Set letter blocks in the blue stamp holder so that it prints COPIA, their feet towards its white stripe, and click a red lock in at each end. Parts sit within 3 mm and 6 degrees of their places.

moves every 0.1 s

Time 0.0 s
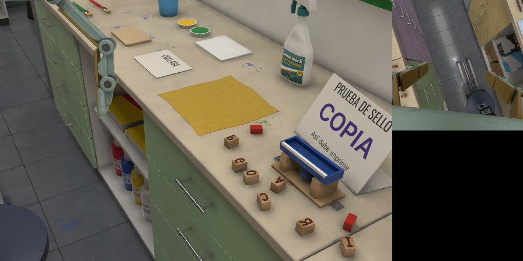C534 R444582384501596472400499494176e371426464

R500500500500500500460
R507504503499497500460
R518510508498493500460
R532518514497486499460
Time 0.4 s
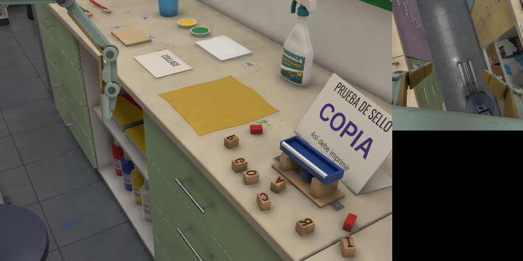C534 R448584387502596471401499487150e373427464

R543525518495478498460
R549528521494473496460
R552529523493470495460
R548527521494470494460
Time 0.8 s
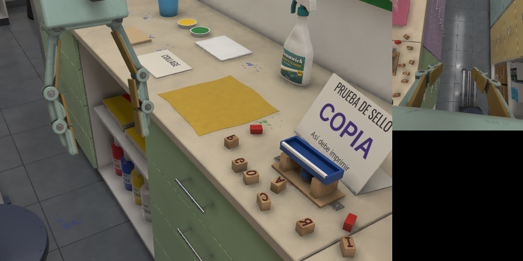C534 R468596395517593466413499451093e383432466

R543525520495471493460
R539523517496473492460
R537521516496474491500
R536522515497475491500
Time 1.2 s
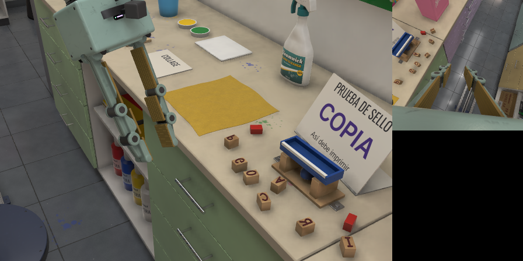C534 R484605402536588470436500423045e390437464

R536523515497475491500
R537523515498475490500
R537523515498476489500
R538523515499476489500
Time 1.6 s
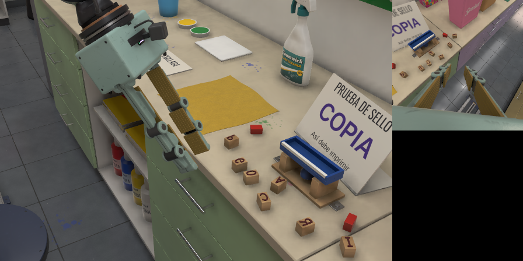C534 R498613407552583480461502408045e398445458

R542524515499475488500
R546527516499474487500
R549530517499474485500
R552531518499475485500
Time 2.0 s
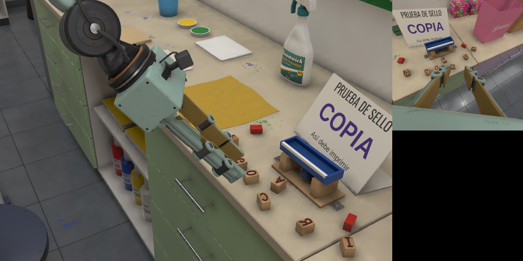C534 R519626414569573501500502400045e409460447

R551532518499478486500
R541528515500483488500
R528524510501490492500
R514515505501495495500
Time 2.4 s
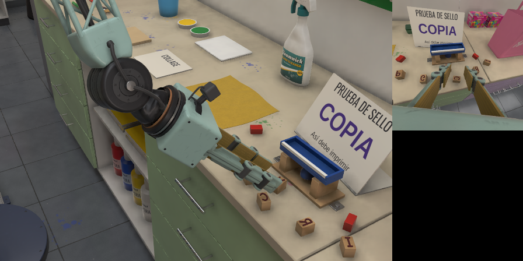C534 R533636420574565515520500402045e421479439

R506507502
R501501500500500498500
hold
R500500500
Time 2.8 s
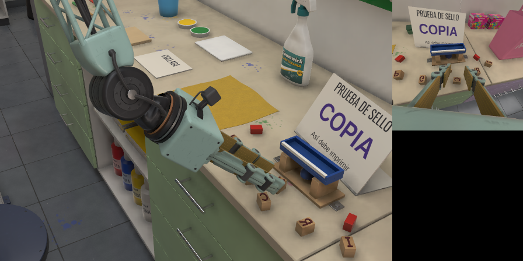C534 R534638420576563516521500402045e422481438

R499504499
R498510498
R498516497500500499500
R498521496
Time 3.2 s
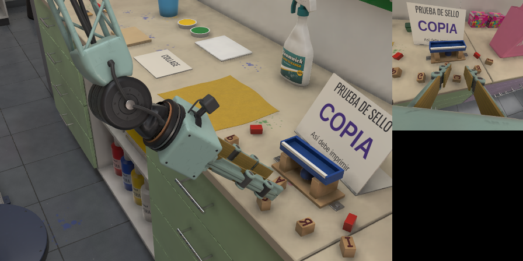C534 R534643420576563517521500402045e423484436

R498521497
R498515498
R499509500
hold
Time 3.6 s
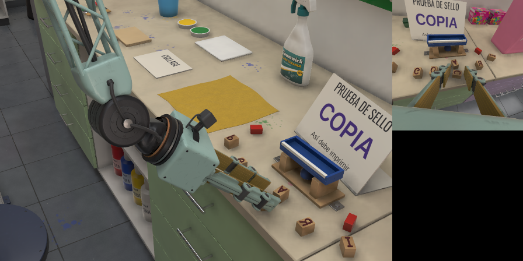C534 R533648419576562517521500402045e425489434

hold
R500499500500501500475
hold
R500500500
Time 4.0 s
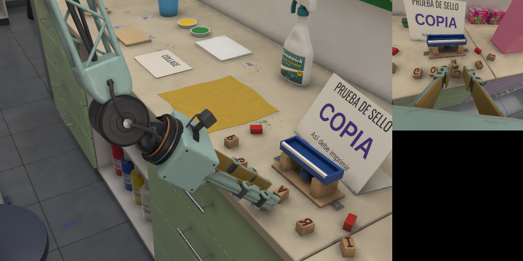C534 R533648419577562516520500402030e426489434

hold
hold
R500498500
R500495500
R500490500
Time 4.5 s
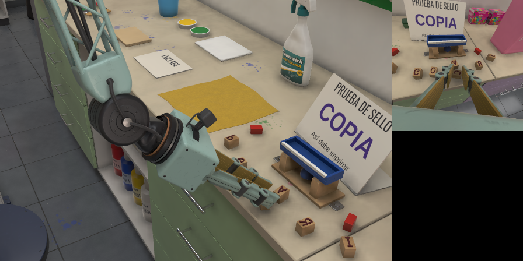C534 R533647419577562516520500402029e425489434

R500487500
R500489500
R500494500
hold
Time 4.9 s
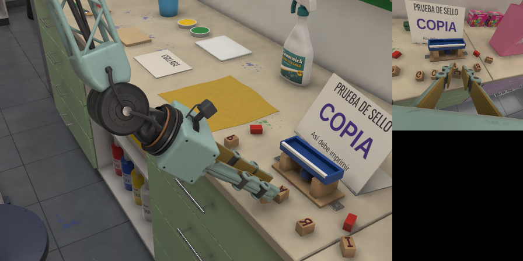C534 R533643419576562516520500402029e424485435

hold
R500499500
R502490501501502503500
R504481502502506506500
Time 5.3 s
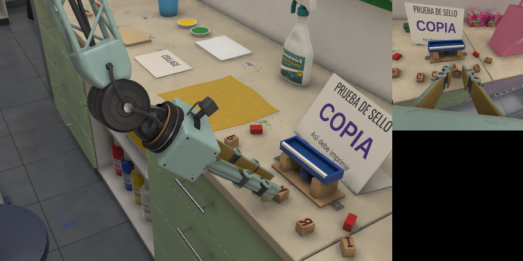C534 R534641419576563515518502402029e423484436

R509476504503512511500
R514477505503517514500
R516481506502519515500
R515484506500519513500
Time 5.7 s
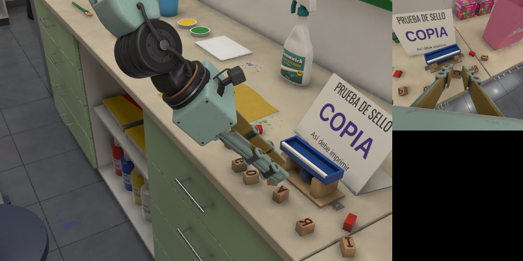C534 R538633421567574506499508400029e423473449

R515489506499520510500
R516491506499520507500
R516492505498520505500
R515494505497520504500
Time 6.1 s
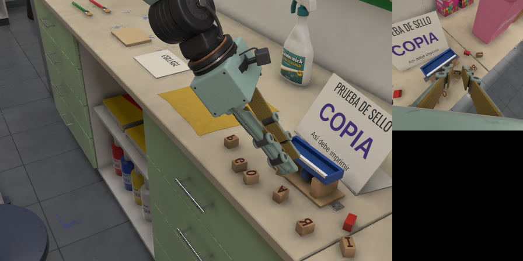C534 R544629423557581487469507405029e426470462

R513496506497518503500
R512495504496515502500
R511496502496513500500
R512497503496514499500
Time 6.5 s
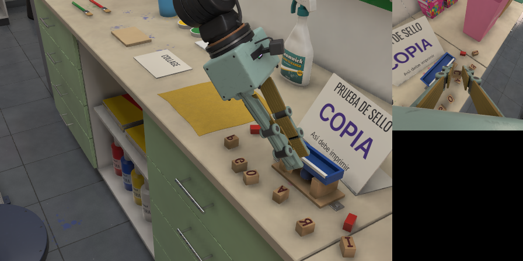C534 R548628425551582473450503413029e430470471

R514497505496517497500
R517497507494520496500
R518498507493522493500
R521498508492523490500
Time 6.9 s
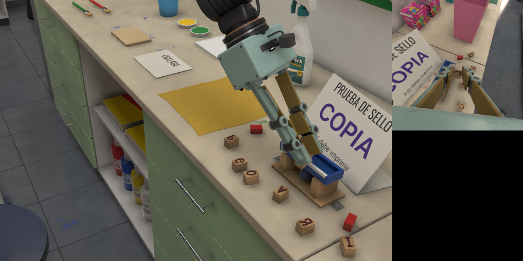C534 R555627427547576456429503430029e436474481

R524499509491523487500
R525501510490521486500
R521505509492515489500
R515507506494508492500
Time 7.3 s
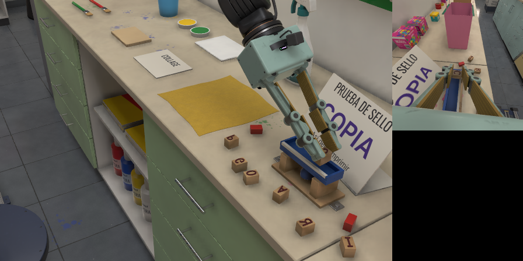C534 R564627430544564437414510450029e446485493

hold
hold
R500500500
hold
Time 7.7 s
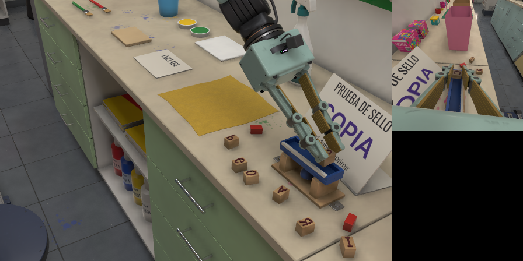C534 R565628431545562436414511450029e448488495

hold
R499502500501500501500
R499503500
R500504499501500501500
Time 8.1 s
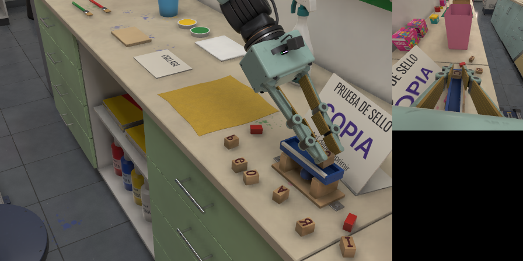C534 R564629431545563436414511450029e448489495

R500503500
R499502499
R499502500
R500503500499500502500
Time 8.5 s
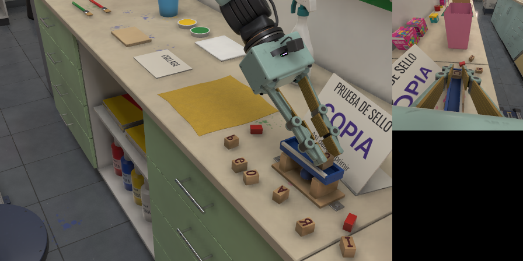C534 R564630430545563436414510450029e448489494

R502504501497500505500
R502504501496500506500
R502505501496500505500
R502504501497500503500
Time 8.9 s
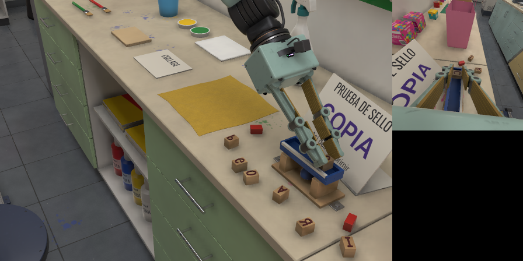C534 R565632431540563434414501450029e450493496

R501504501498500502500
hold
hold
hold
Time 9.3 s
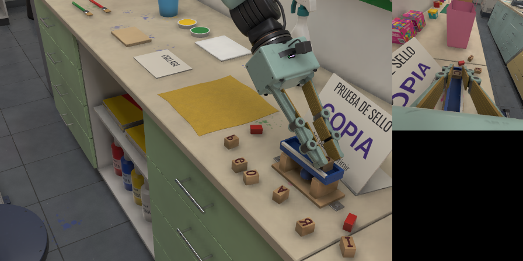C534 R565633431539563433414500450029e451494497

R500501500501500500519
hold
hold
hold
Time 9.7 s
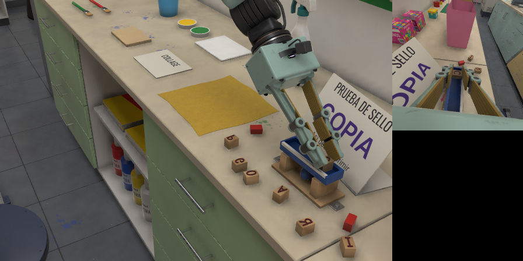C534 R565632431539563433414500450029e451494497

hold
hold
hold
hold
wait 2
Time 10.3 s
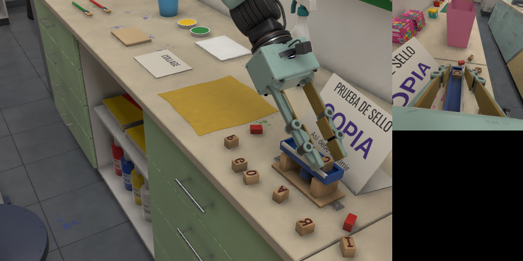C534 R565633431539563433414500450048e451494497

R498494500
R494488501
R482484505500502500500
R468487509500504501497
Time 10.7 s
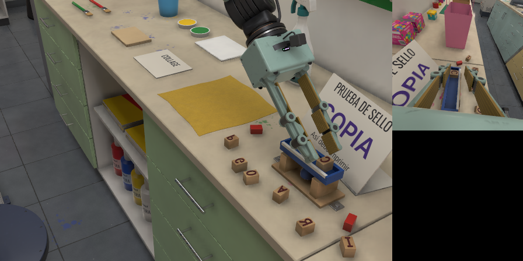C534 R560628432538563433413501451048e449490498

R455493513500507501500
R447501514501510501500
R445509516501513502500
R447516514500514502500
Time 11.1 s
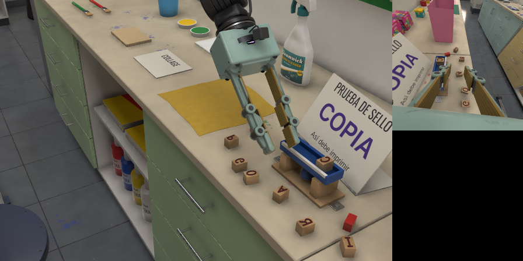C534 R540629438530564429408502462045e444481502

R459527511500513502500
R472536507500511503500
R486534504500508503500
R494525502
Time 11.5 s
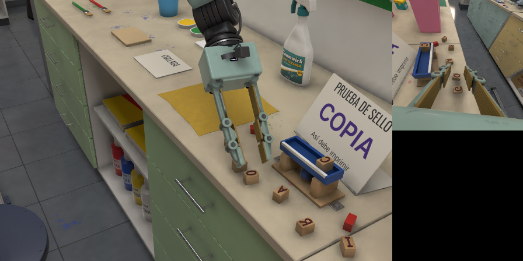C534 R530640441522564426404500472045e448487506

R498511500
R499505500
hold
hold
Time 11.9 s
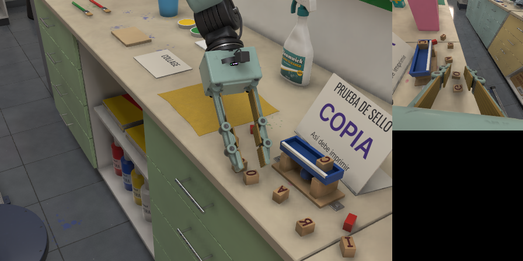C534 R529643441520564426404500474045e449489507

R501506500
R501511500
R501513500
R500510500500500499500
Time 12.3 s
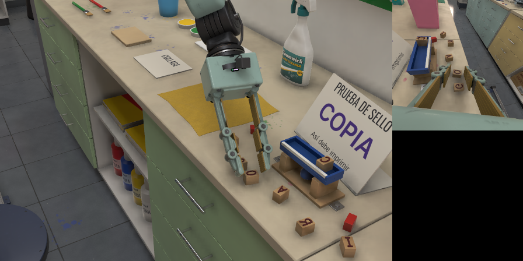C534 R530647441520564426403500474045e451492506

hold
hold
R500500500
R500500500500500500475
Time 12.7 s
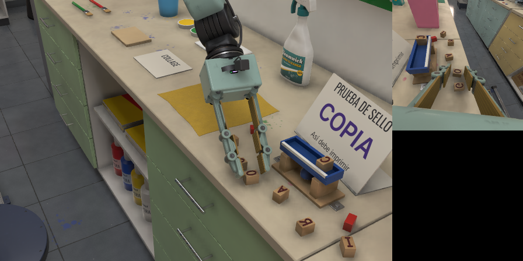C534 R530648441520564426403500474045e451493506

hold
hold
hold
hold
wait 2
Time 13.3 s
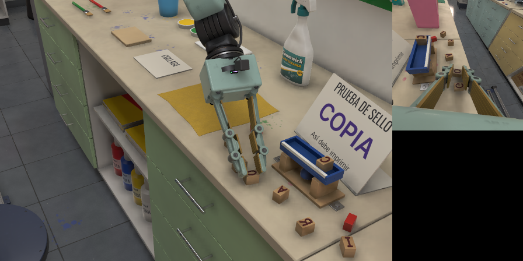C534 R530648441520564426403500474029e451493506

R500497500
R500493500
R500488500
R500487500
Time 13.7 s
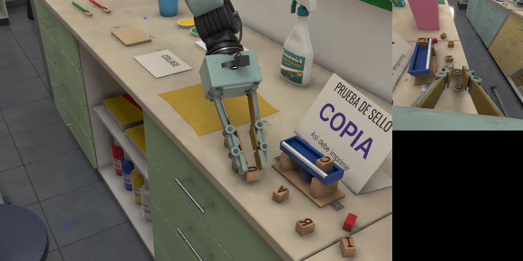C534 R530645441521564426404500474029e450491506

R500491500
R500496500
hold
hold
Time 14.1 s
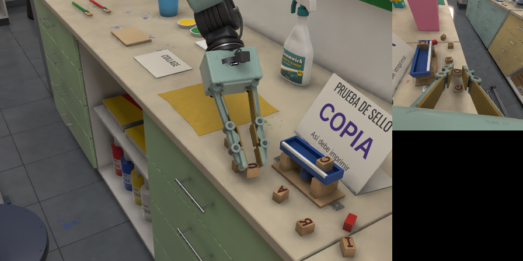C534 R530643441520564426403500474029e449489506

R502489500500499500500
R506479499500498499500
R517469498502494498500
R531469496502491497500
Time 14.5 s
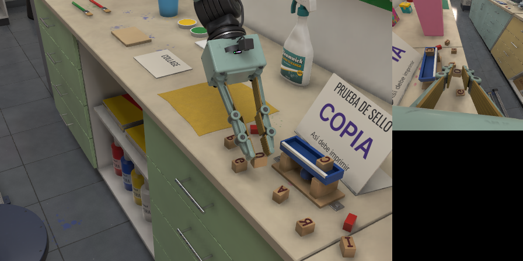C534 R533636441524564427405502470029e446484506

R543473494502488496500
R550481494502486494500
R550489494502487494500
R545493495502488494500
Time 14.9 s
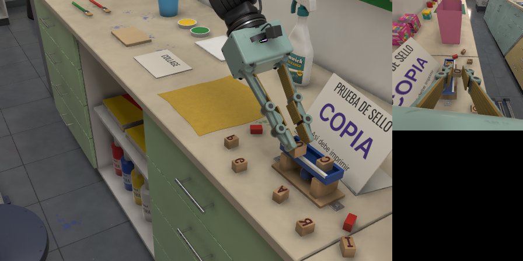C534 R553627438539565434411507455029e445482501

R533500496
R520505497
R510505499500497498500
hold
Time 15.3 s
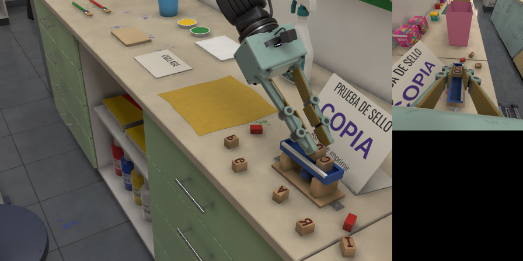C534 R561628437544564437414510450029e447485499

R499499500500499499500
hold
R500501500
R500502500
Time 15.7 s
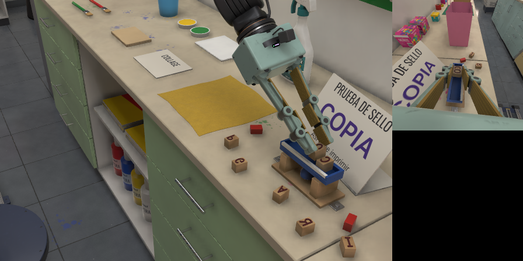C534 R561628437544564437414511450029e446485498

R500503500
R500504500
R500504499
R499503498
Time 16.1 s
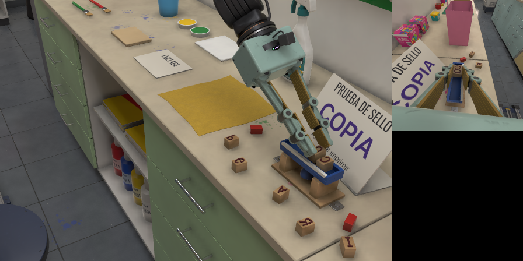C534 R561630437544564437414511450029e447486498

R499501498499500500500
R500502499498500502500
R502504500498500504500
R503505500497500505500
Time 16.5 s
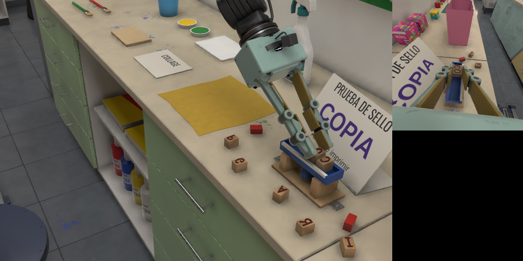C534 R561631437542564436414506450029e448487499

R503505500497500505500
R502505501497500504500
R501503501
hold
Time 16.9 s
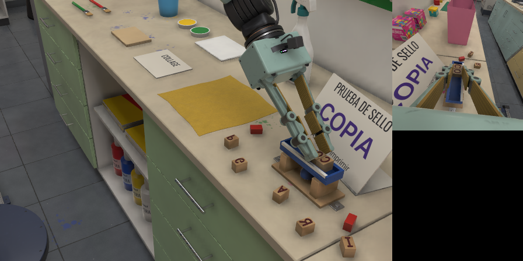C534 R562632437539564434413500450029e450491500

R500501500
hold
R500501500500500501500
hold
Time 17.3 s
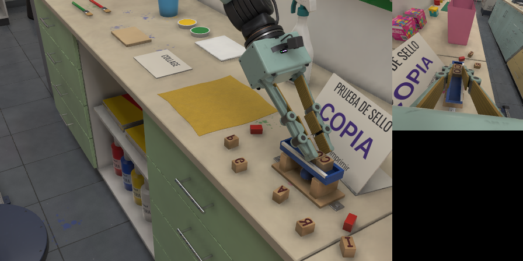C534 R562632437538564434414500450029e450491500

R500501500500500500500
hold
hold
R500501500500500501519
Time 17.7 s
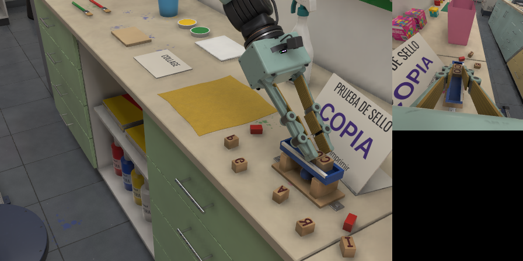C534 R562632437539564434414500450029e450491500

hold
hold
R500499499
hold
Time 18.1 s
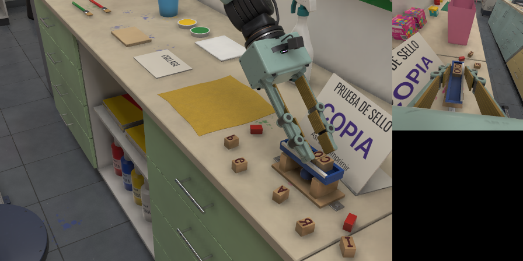C534 R562633437538564434414499450048e450491500

hold
hold
R499493501
R497485503501502499500
R491478509506509494500
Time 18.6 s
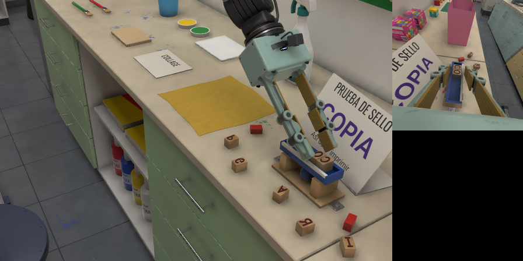C534 R562631437538564433414500450048e449489501

R485479515512517488497
R480488518517525485500
R479498519519530484500
R481507518520532483500
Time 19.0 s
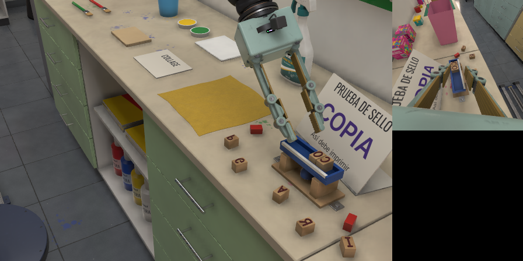C534 R554625444532570437405527482048e444481503

R483508516519533484500
R484508515519534484500
R485508514519534485500
R485508513519534486500
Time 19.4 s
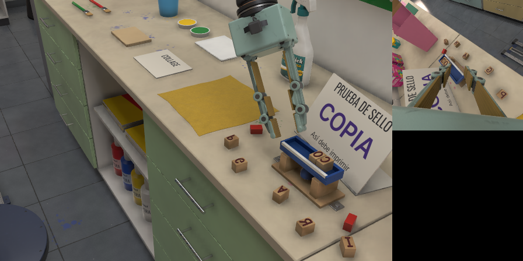C534 R547628450522579443419547534045e443479504

R486508512518535486500
R487508512518536487500
R486508512518536487500
R486507511517536488500
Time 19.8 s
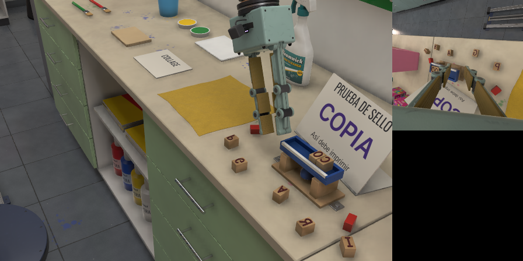C534 R542630455514588454457547577045e442478501

R486508511517537489500
R486508512517537491500
R485508511517537492500
R485508512517538493500
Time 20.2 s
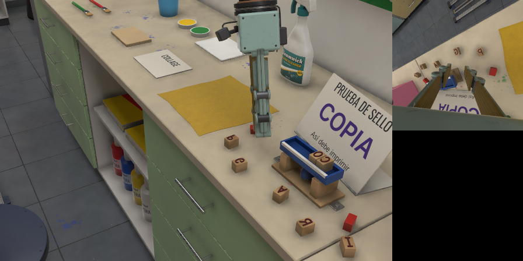C534 R536634460508595469510531595045e441476497

R485509512516538494500
R483510513516539495500
R482511514516538497500
R481513514516538499500
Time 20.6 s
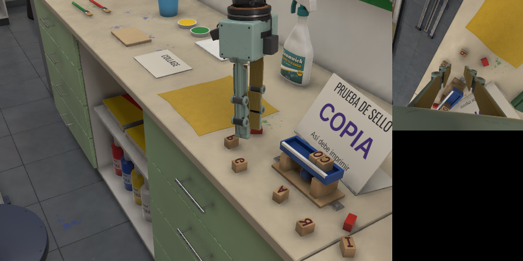C534 R530637464504599483555512582045e439475492

R482515515514534500500
R485516513510524501500
R489514509507513501500
R495509504504505501500
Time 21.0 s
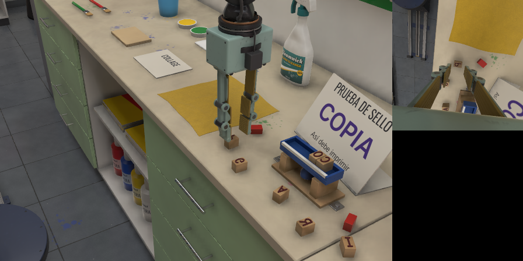C534 R523643470501600498585500553045e439476488

R498503501
hold
hold
R501506500
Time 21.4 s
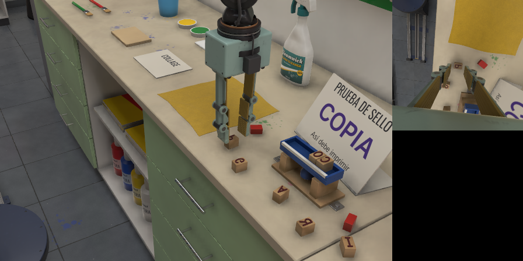C534 R522644470500600500585500552045e440477487

R501511500
R501513500
R500510500
R500506500
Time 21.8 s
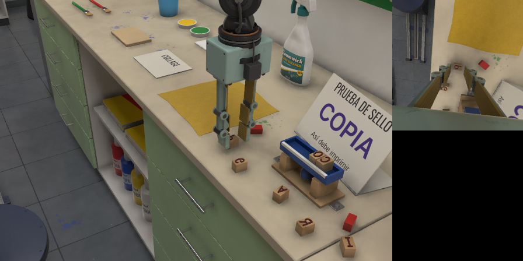C534 R523648470500600500585500552045e441480486

hold
hold
R499499501500500500475
hold
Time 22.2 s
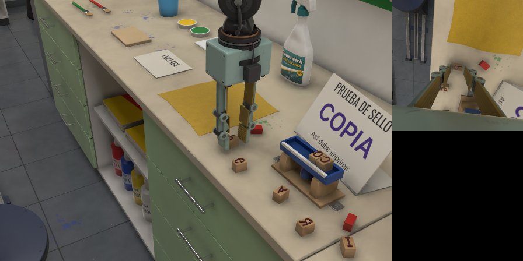C534 R523649470500600500585500552043e442480486

R500500500
hold
hold
R500497500
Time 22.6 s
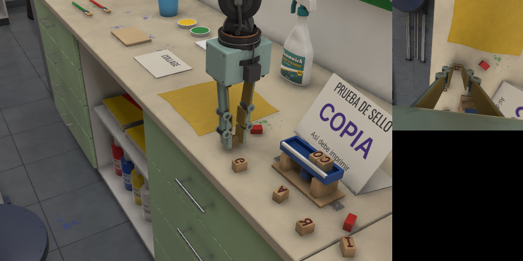C534 R523649470500600500585500552029e442480486

R500493500
R500488500
R500486500
R500491500
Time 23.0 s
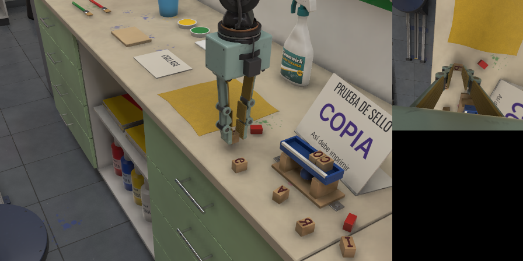C534 R523645470500600500585500552029e440478487

hold
hold
R500500500
hold
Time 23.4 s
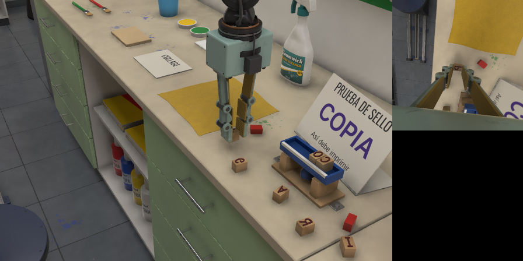C534 R523644470500600500585500552029e440477487

R501494500500497500500
R502485498500491499500
R506478495500481499500
R510477492501470499500
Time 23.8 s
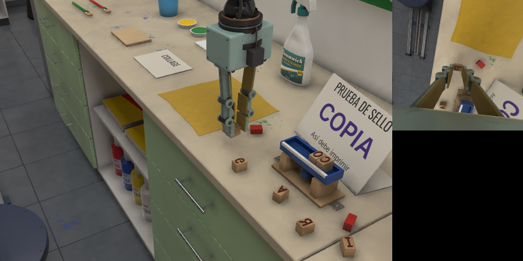C534 R524639469501600500577499563029e438474487

R513482489501462499500
R514486488500460499500
R515490487500460498500
R516493487499460498500
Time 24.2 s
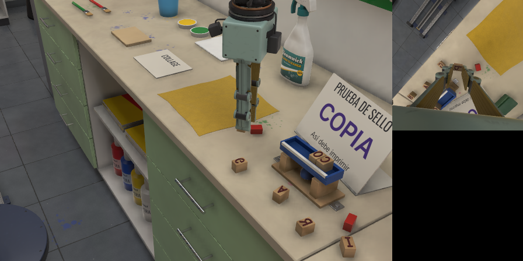C534 R529633466502600501539498592029e437475484

R515495487499459498500
R515496488499459498500
R515496488499459498500
R515497488500459497500
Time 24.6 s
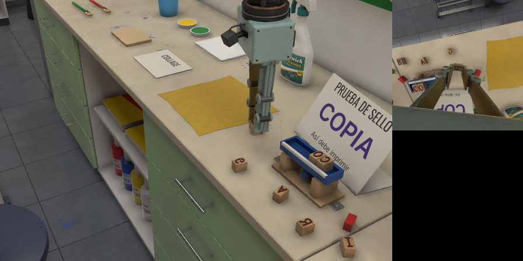C534 R536630460503600502474499596029e439478481

R514498489500459497500
R514498488499459497500
R515498488499459497500
R515497488499459497500
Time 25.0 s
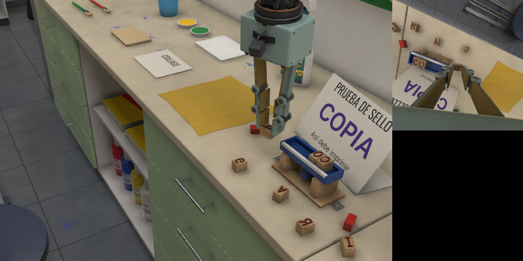C534 R541629456504600504429500570029e441483478

R515498488499459497500
R516498487498459496500
R517497486498459496500
R517497486498459496500
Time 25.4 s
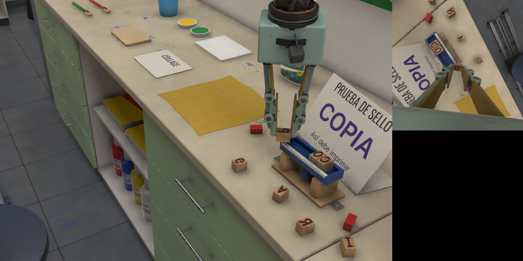C534 R548628450505600505401504511029e444488474

R518499485498460496500
R520499483498461495500
R520501484498468495500
R516506487499479496500
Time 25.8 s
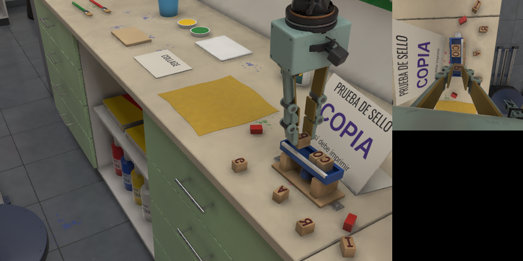C534 R556627443507600506410509458029e447496470

R511506492499490497500
R505505496
hold
R500499500499500499500
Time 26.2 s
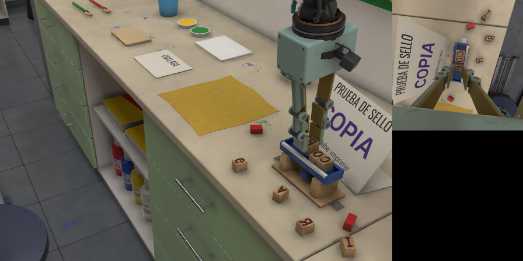C534 R559629441509599506414510450029e448499469

hold
R500501499
R499502498
R499504498499500500500
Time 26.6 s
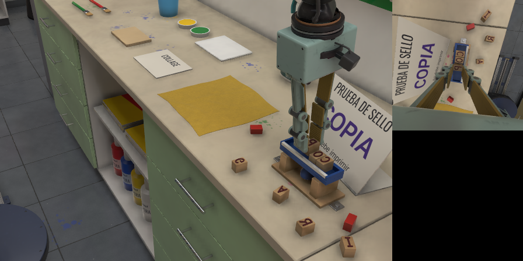C534 R559630441509599505414510450029e448499469

R500504498
R500503499
R499502498
R499502499
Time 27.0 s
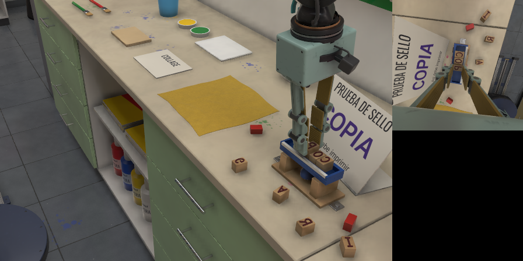C534 R559631440509600504414510450029e448499469

R501503499499500502500
R502504499497500505500
R503506500496500506500
R502506500497500505500
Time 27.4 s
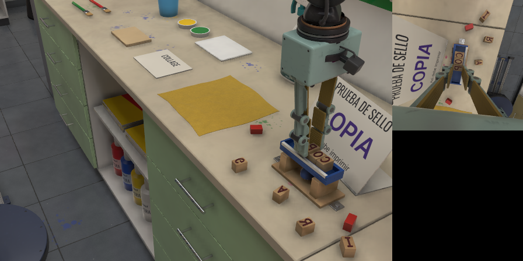C534 R559632440504600502414504449029e451505470

R502505500498500503500
R501503501499500502500
R500502501
hold
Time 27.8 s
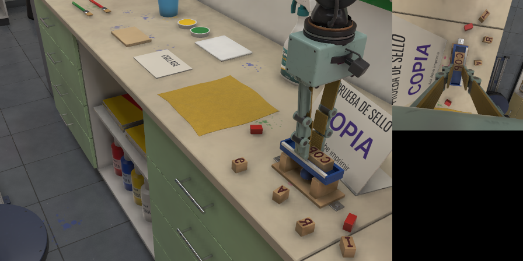C534 R560633440500600500414500449029e453509471

hold
hold
R500501500500500500519
hold
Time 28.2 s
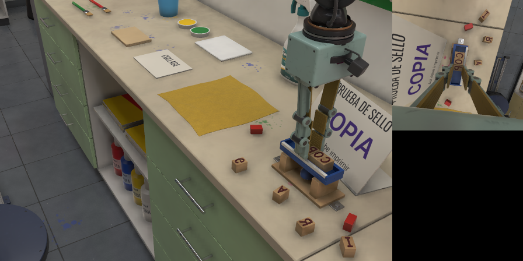C534 R560633440500600500414500449029e453509471

hold
hold
hold
hold
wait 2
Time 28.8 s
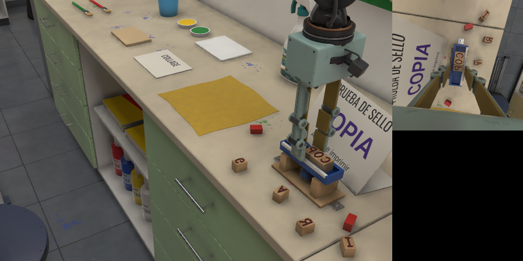C534 R560634440501600500414500449048e453509471

R500492499
R501484496498499499500
R503475486492497496500
R504474475484493493497
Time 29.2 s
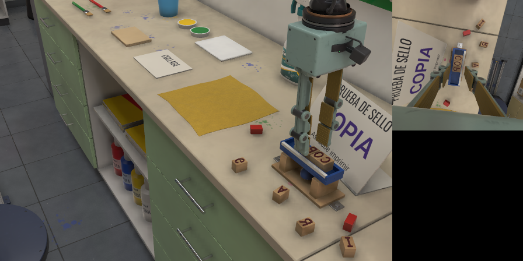C534 R561627436504600493415500447048e451504472

R505482466478488490500
R506492462476484488500
R506502462477481487500
R505504464479478487500
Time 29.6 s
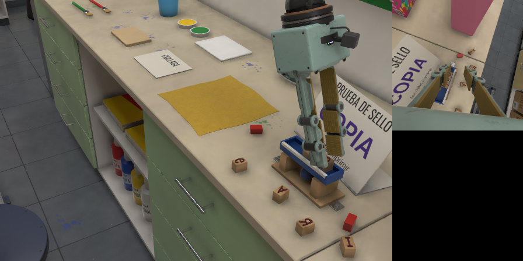C534 R563624421524591468429494430045e445489476

R504504467484478488500
R503505470489479489500
R503505473493482490500
R502504477495484491500
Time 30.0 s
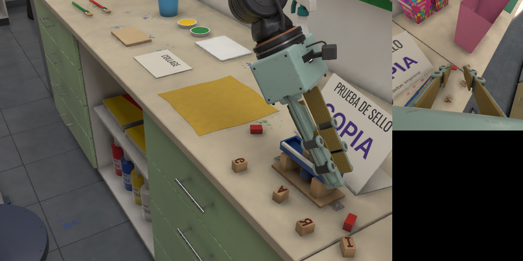C534 R564626410544582464448491415045e439483470

R502504478497485491500
R502505477499485492500
R502506476500485492500
R503508475501485492500
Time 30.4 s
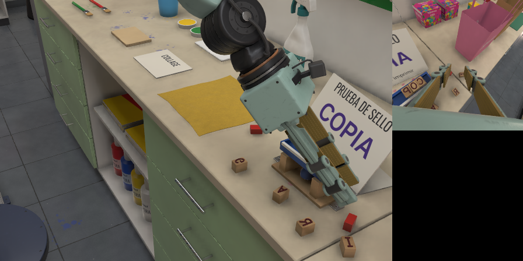C534 R565628400561575473467493406045e435484459

R502512476502485492500
R503517477502484492500
R503524479503484493500
R502529483503485493500
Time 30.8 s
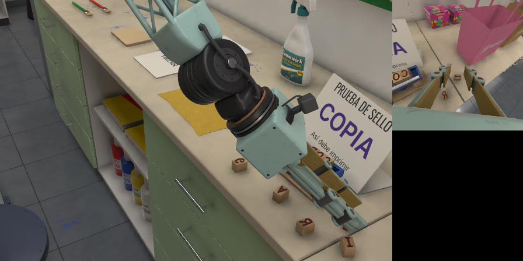C534 R566635391571570488487497401045e433492444

R500527489503488495500
R500522495502493496500
R500513499
R500506500501499499500
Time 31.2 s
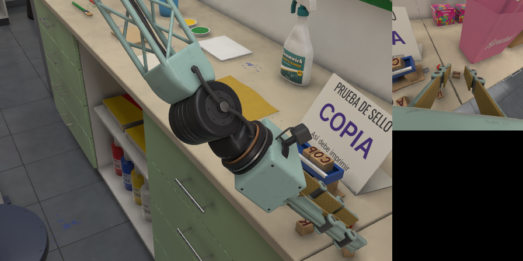C534 R566643389574567496496499400045e434501436

hold
hold
R500507500
R500512500
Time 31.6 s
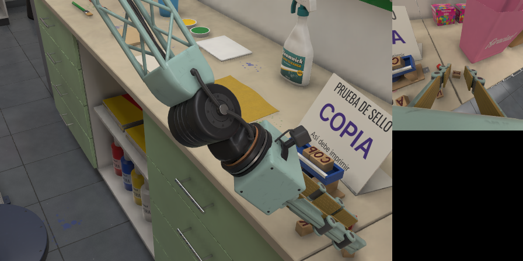C534 R566644389574567497496500400045e434502435

R500514499
R501510499
R500505499
hold
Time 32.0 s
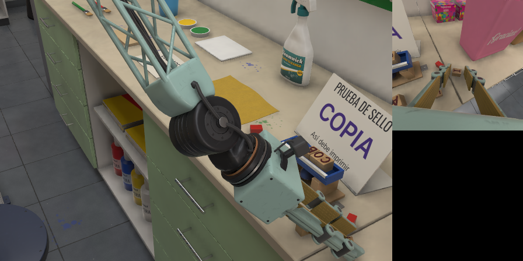C534 R566648389574567497496500400045e435506434

hold
R500500500500500500475
hold
hold
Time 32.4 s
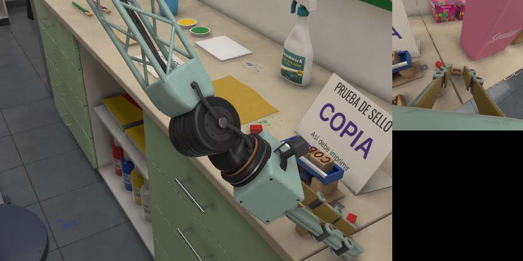C534 R566648389574567497496500400032e435506434

hold
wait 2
R500499500
R500496501
R500493501
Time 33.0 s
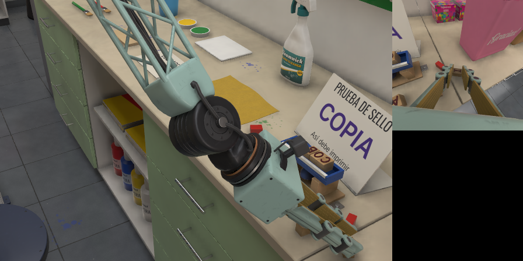C534 R566648389574567497496500400029e435505434

R500489500
R500487500
R500490500
R500495500
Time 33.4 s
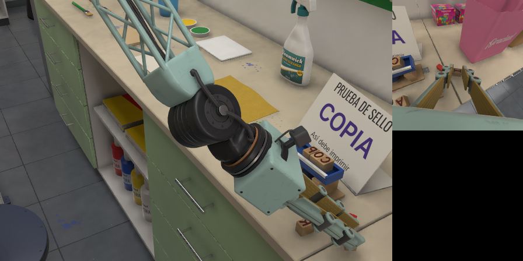C534 R566644389574567497496500400029e434502435

hold
hold
R499488502501502500500
R499476506502505502500
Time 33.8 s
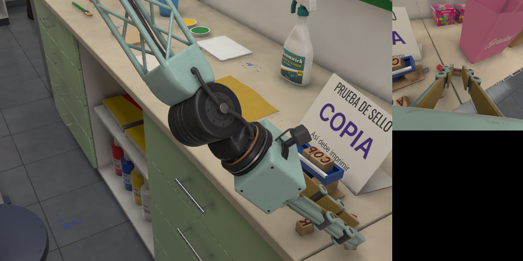C534 R566643389574567497496500400029e433501435

R496467517503511505500
R496468526503515507500
R495475532503517508500
R494483531503517508500
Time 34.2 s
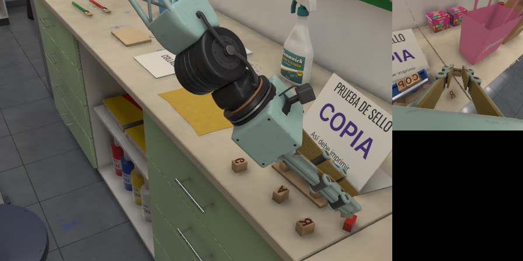C534 R565629398569571488477505403029e432487448

R494491531503517506500
R494493533502519505500
R492495536501520504500
R492496537500520503500
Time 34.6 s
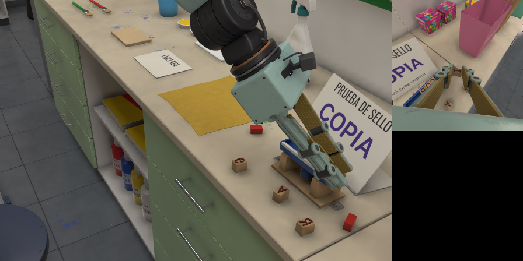C534 R563625410560576475453507412029e434479463

R492497537498520501500
R491499537498520500500
R491496539497521498500
R490495544496522495500
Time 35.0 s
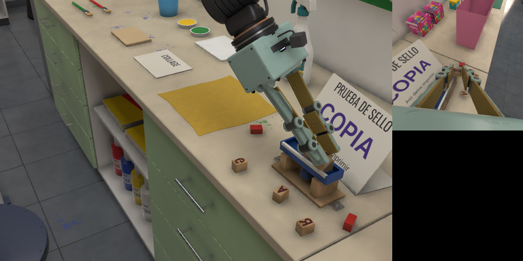C534 R560624425552575459431507428029e437475480

R490498548494522494500
R491505549494519494500
R492512541495515495500
R495516525496509497500
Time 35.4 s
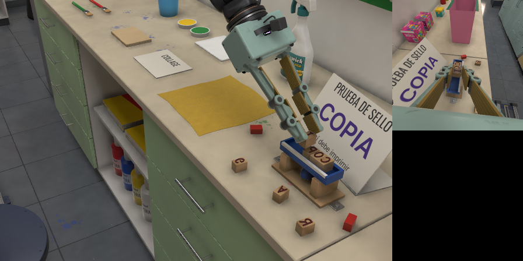C534 R556625443546568442416511447029e442477500

R498515511
hold
hold
R500499501501500500500
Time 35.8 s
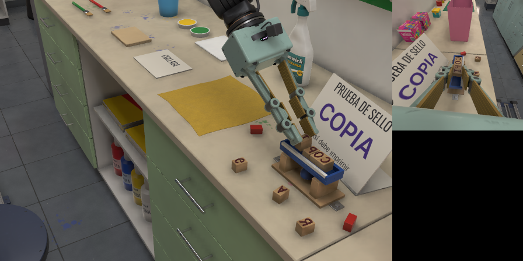C534 R555629446544566439414510449029e444481503

hold
hold
R501501499
R502503499
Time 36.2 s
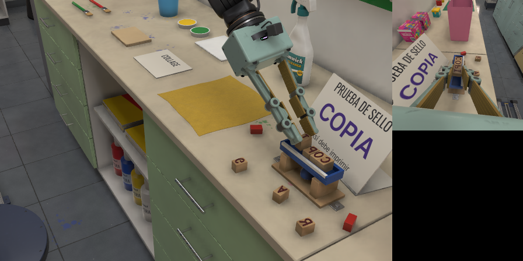C534 R555629446544566439414511450029e444481503

R502504499
R501503499
R499502499
R498502498499500501500
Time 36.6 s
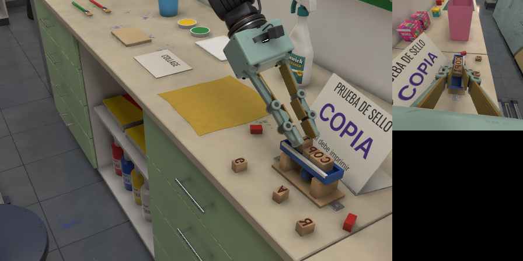C534 R556630446544566439414511450029e445482503

R500503499498500502500
R502504499498501504500
R503505500497501505500
R503505500496500505500
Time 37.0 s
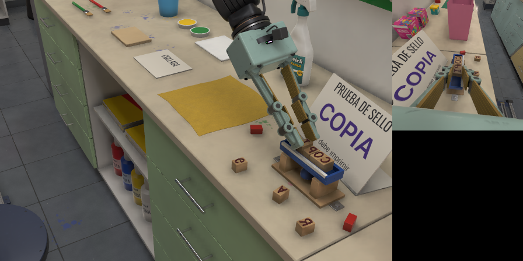C534 R556631445540567437413505450029e447485504

R502505501497499504500
R501503500
hold
R500501500500500500500
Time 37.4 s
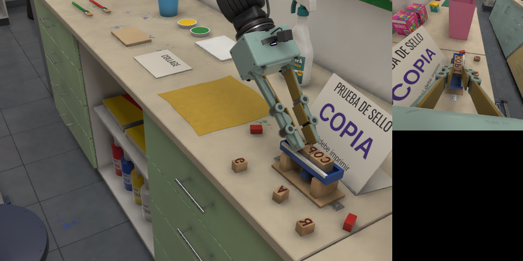C534 R557633445538567436414500450029e448487504

hold
hold
R500500500500500500519
hold
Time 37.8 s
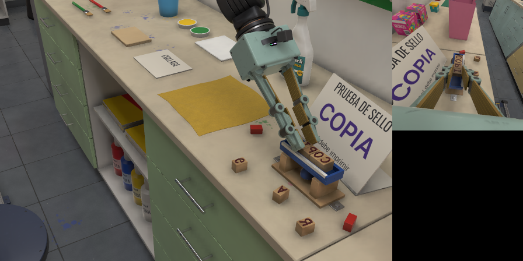C534 R557633445538567436414500450029e448487505

hold
hold
hold
hold
R499494499
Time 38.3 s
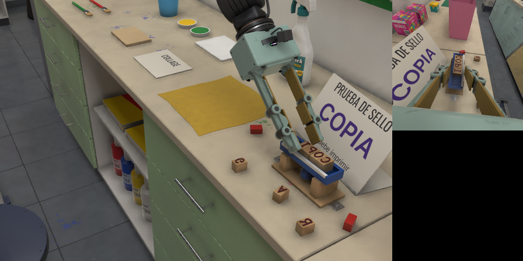C534 R557633445537567436414500450048e448487505

R497488496500501500500
R494486491504508496500
R492489487508517491500
R492495486511525487500
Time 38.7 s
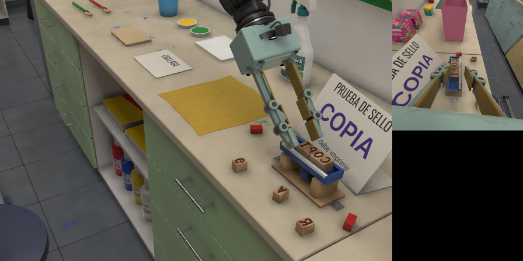C534 R555629443536567435410505456048e446484503

R492499487512530484497
R494502488513533483500
R494502489513533483500
R495502490513532484500
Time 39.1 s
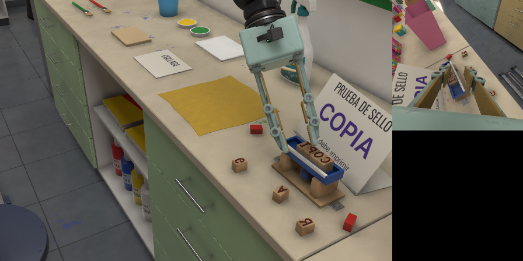C534 R552628437522573436406534506045e447486500

R495502490513532484500
R496503490513533484500
R495504490513533485500
R495504490513533485500
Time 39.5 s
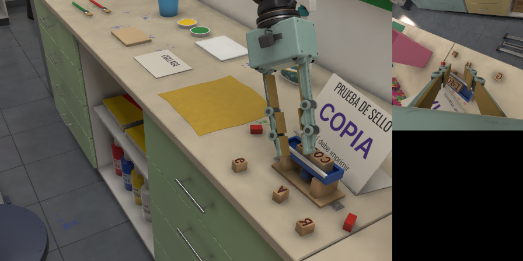C534 R550629434512580441426547548045e448489495

R496505490514533486500
R497505491514534486500
R496506490514534487500
R496506491514534488500
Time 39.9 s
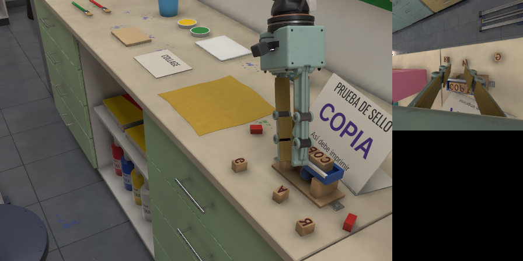C534 R548631430503589455476544586045e448492486

R496507491514534489500
R497510491515534490500
R496510491515535491500
R497511491516535492500
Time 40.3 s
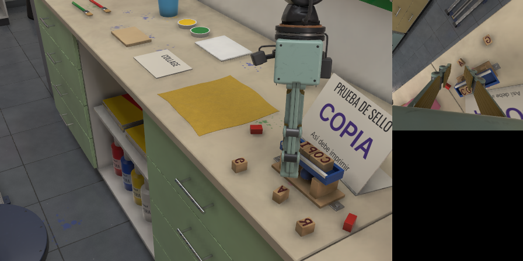C534 R547635426498596473527527592045e448496476

R497513493516534493500
R497516493516533494500
R498515494515530495500
R499516495511520497500
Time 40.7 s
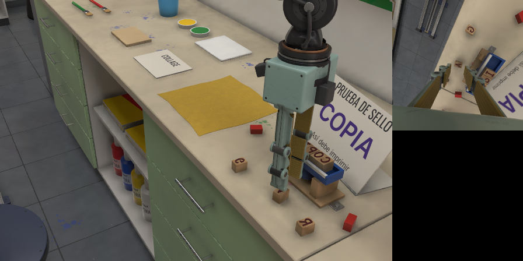C534 R546640424499600494569505572045e448503464

R499515497506510498500
R499509500503503499500
R499503500
hold
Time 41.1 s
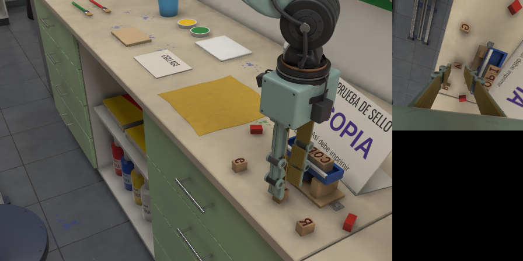C534 R546644423499600500575501566045e448506460

hold
R500505500500500499500
R500511500
R499513500
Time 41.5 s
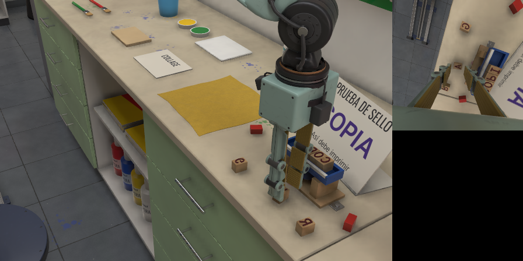C534 R546645423500600500575500566045e448506460

R500510500
R500504500
R500501500
R500500500500500500475
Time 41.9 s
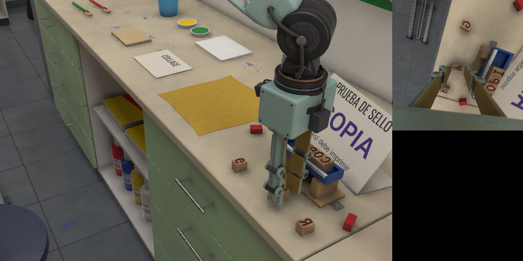C534 R546649423500600500575500566045e448508460

hold
hold
hold
hold
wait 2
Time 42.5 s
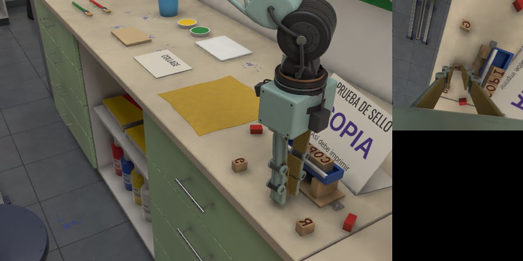C534 R546649423500600500575500566029e448508460

R500497500
R500493500
R500488500
R500486500
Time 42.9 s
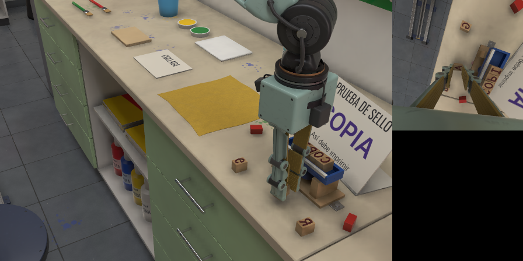C534 R546645423501600500575500566029e448506460

R500491500
hold
R500501500
hold
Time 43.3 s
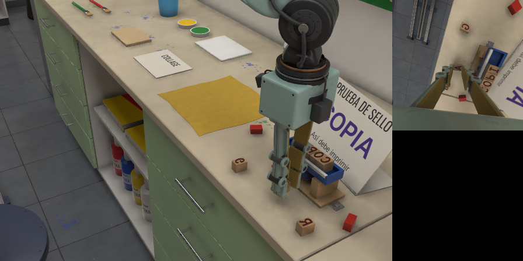C534 R546644423500600500575500566029e447505460

R500498500500499500500
R500492501500494499500
R500484502500487499500
R500478504499477499500
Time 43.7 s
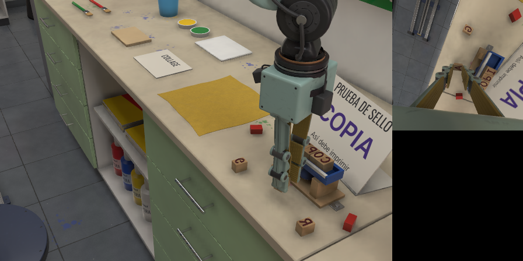C534 R546640423502600500566499575029e446502460

R502478505499467499500
R502482507500462499500
R503484509500461498500
R503487510500461498500
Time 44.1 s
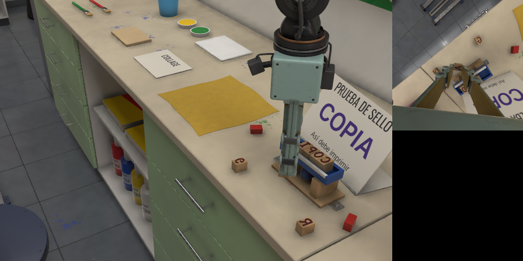C534 R547632426504600500518499598029e444496463

R503488511499461498500
R503490511499461499500
R503491511499461499500
R504493511499461499500
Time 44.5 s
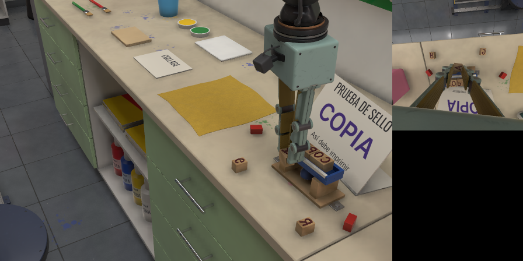C534 R548628431505600501463501593029e443493465

R503493512499462498500
R503494512499461498500
R503495513498461498500
R504496513498461498500
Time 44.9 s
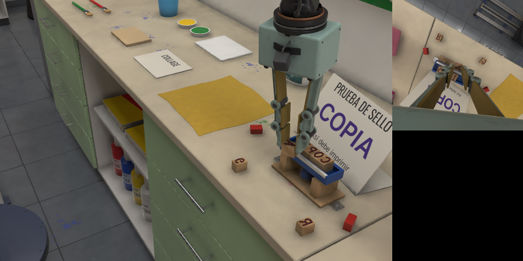C534 R549626436507600502419504559029e443490468

R504495514498461498500
R505495514498461497500
R505496514498461497500
R505497515498461497500
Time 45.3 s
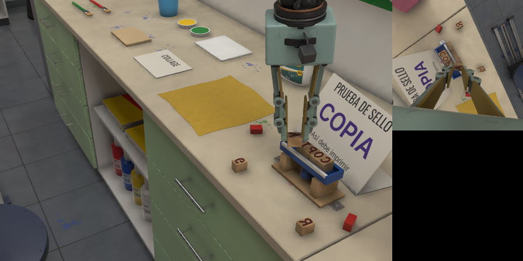C534 R551624441509600503401508513029e442488471

R505499516498461498500
R505504517498463498500
R505508517498466498500
R503512512499477499500
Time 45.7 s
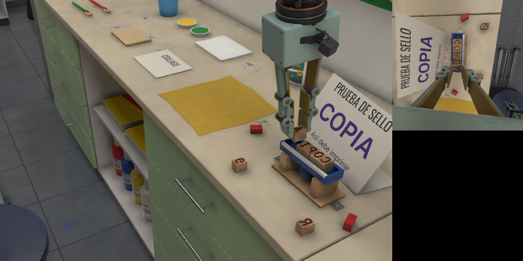C534 R553626449510599505411511456029e444489474

R502513507500488499500
R501509502500496500500
hold
R500499500500500500500
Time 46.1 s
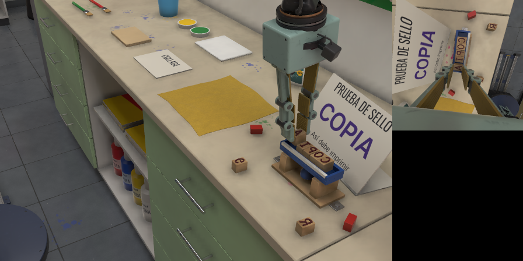C534 R553629450509599505414510451029e445491474

hold
hold
R500502499500499500500
R500504498
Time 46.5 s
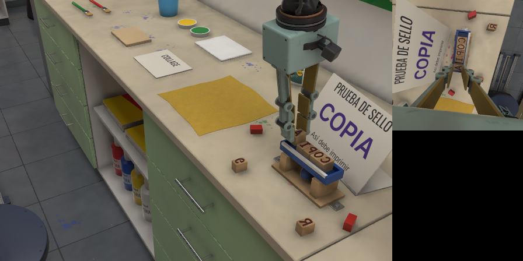C534 R553629450509599505414511450029e445491474

R500505498499499500500
R500504498
hold
R499502499
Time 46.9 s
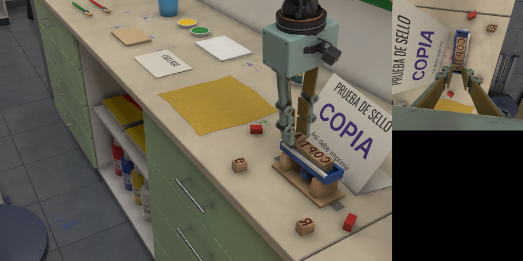C534 R553631449509599505414510449029e445492474

R500503499499500502500
R501504499498500504500
R503506499497500505500
R502506500496500505500
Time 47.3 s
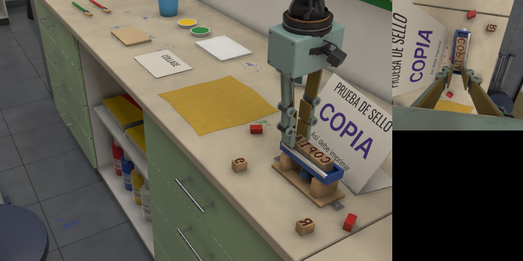C534 R554632449504600502414504449029e448496475

R502504500497500504500
R501504501498500503500
hold
hold
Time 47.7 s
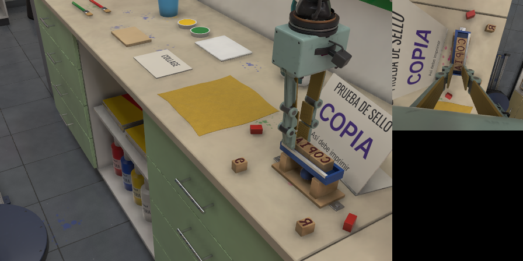C534 R555633449500600499414500449029e450500476

R500501500500500500519
hold
R500501500
hold
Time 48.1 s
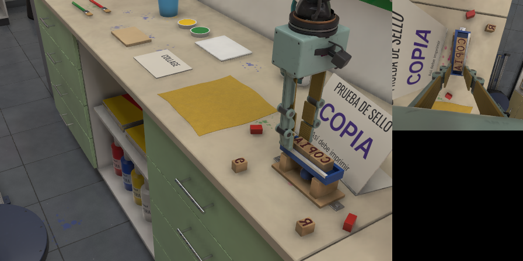C534 R554634449500600499414500449042e450500476

hold
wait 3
R501494498
R503488494500499499500
R508483483498498498500
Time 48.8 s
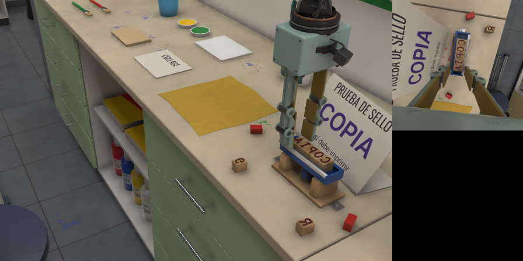C534 R555631448500600499414500449048e450500476

R513485472496495496497
R519491459493491493500
R522497451489488490500
R525502446486485487500
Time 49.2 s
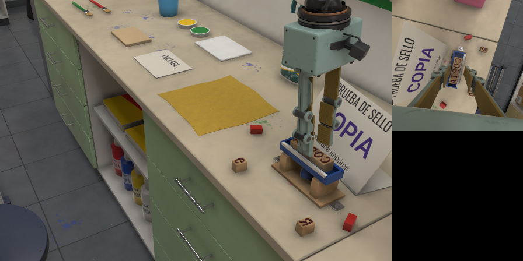C534 R562627433509599491420502439045e449500471

R525504446485484485500
R524507446484483484500
R522512449485484485500
R517524462487487487500
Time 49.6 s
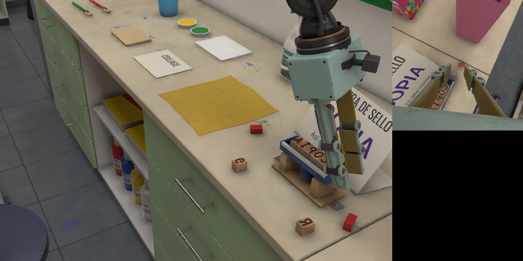C534 R572630411530593478437502422045e447500465

R511533474490491489500
R505532487493494492500
R502523495
R501511500
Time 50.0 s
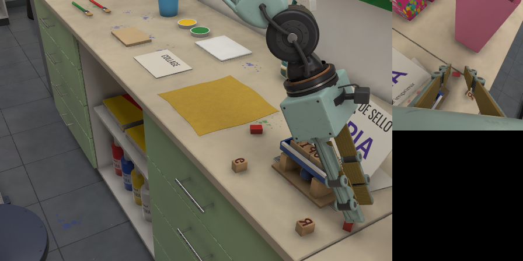C534 R575642404541587473445500417045e447504461

hold
hold
hold
R500506500499500500500
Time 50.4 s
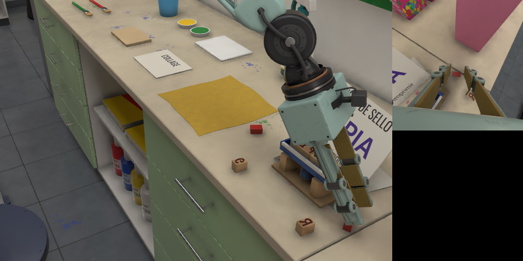C534 R575643404542587473445500417045e447504461

R500511500
R500513501
R500510500500501500500
R499506500
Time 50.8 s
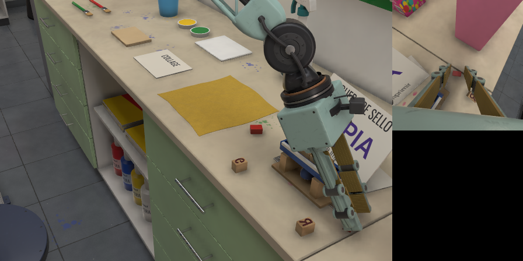C534 R575647404542586472445500417045e449507462

R500503500
hold
R500499500500500500475
hold
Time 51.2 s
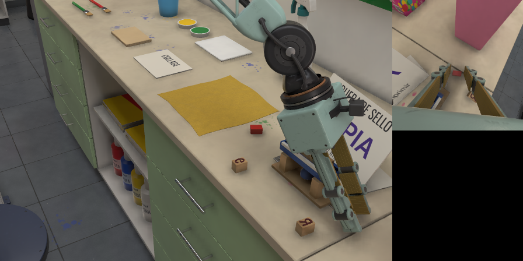C534 R575648404542586472444500417045e449507462

R500500500
hold
hold
hold
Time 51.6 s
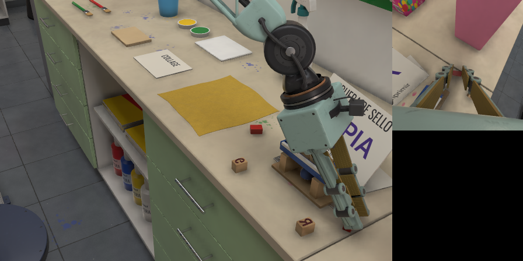C534 R575648404542586472444500417029e449507462

R500500500
R500497500
R500493500
R500488500
R500487500
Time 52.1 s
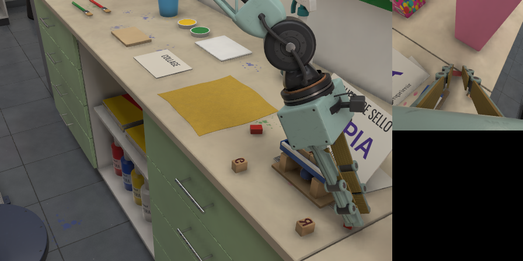C534 R575645404542586472444500417029e448505462

R500491500
hold
hold
hold
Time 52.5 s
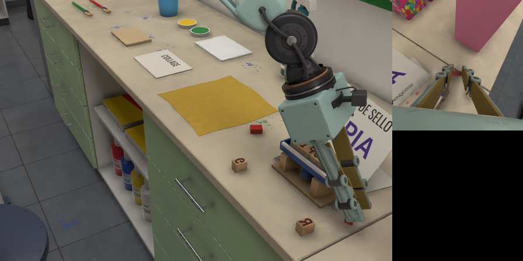C534 R575643404541587472444500417029e448504462

R500489502500502499500
R499479504501505499500
R496470510502511498500
R494472516504517498500
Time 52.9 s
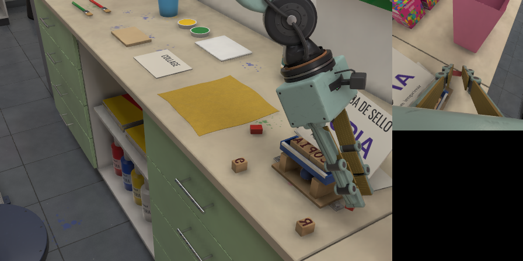C534 R574636406542586470438503421029e446499464

R492476523503520497500
R490481527503521498500
R490488531502519499500
R489493531502516500500
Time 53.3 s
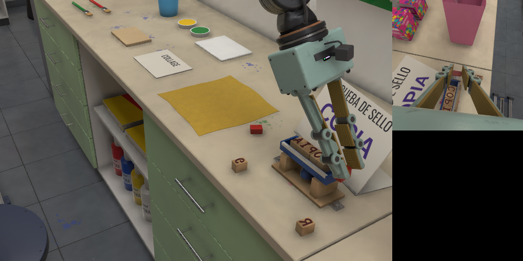C534 R570627418536586463418510443029e445490474

R491499525501511500500
R494504517
R497506508500502501500
hold
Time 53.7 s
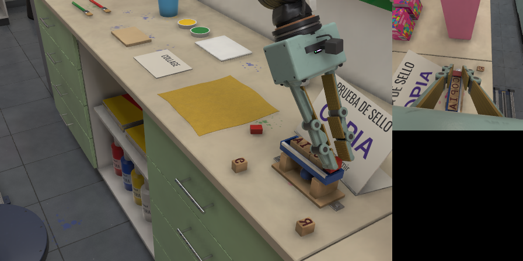C534 R568628424533586460414510450029e445489480

hold
hold
R499501501501500500500
R498502503
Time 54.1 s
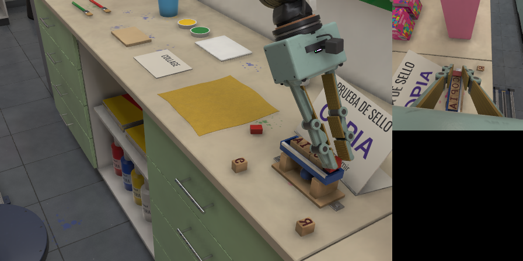C534 R568628425533586461414510450029e445489480

R498502502501500500500
R499503501
R500503500
R500504500
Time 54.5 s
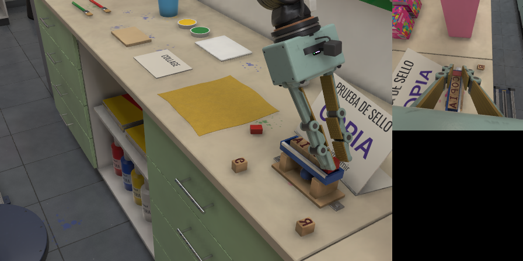C534 R567629425533586462414511450029e445489480

R499503499
R499502499
R500502500499500502500
R501503500498500504500
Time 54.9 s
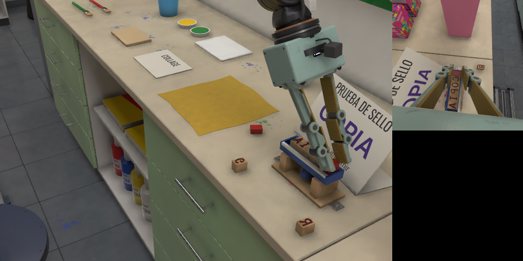C534 R567630425531587461414509450029e446490480

R502505500497500505500
R502506500496500504500
R502506500497499503500
R501505500497499502500
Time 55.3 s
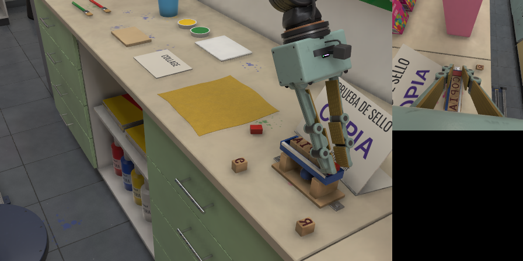C534 R568632425526587458414501449029e449495482

R500503500499500501500
hold
hold
R500505500
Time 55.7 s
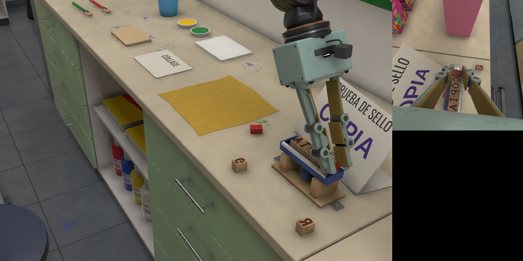C534 R568632425525587457414500450029e450496482

R500507500
R500509500
R500510500
R500510500
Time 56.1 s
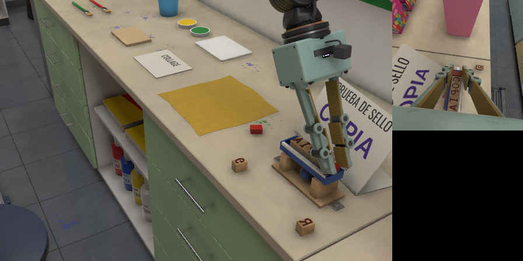C534 R568632425525586457414500450029e450496483

hold
R500507500
R500505500
R500504500
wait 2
R500504500500500500519
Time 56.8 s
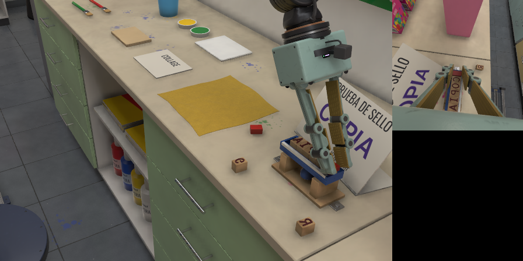C534 R568632425525587457414500450029e450496483

hold
hold
hold
hold
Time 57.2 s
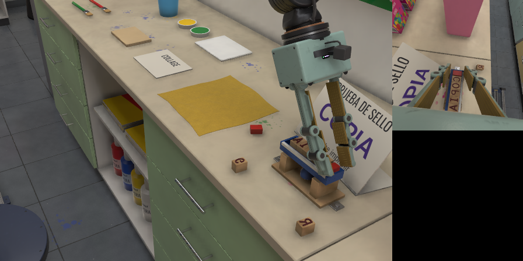C534 R569633425525586457414500449048e450496483

hold
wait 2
R498496501
R496490505501500500500
R491484518503501500500
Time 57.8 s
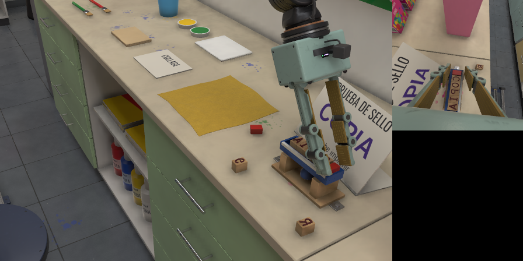C534 R568631426525587457414500449048e449494483

R485484531505503501497
R478490543509507503500
R474497550514510504500
R472502554518512505500
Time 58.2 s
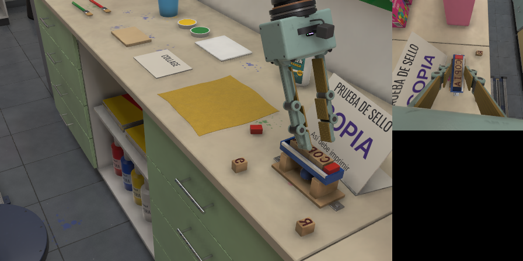C534 R560627442521591465410504457045e445485489

R472503554521514505500
R471504554523515506500
R471505554524515507500
R471506554524515508500
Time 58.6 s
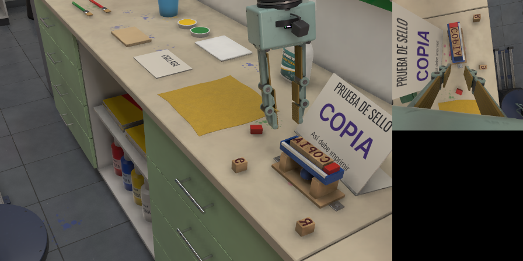C534 R549628461512598484403508475045e442479490

R473512551524513508500
R479525540521511508500
R485536527518509507500
R493536514512506506500
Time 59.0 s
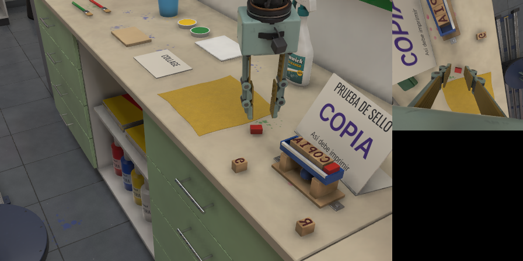C534 R539637480502599511400503496045e444483488

R497525504507503503500
R500511501504501501500
hold
hold
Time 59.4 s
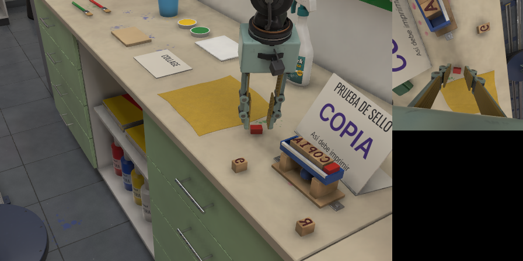C534 R538644481500598517400500499045e447489485

hold
R500505500
R500510500
R500514500
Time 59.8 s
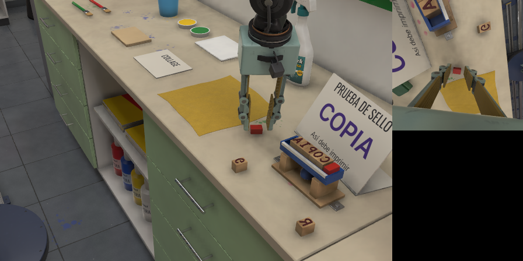C534 R538646481500598518400500499045e447490485

R500515501
R500513501
R500510500
hold
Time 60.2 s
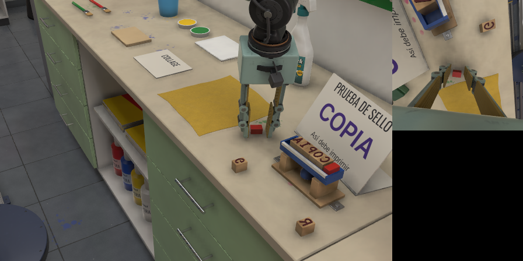C534 R538651482499598518400500499045e449493485

hold
hold
R500500501499500500475
hold
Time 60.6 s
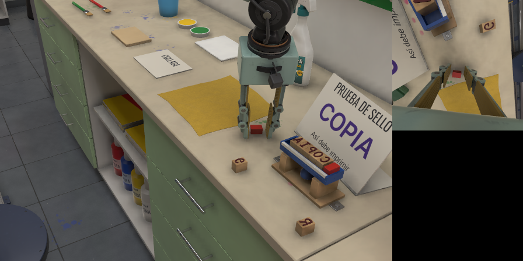C534 R538651482500598518400500499045e449493485

hold
hold
hold
hold
hold
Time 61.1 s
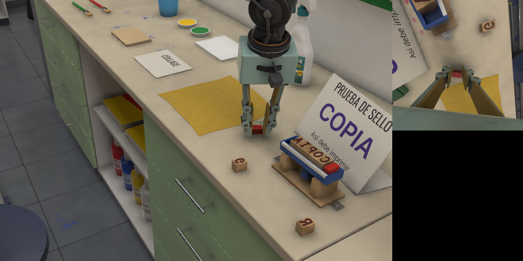C534 R538651482500599517400500499029e449493485

R500497500
R500493500
R500488499
R500487500
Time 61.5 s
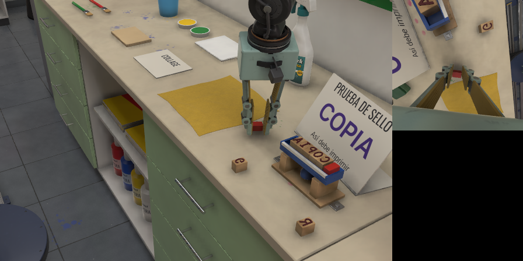C534 R538648482500599517400500499029e448491485

R500491500
R500496500
hold
hold
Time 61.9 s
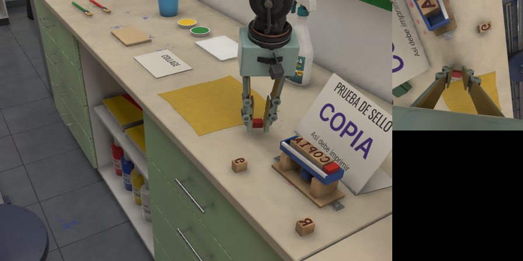C534 R538646482500599517400500499029e447490485

R503492495496499501500
R506486491491498502500
R508482488482498504500
R509486488474497505500
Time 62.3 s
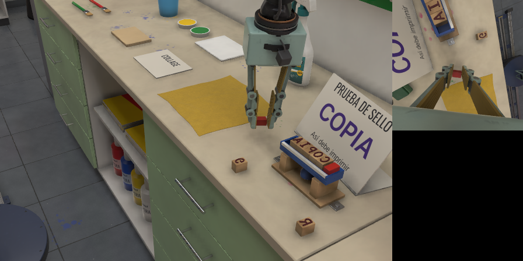C534 R540641478496600503400496497029e447489489

R509488489468497505500
R508489490465496503500
R508491491464496501500
R507492492463496499500
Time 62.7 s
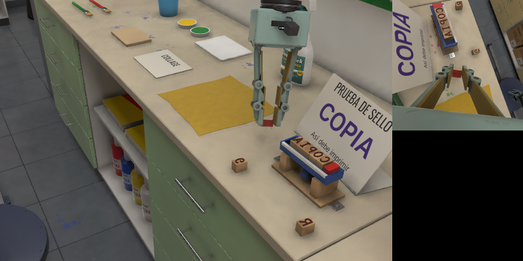C534 R543637474494592462401491495029e451492507

R507494492464495497500
R506494492464493495500
R505494492465492494500
R504495491467490492500
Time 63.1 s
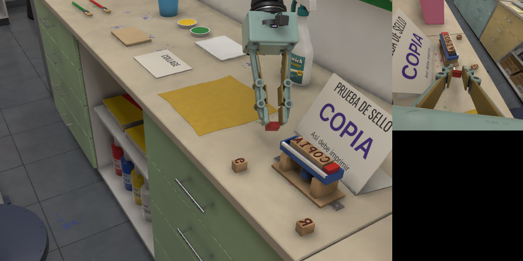C534 R545634470504566425401495490029e454498524

R504496490469488491500
R504495488472485489500
R504494487475483488500
R504493484480482488500
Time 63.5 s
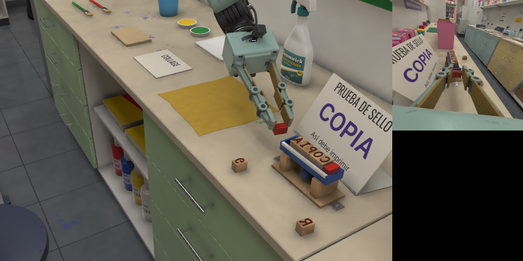C534 R547632465529534411405503470029e456505532

R505492481484481487500
R506495479489483488500
R506499482494488492500
R505502488498494496500
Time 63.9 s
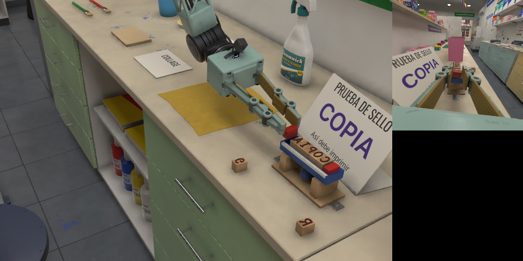C534 R549630457551518416414510451029e458507525

R503502494
hold
hold
R499499500
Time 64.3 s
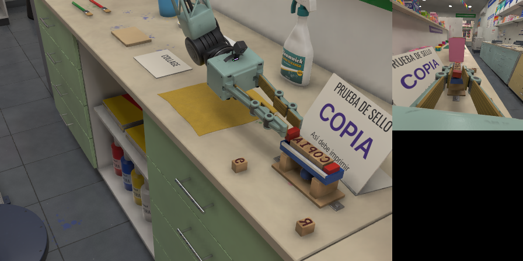C534 R550631456551518416414511450029e458508524

R500499499
R501499497499500500500
R502501495
R502502497
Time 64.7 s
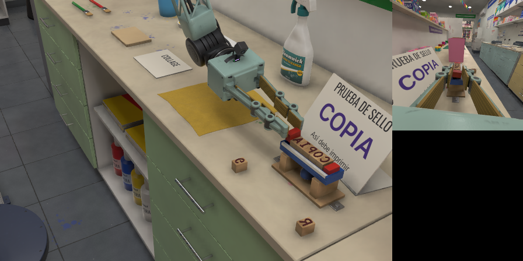C534 R550630455551517416414510450029e458508523

R501503499
R500503501
R499504500
R498503499
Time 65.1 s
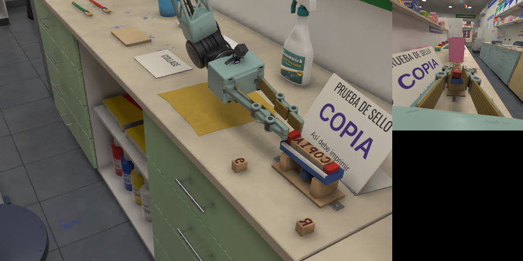C534 R550632455551517416414510450029e459510523

R498502499499500501500
R499503501498500503500
R500505502498501505500
R501506502497500506500
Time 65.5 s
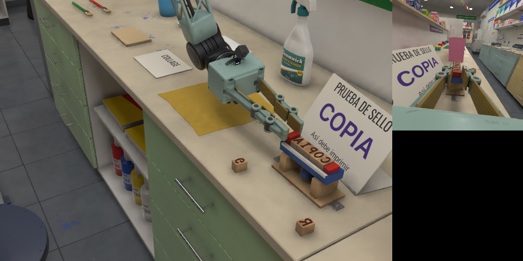C534 R550632455551516415414507449029e459511524

R501506501498500506500
R500505501498500504500
R500504501499500502500
hold
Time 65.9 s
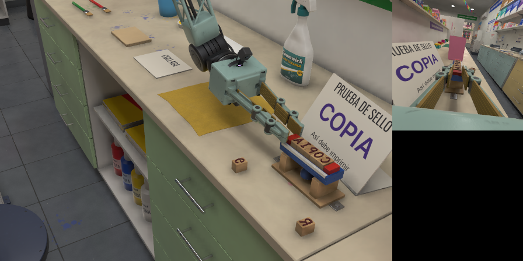C534 R551634456549516415413500450029e460513524

hold
hold
R499503500
R499504500
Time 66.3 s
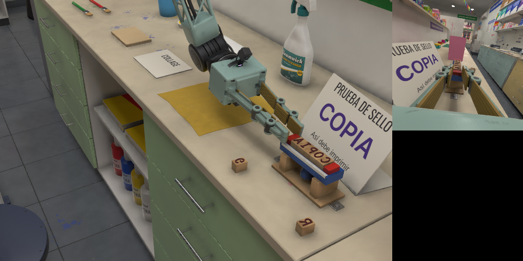C534 R551635456550516415414500450029e460513524

R499506500
R500507500
hold
hold
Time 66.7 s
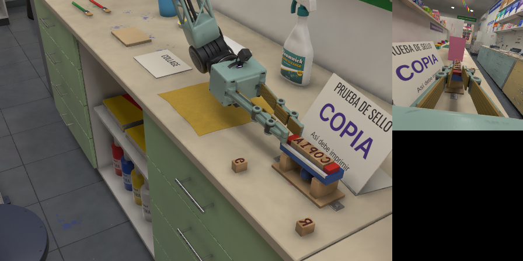C534 R551635456550515415413500450029e460515525

R499504500
R499502500
hold
hold
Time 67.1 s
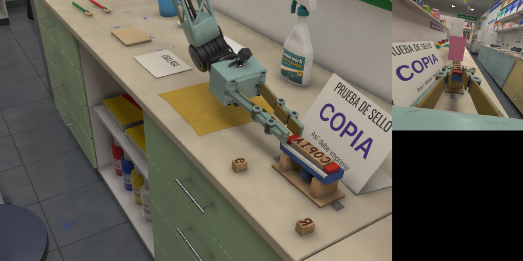C534 R551635456550516415414500450029e460513524

R499502500500500501519
hold
hold
hold
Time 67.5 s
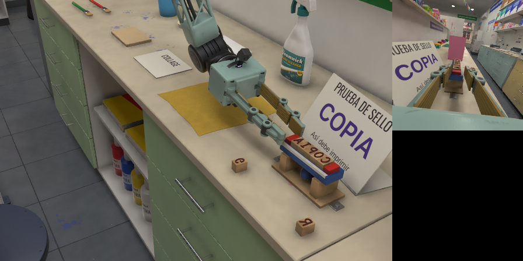C534 R550635456550516415414500450047e460514524

hold
hold
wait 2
R500494501
R498486503
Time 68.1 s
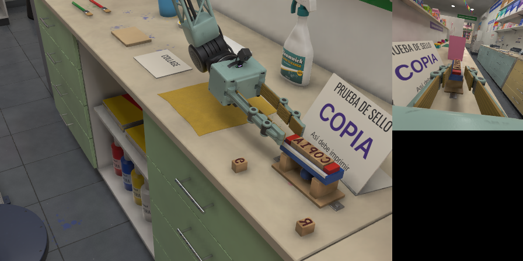C534 R550635456549516415414500450048e460513524

R491474509502500501500
R483467516505500502532
R476468522509500505500
R473472525514501508500
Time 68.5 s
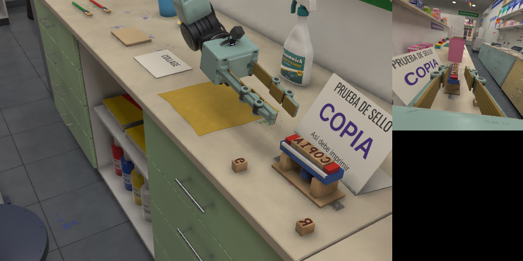C534 R544623461550523417414500449051e453497527

R472476526516502510500
R470475527518502511500
R470476528518501512500
R472477526517501511500
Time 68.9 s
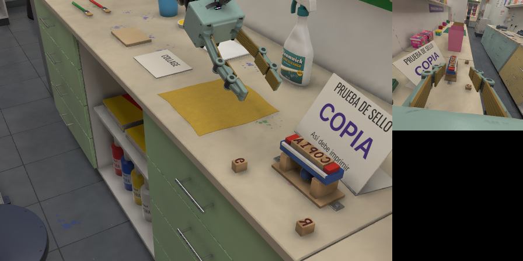C534 R534615471546543423414500449080e437471529

R477481522515502509500
R485488514511502507500
R493494506506501504500
hold
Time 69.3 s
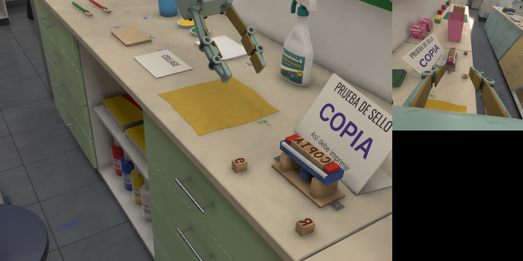C534 R525607479541560431414500449080e426458529

hold
hold
hold
hold
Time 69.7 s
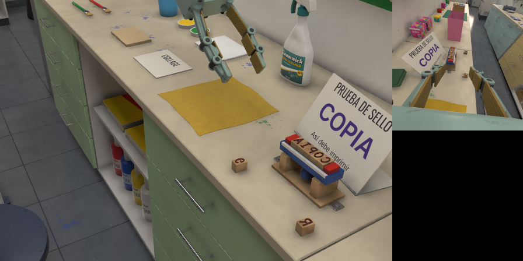C534 R525608478540561432414500450080e426458528

hold
hold
hold
hold
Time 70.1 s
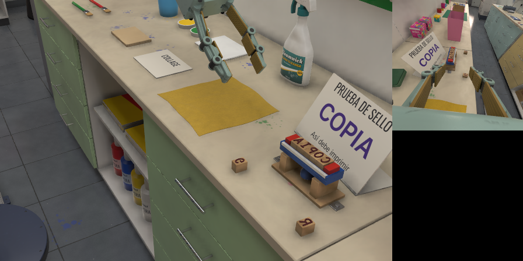C534 R525608478540561432414500450080e426458528

hold
hold
hold
hold
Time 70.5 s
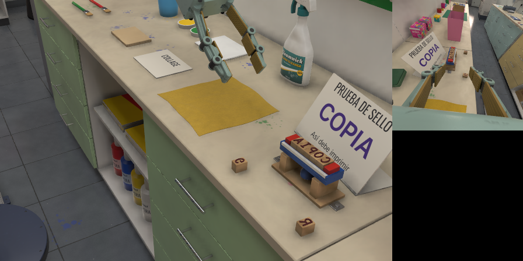C534 R525608478540561432414500450080e426458528

done
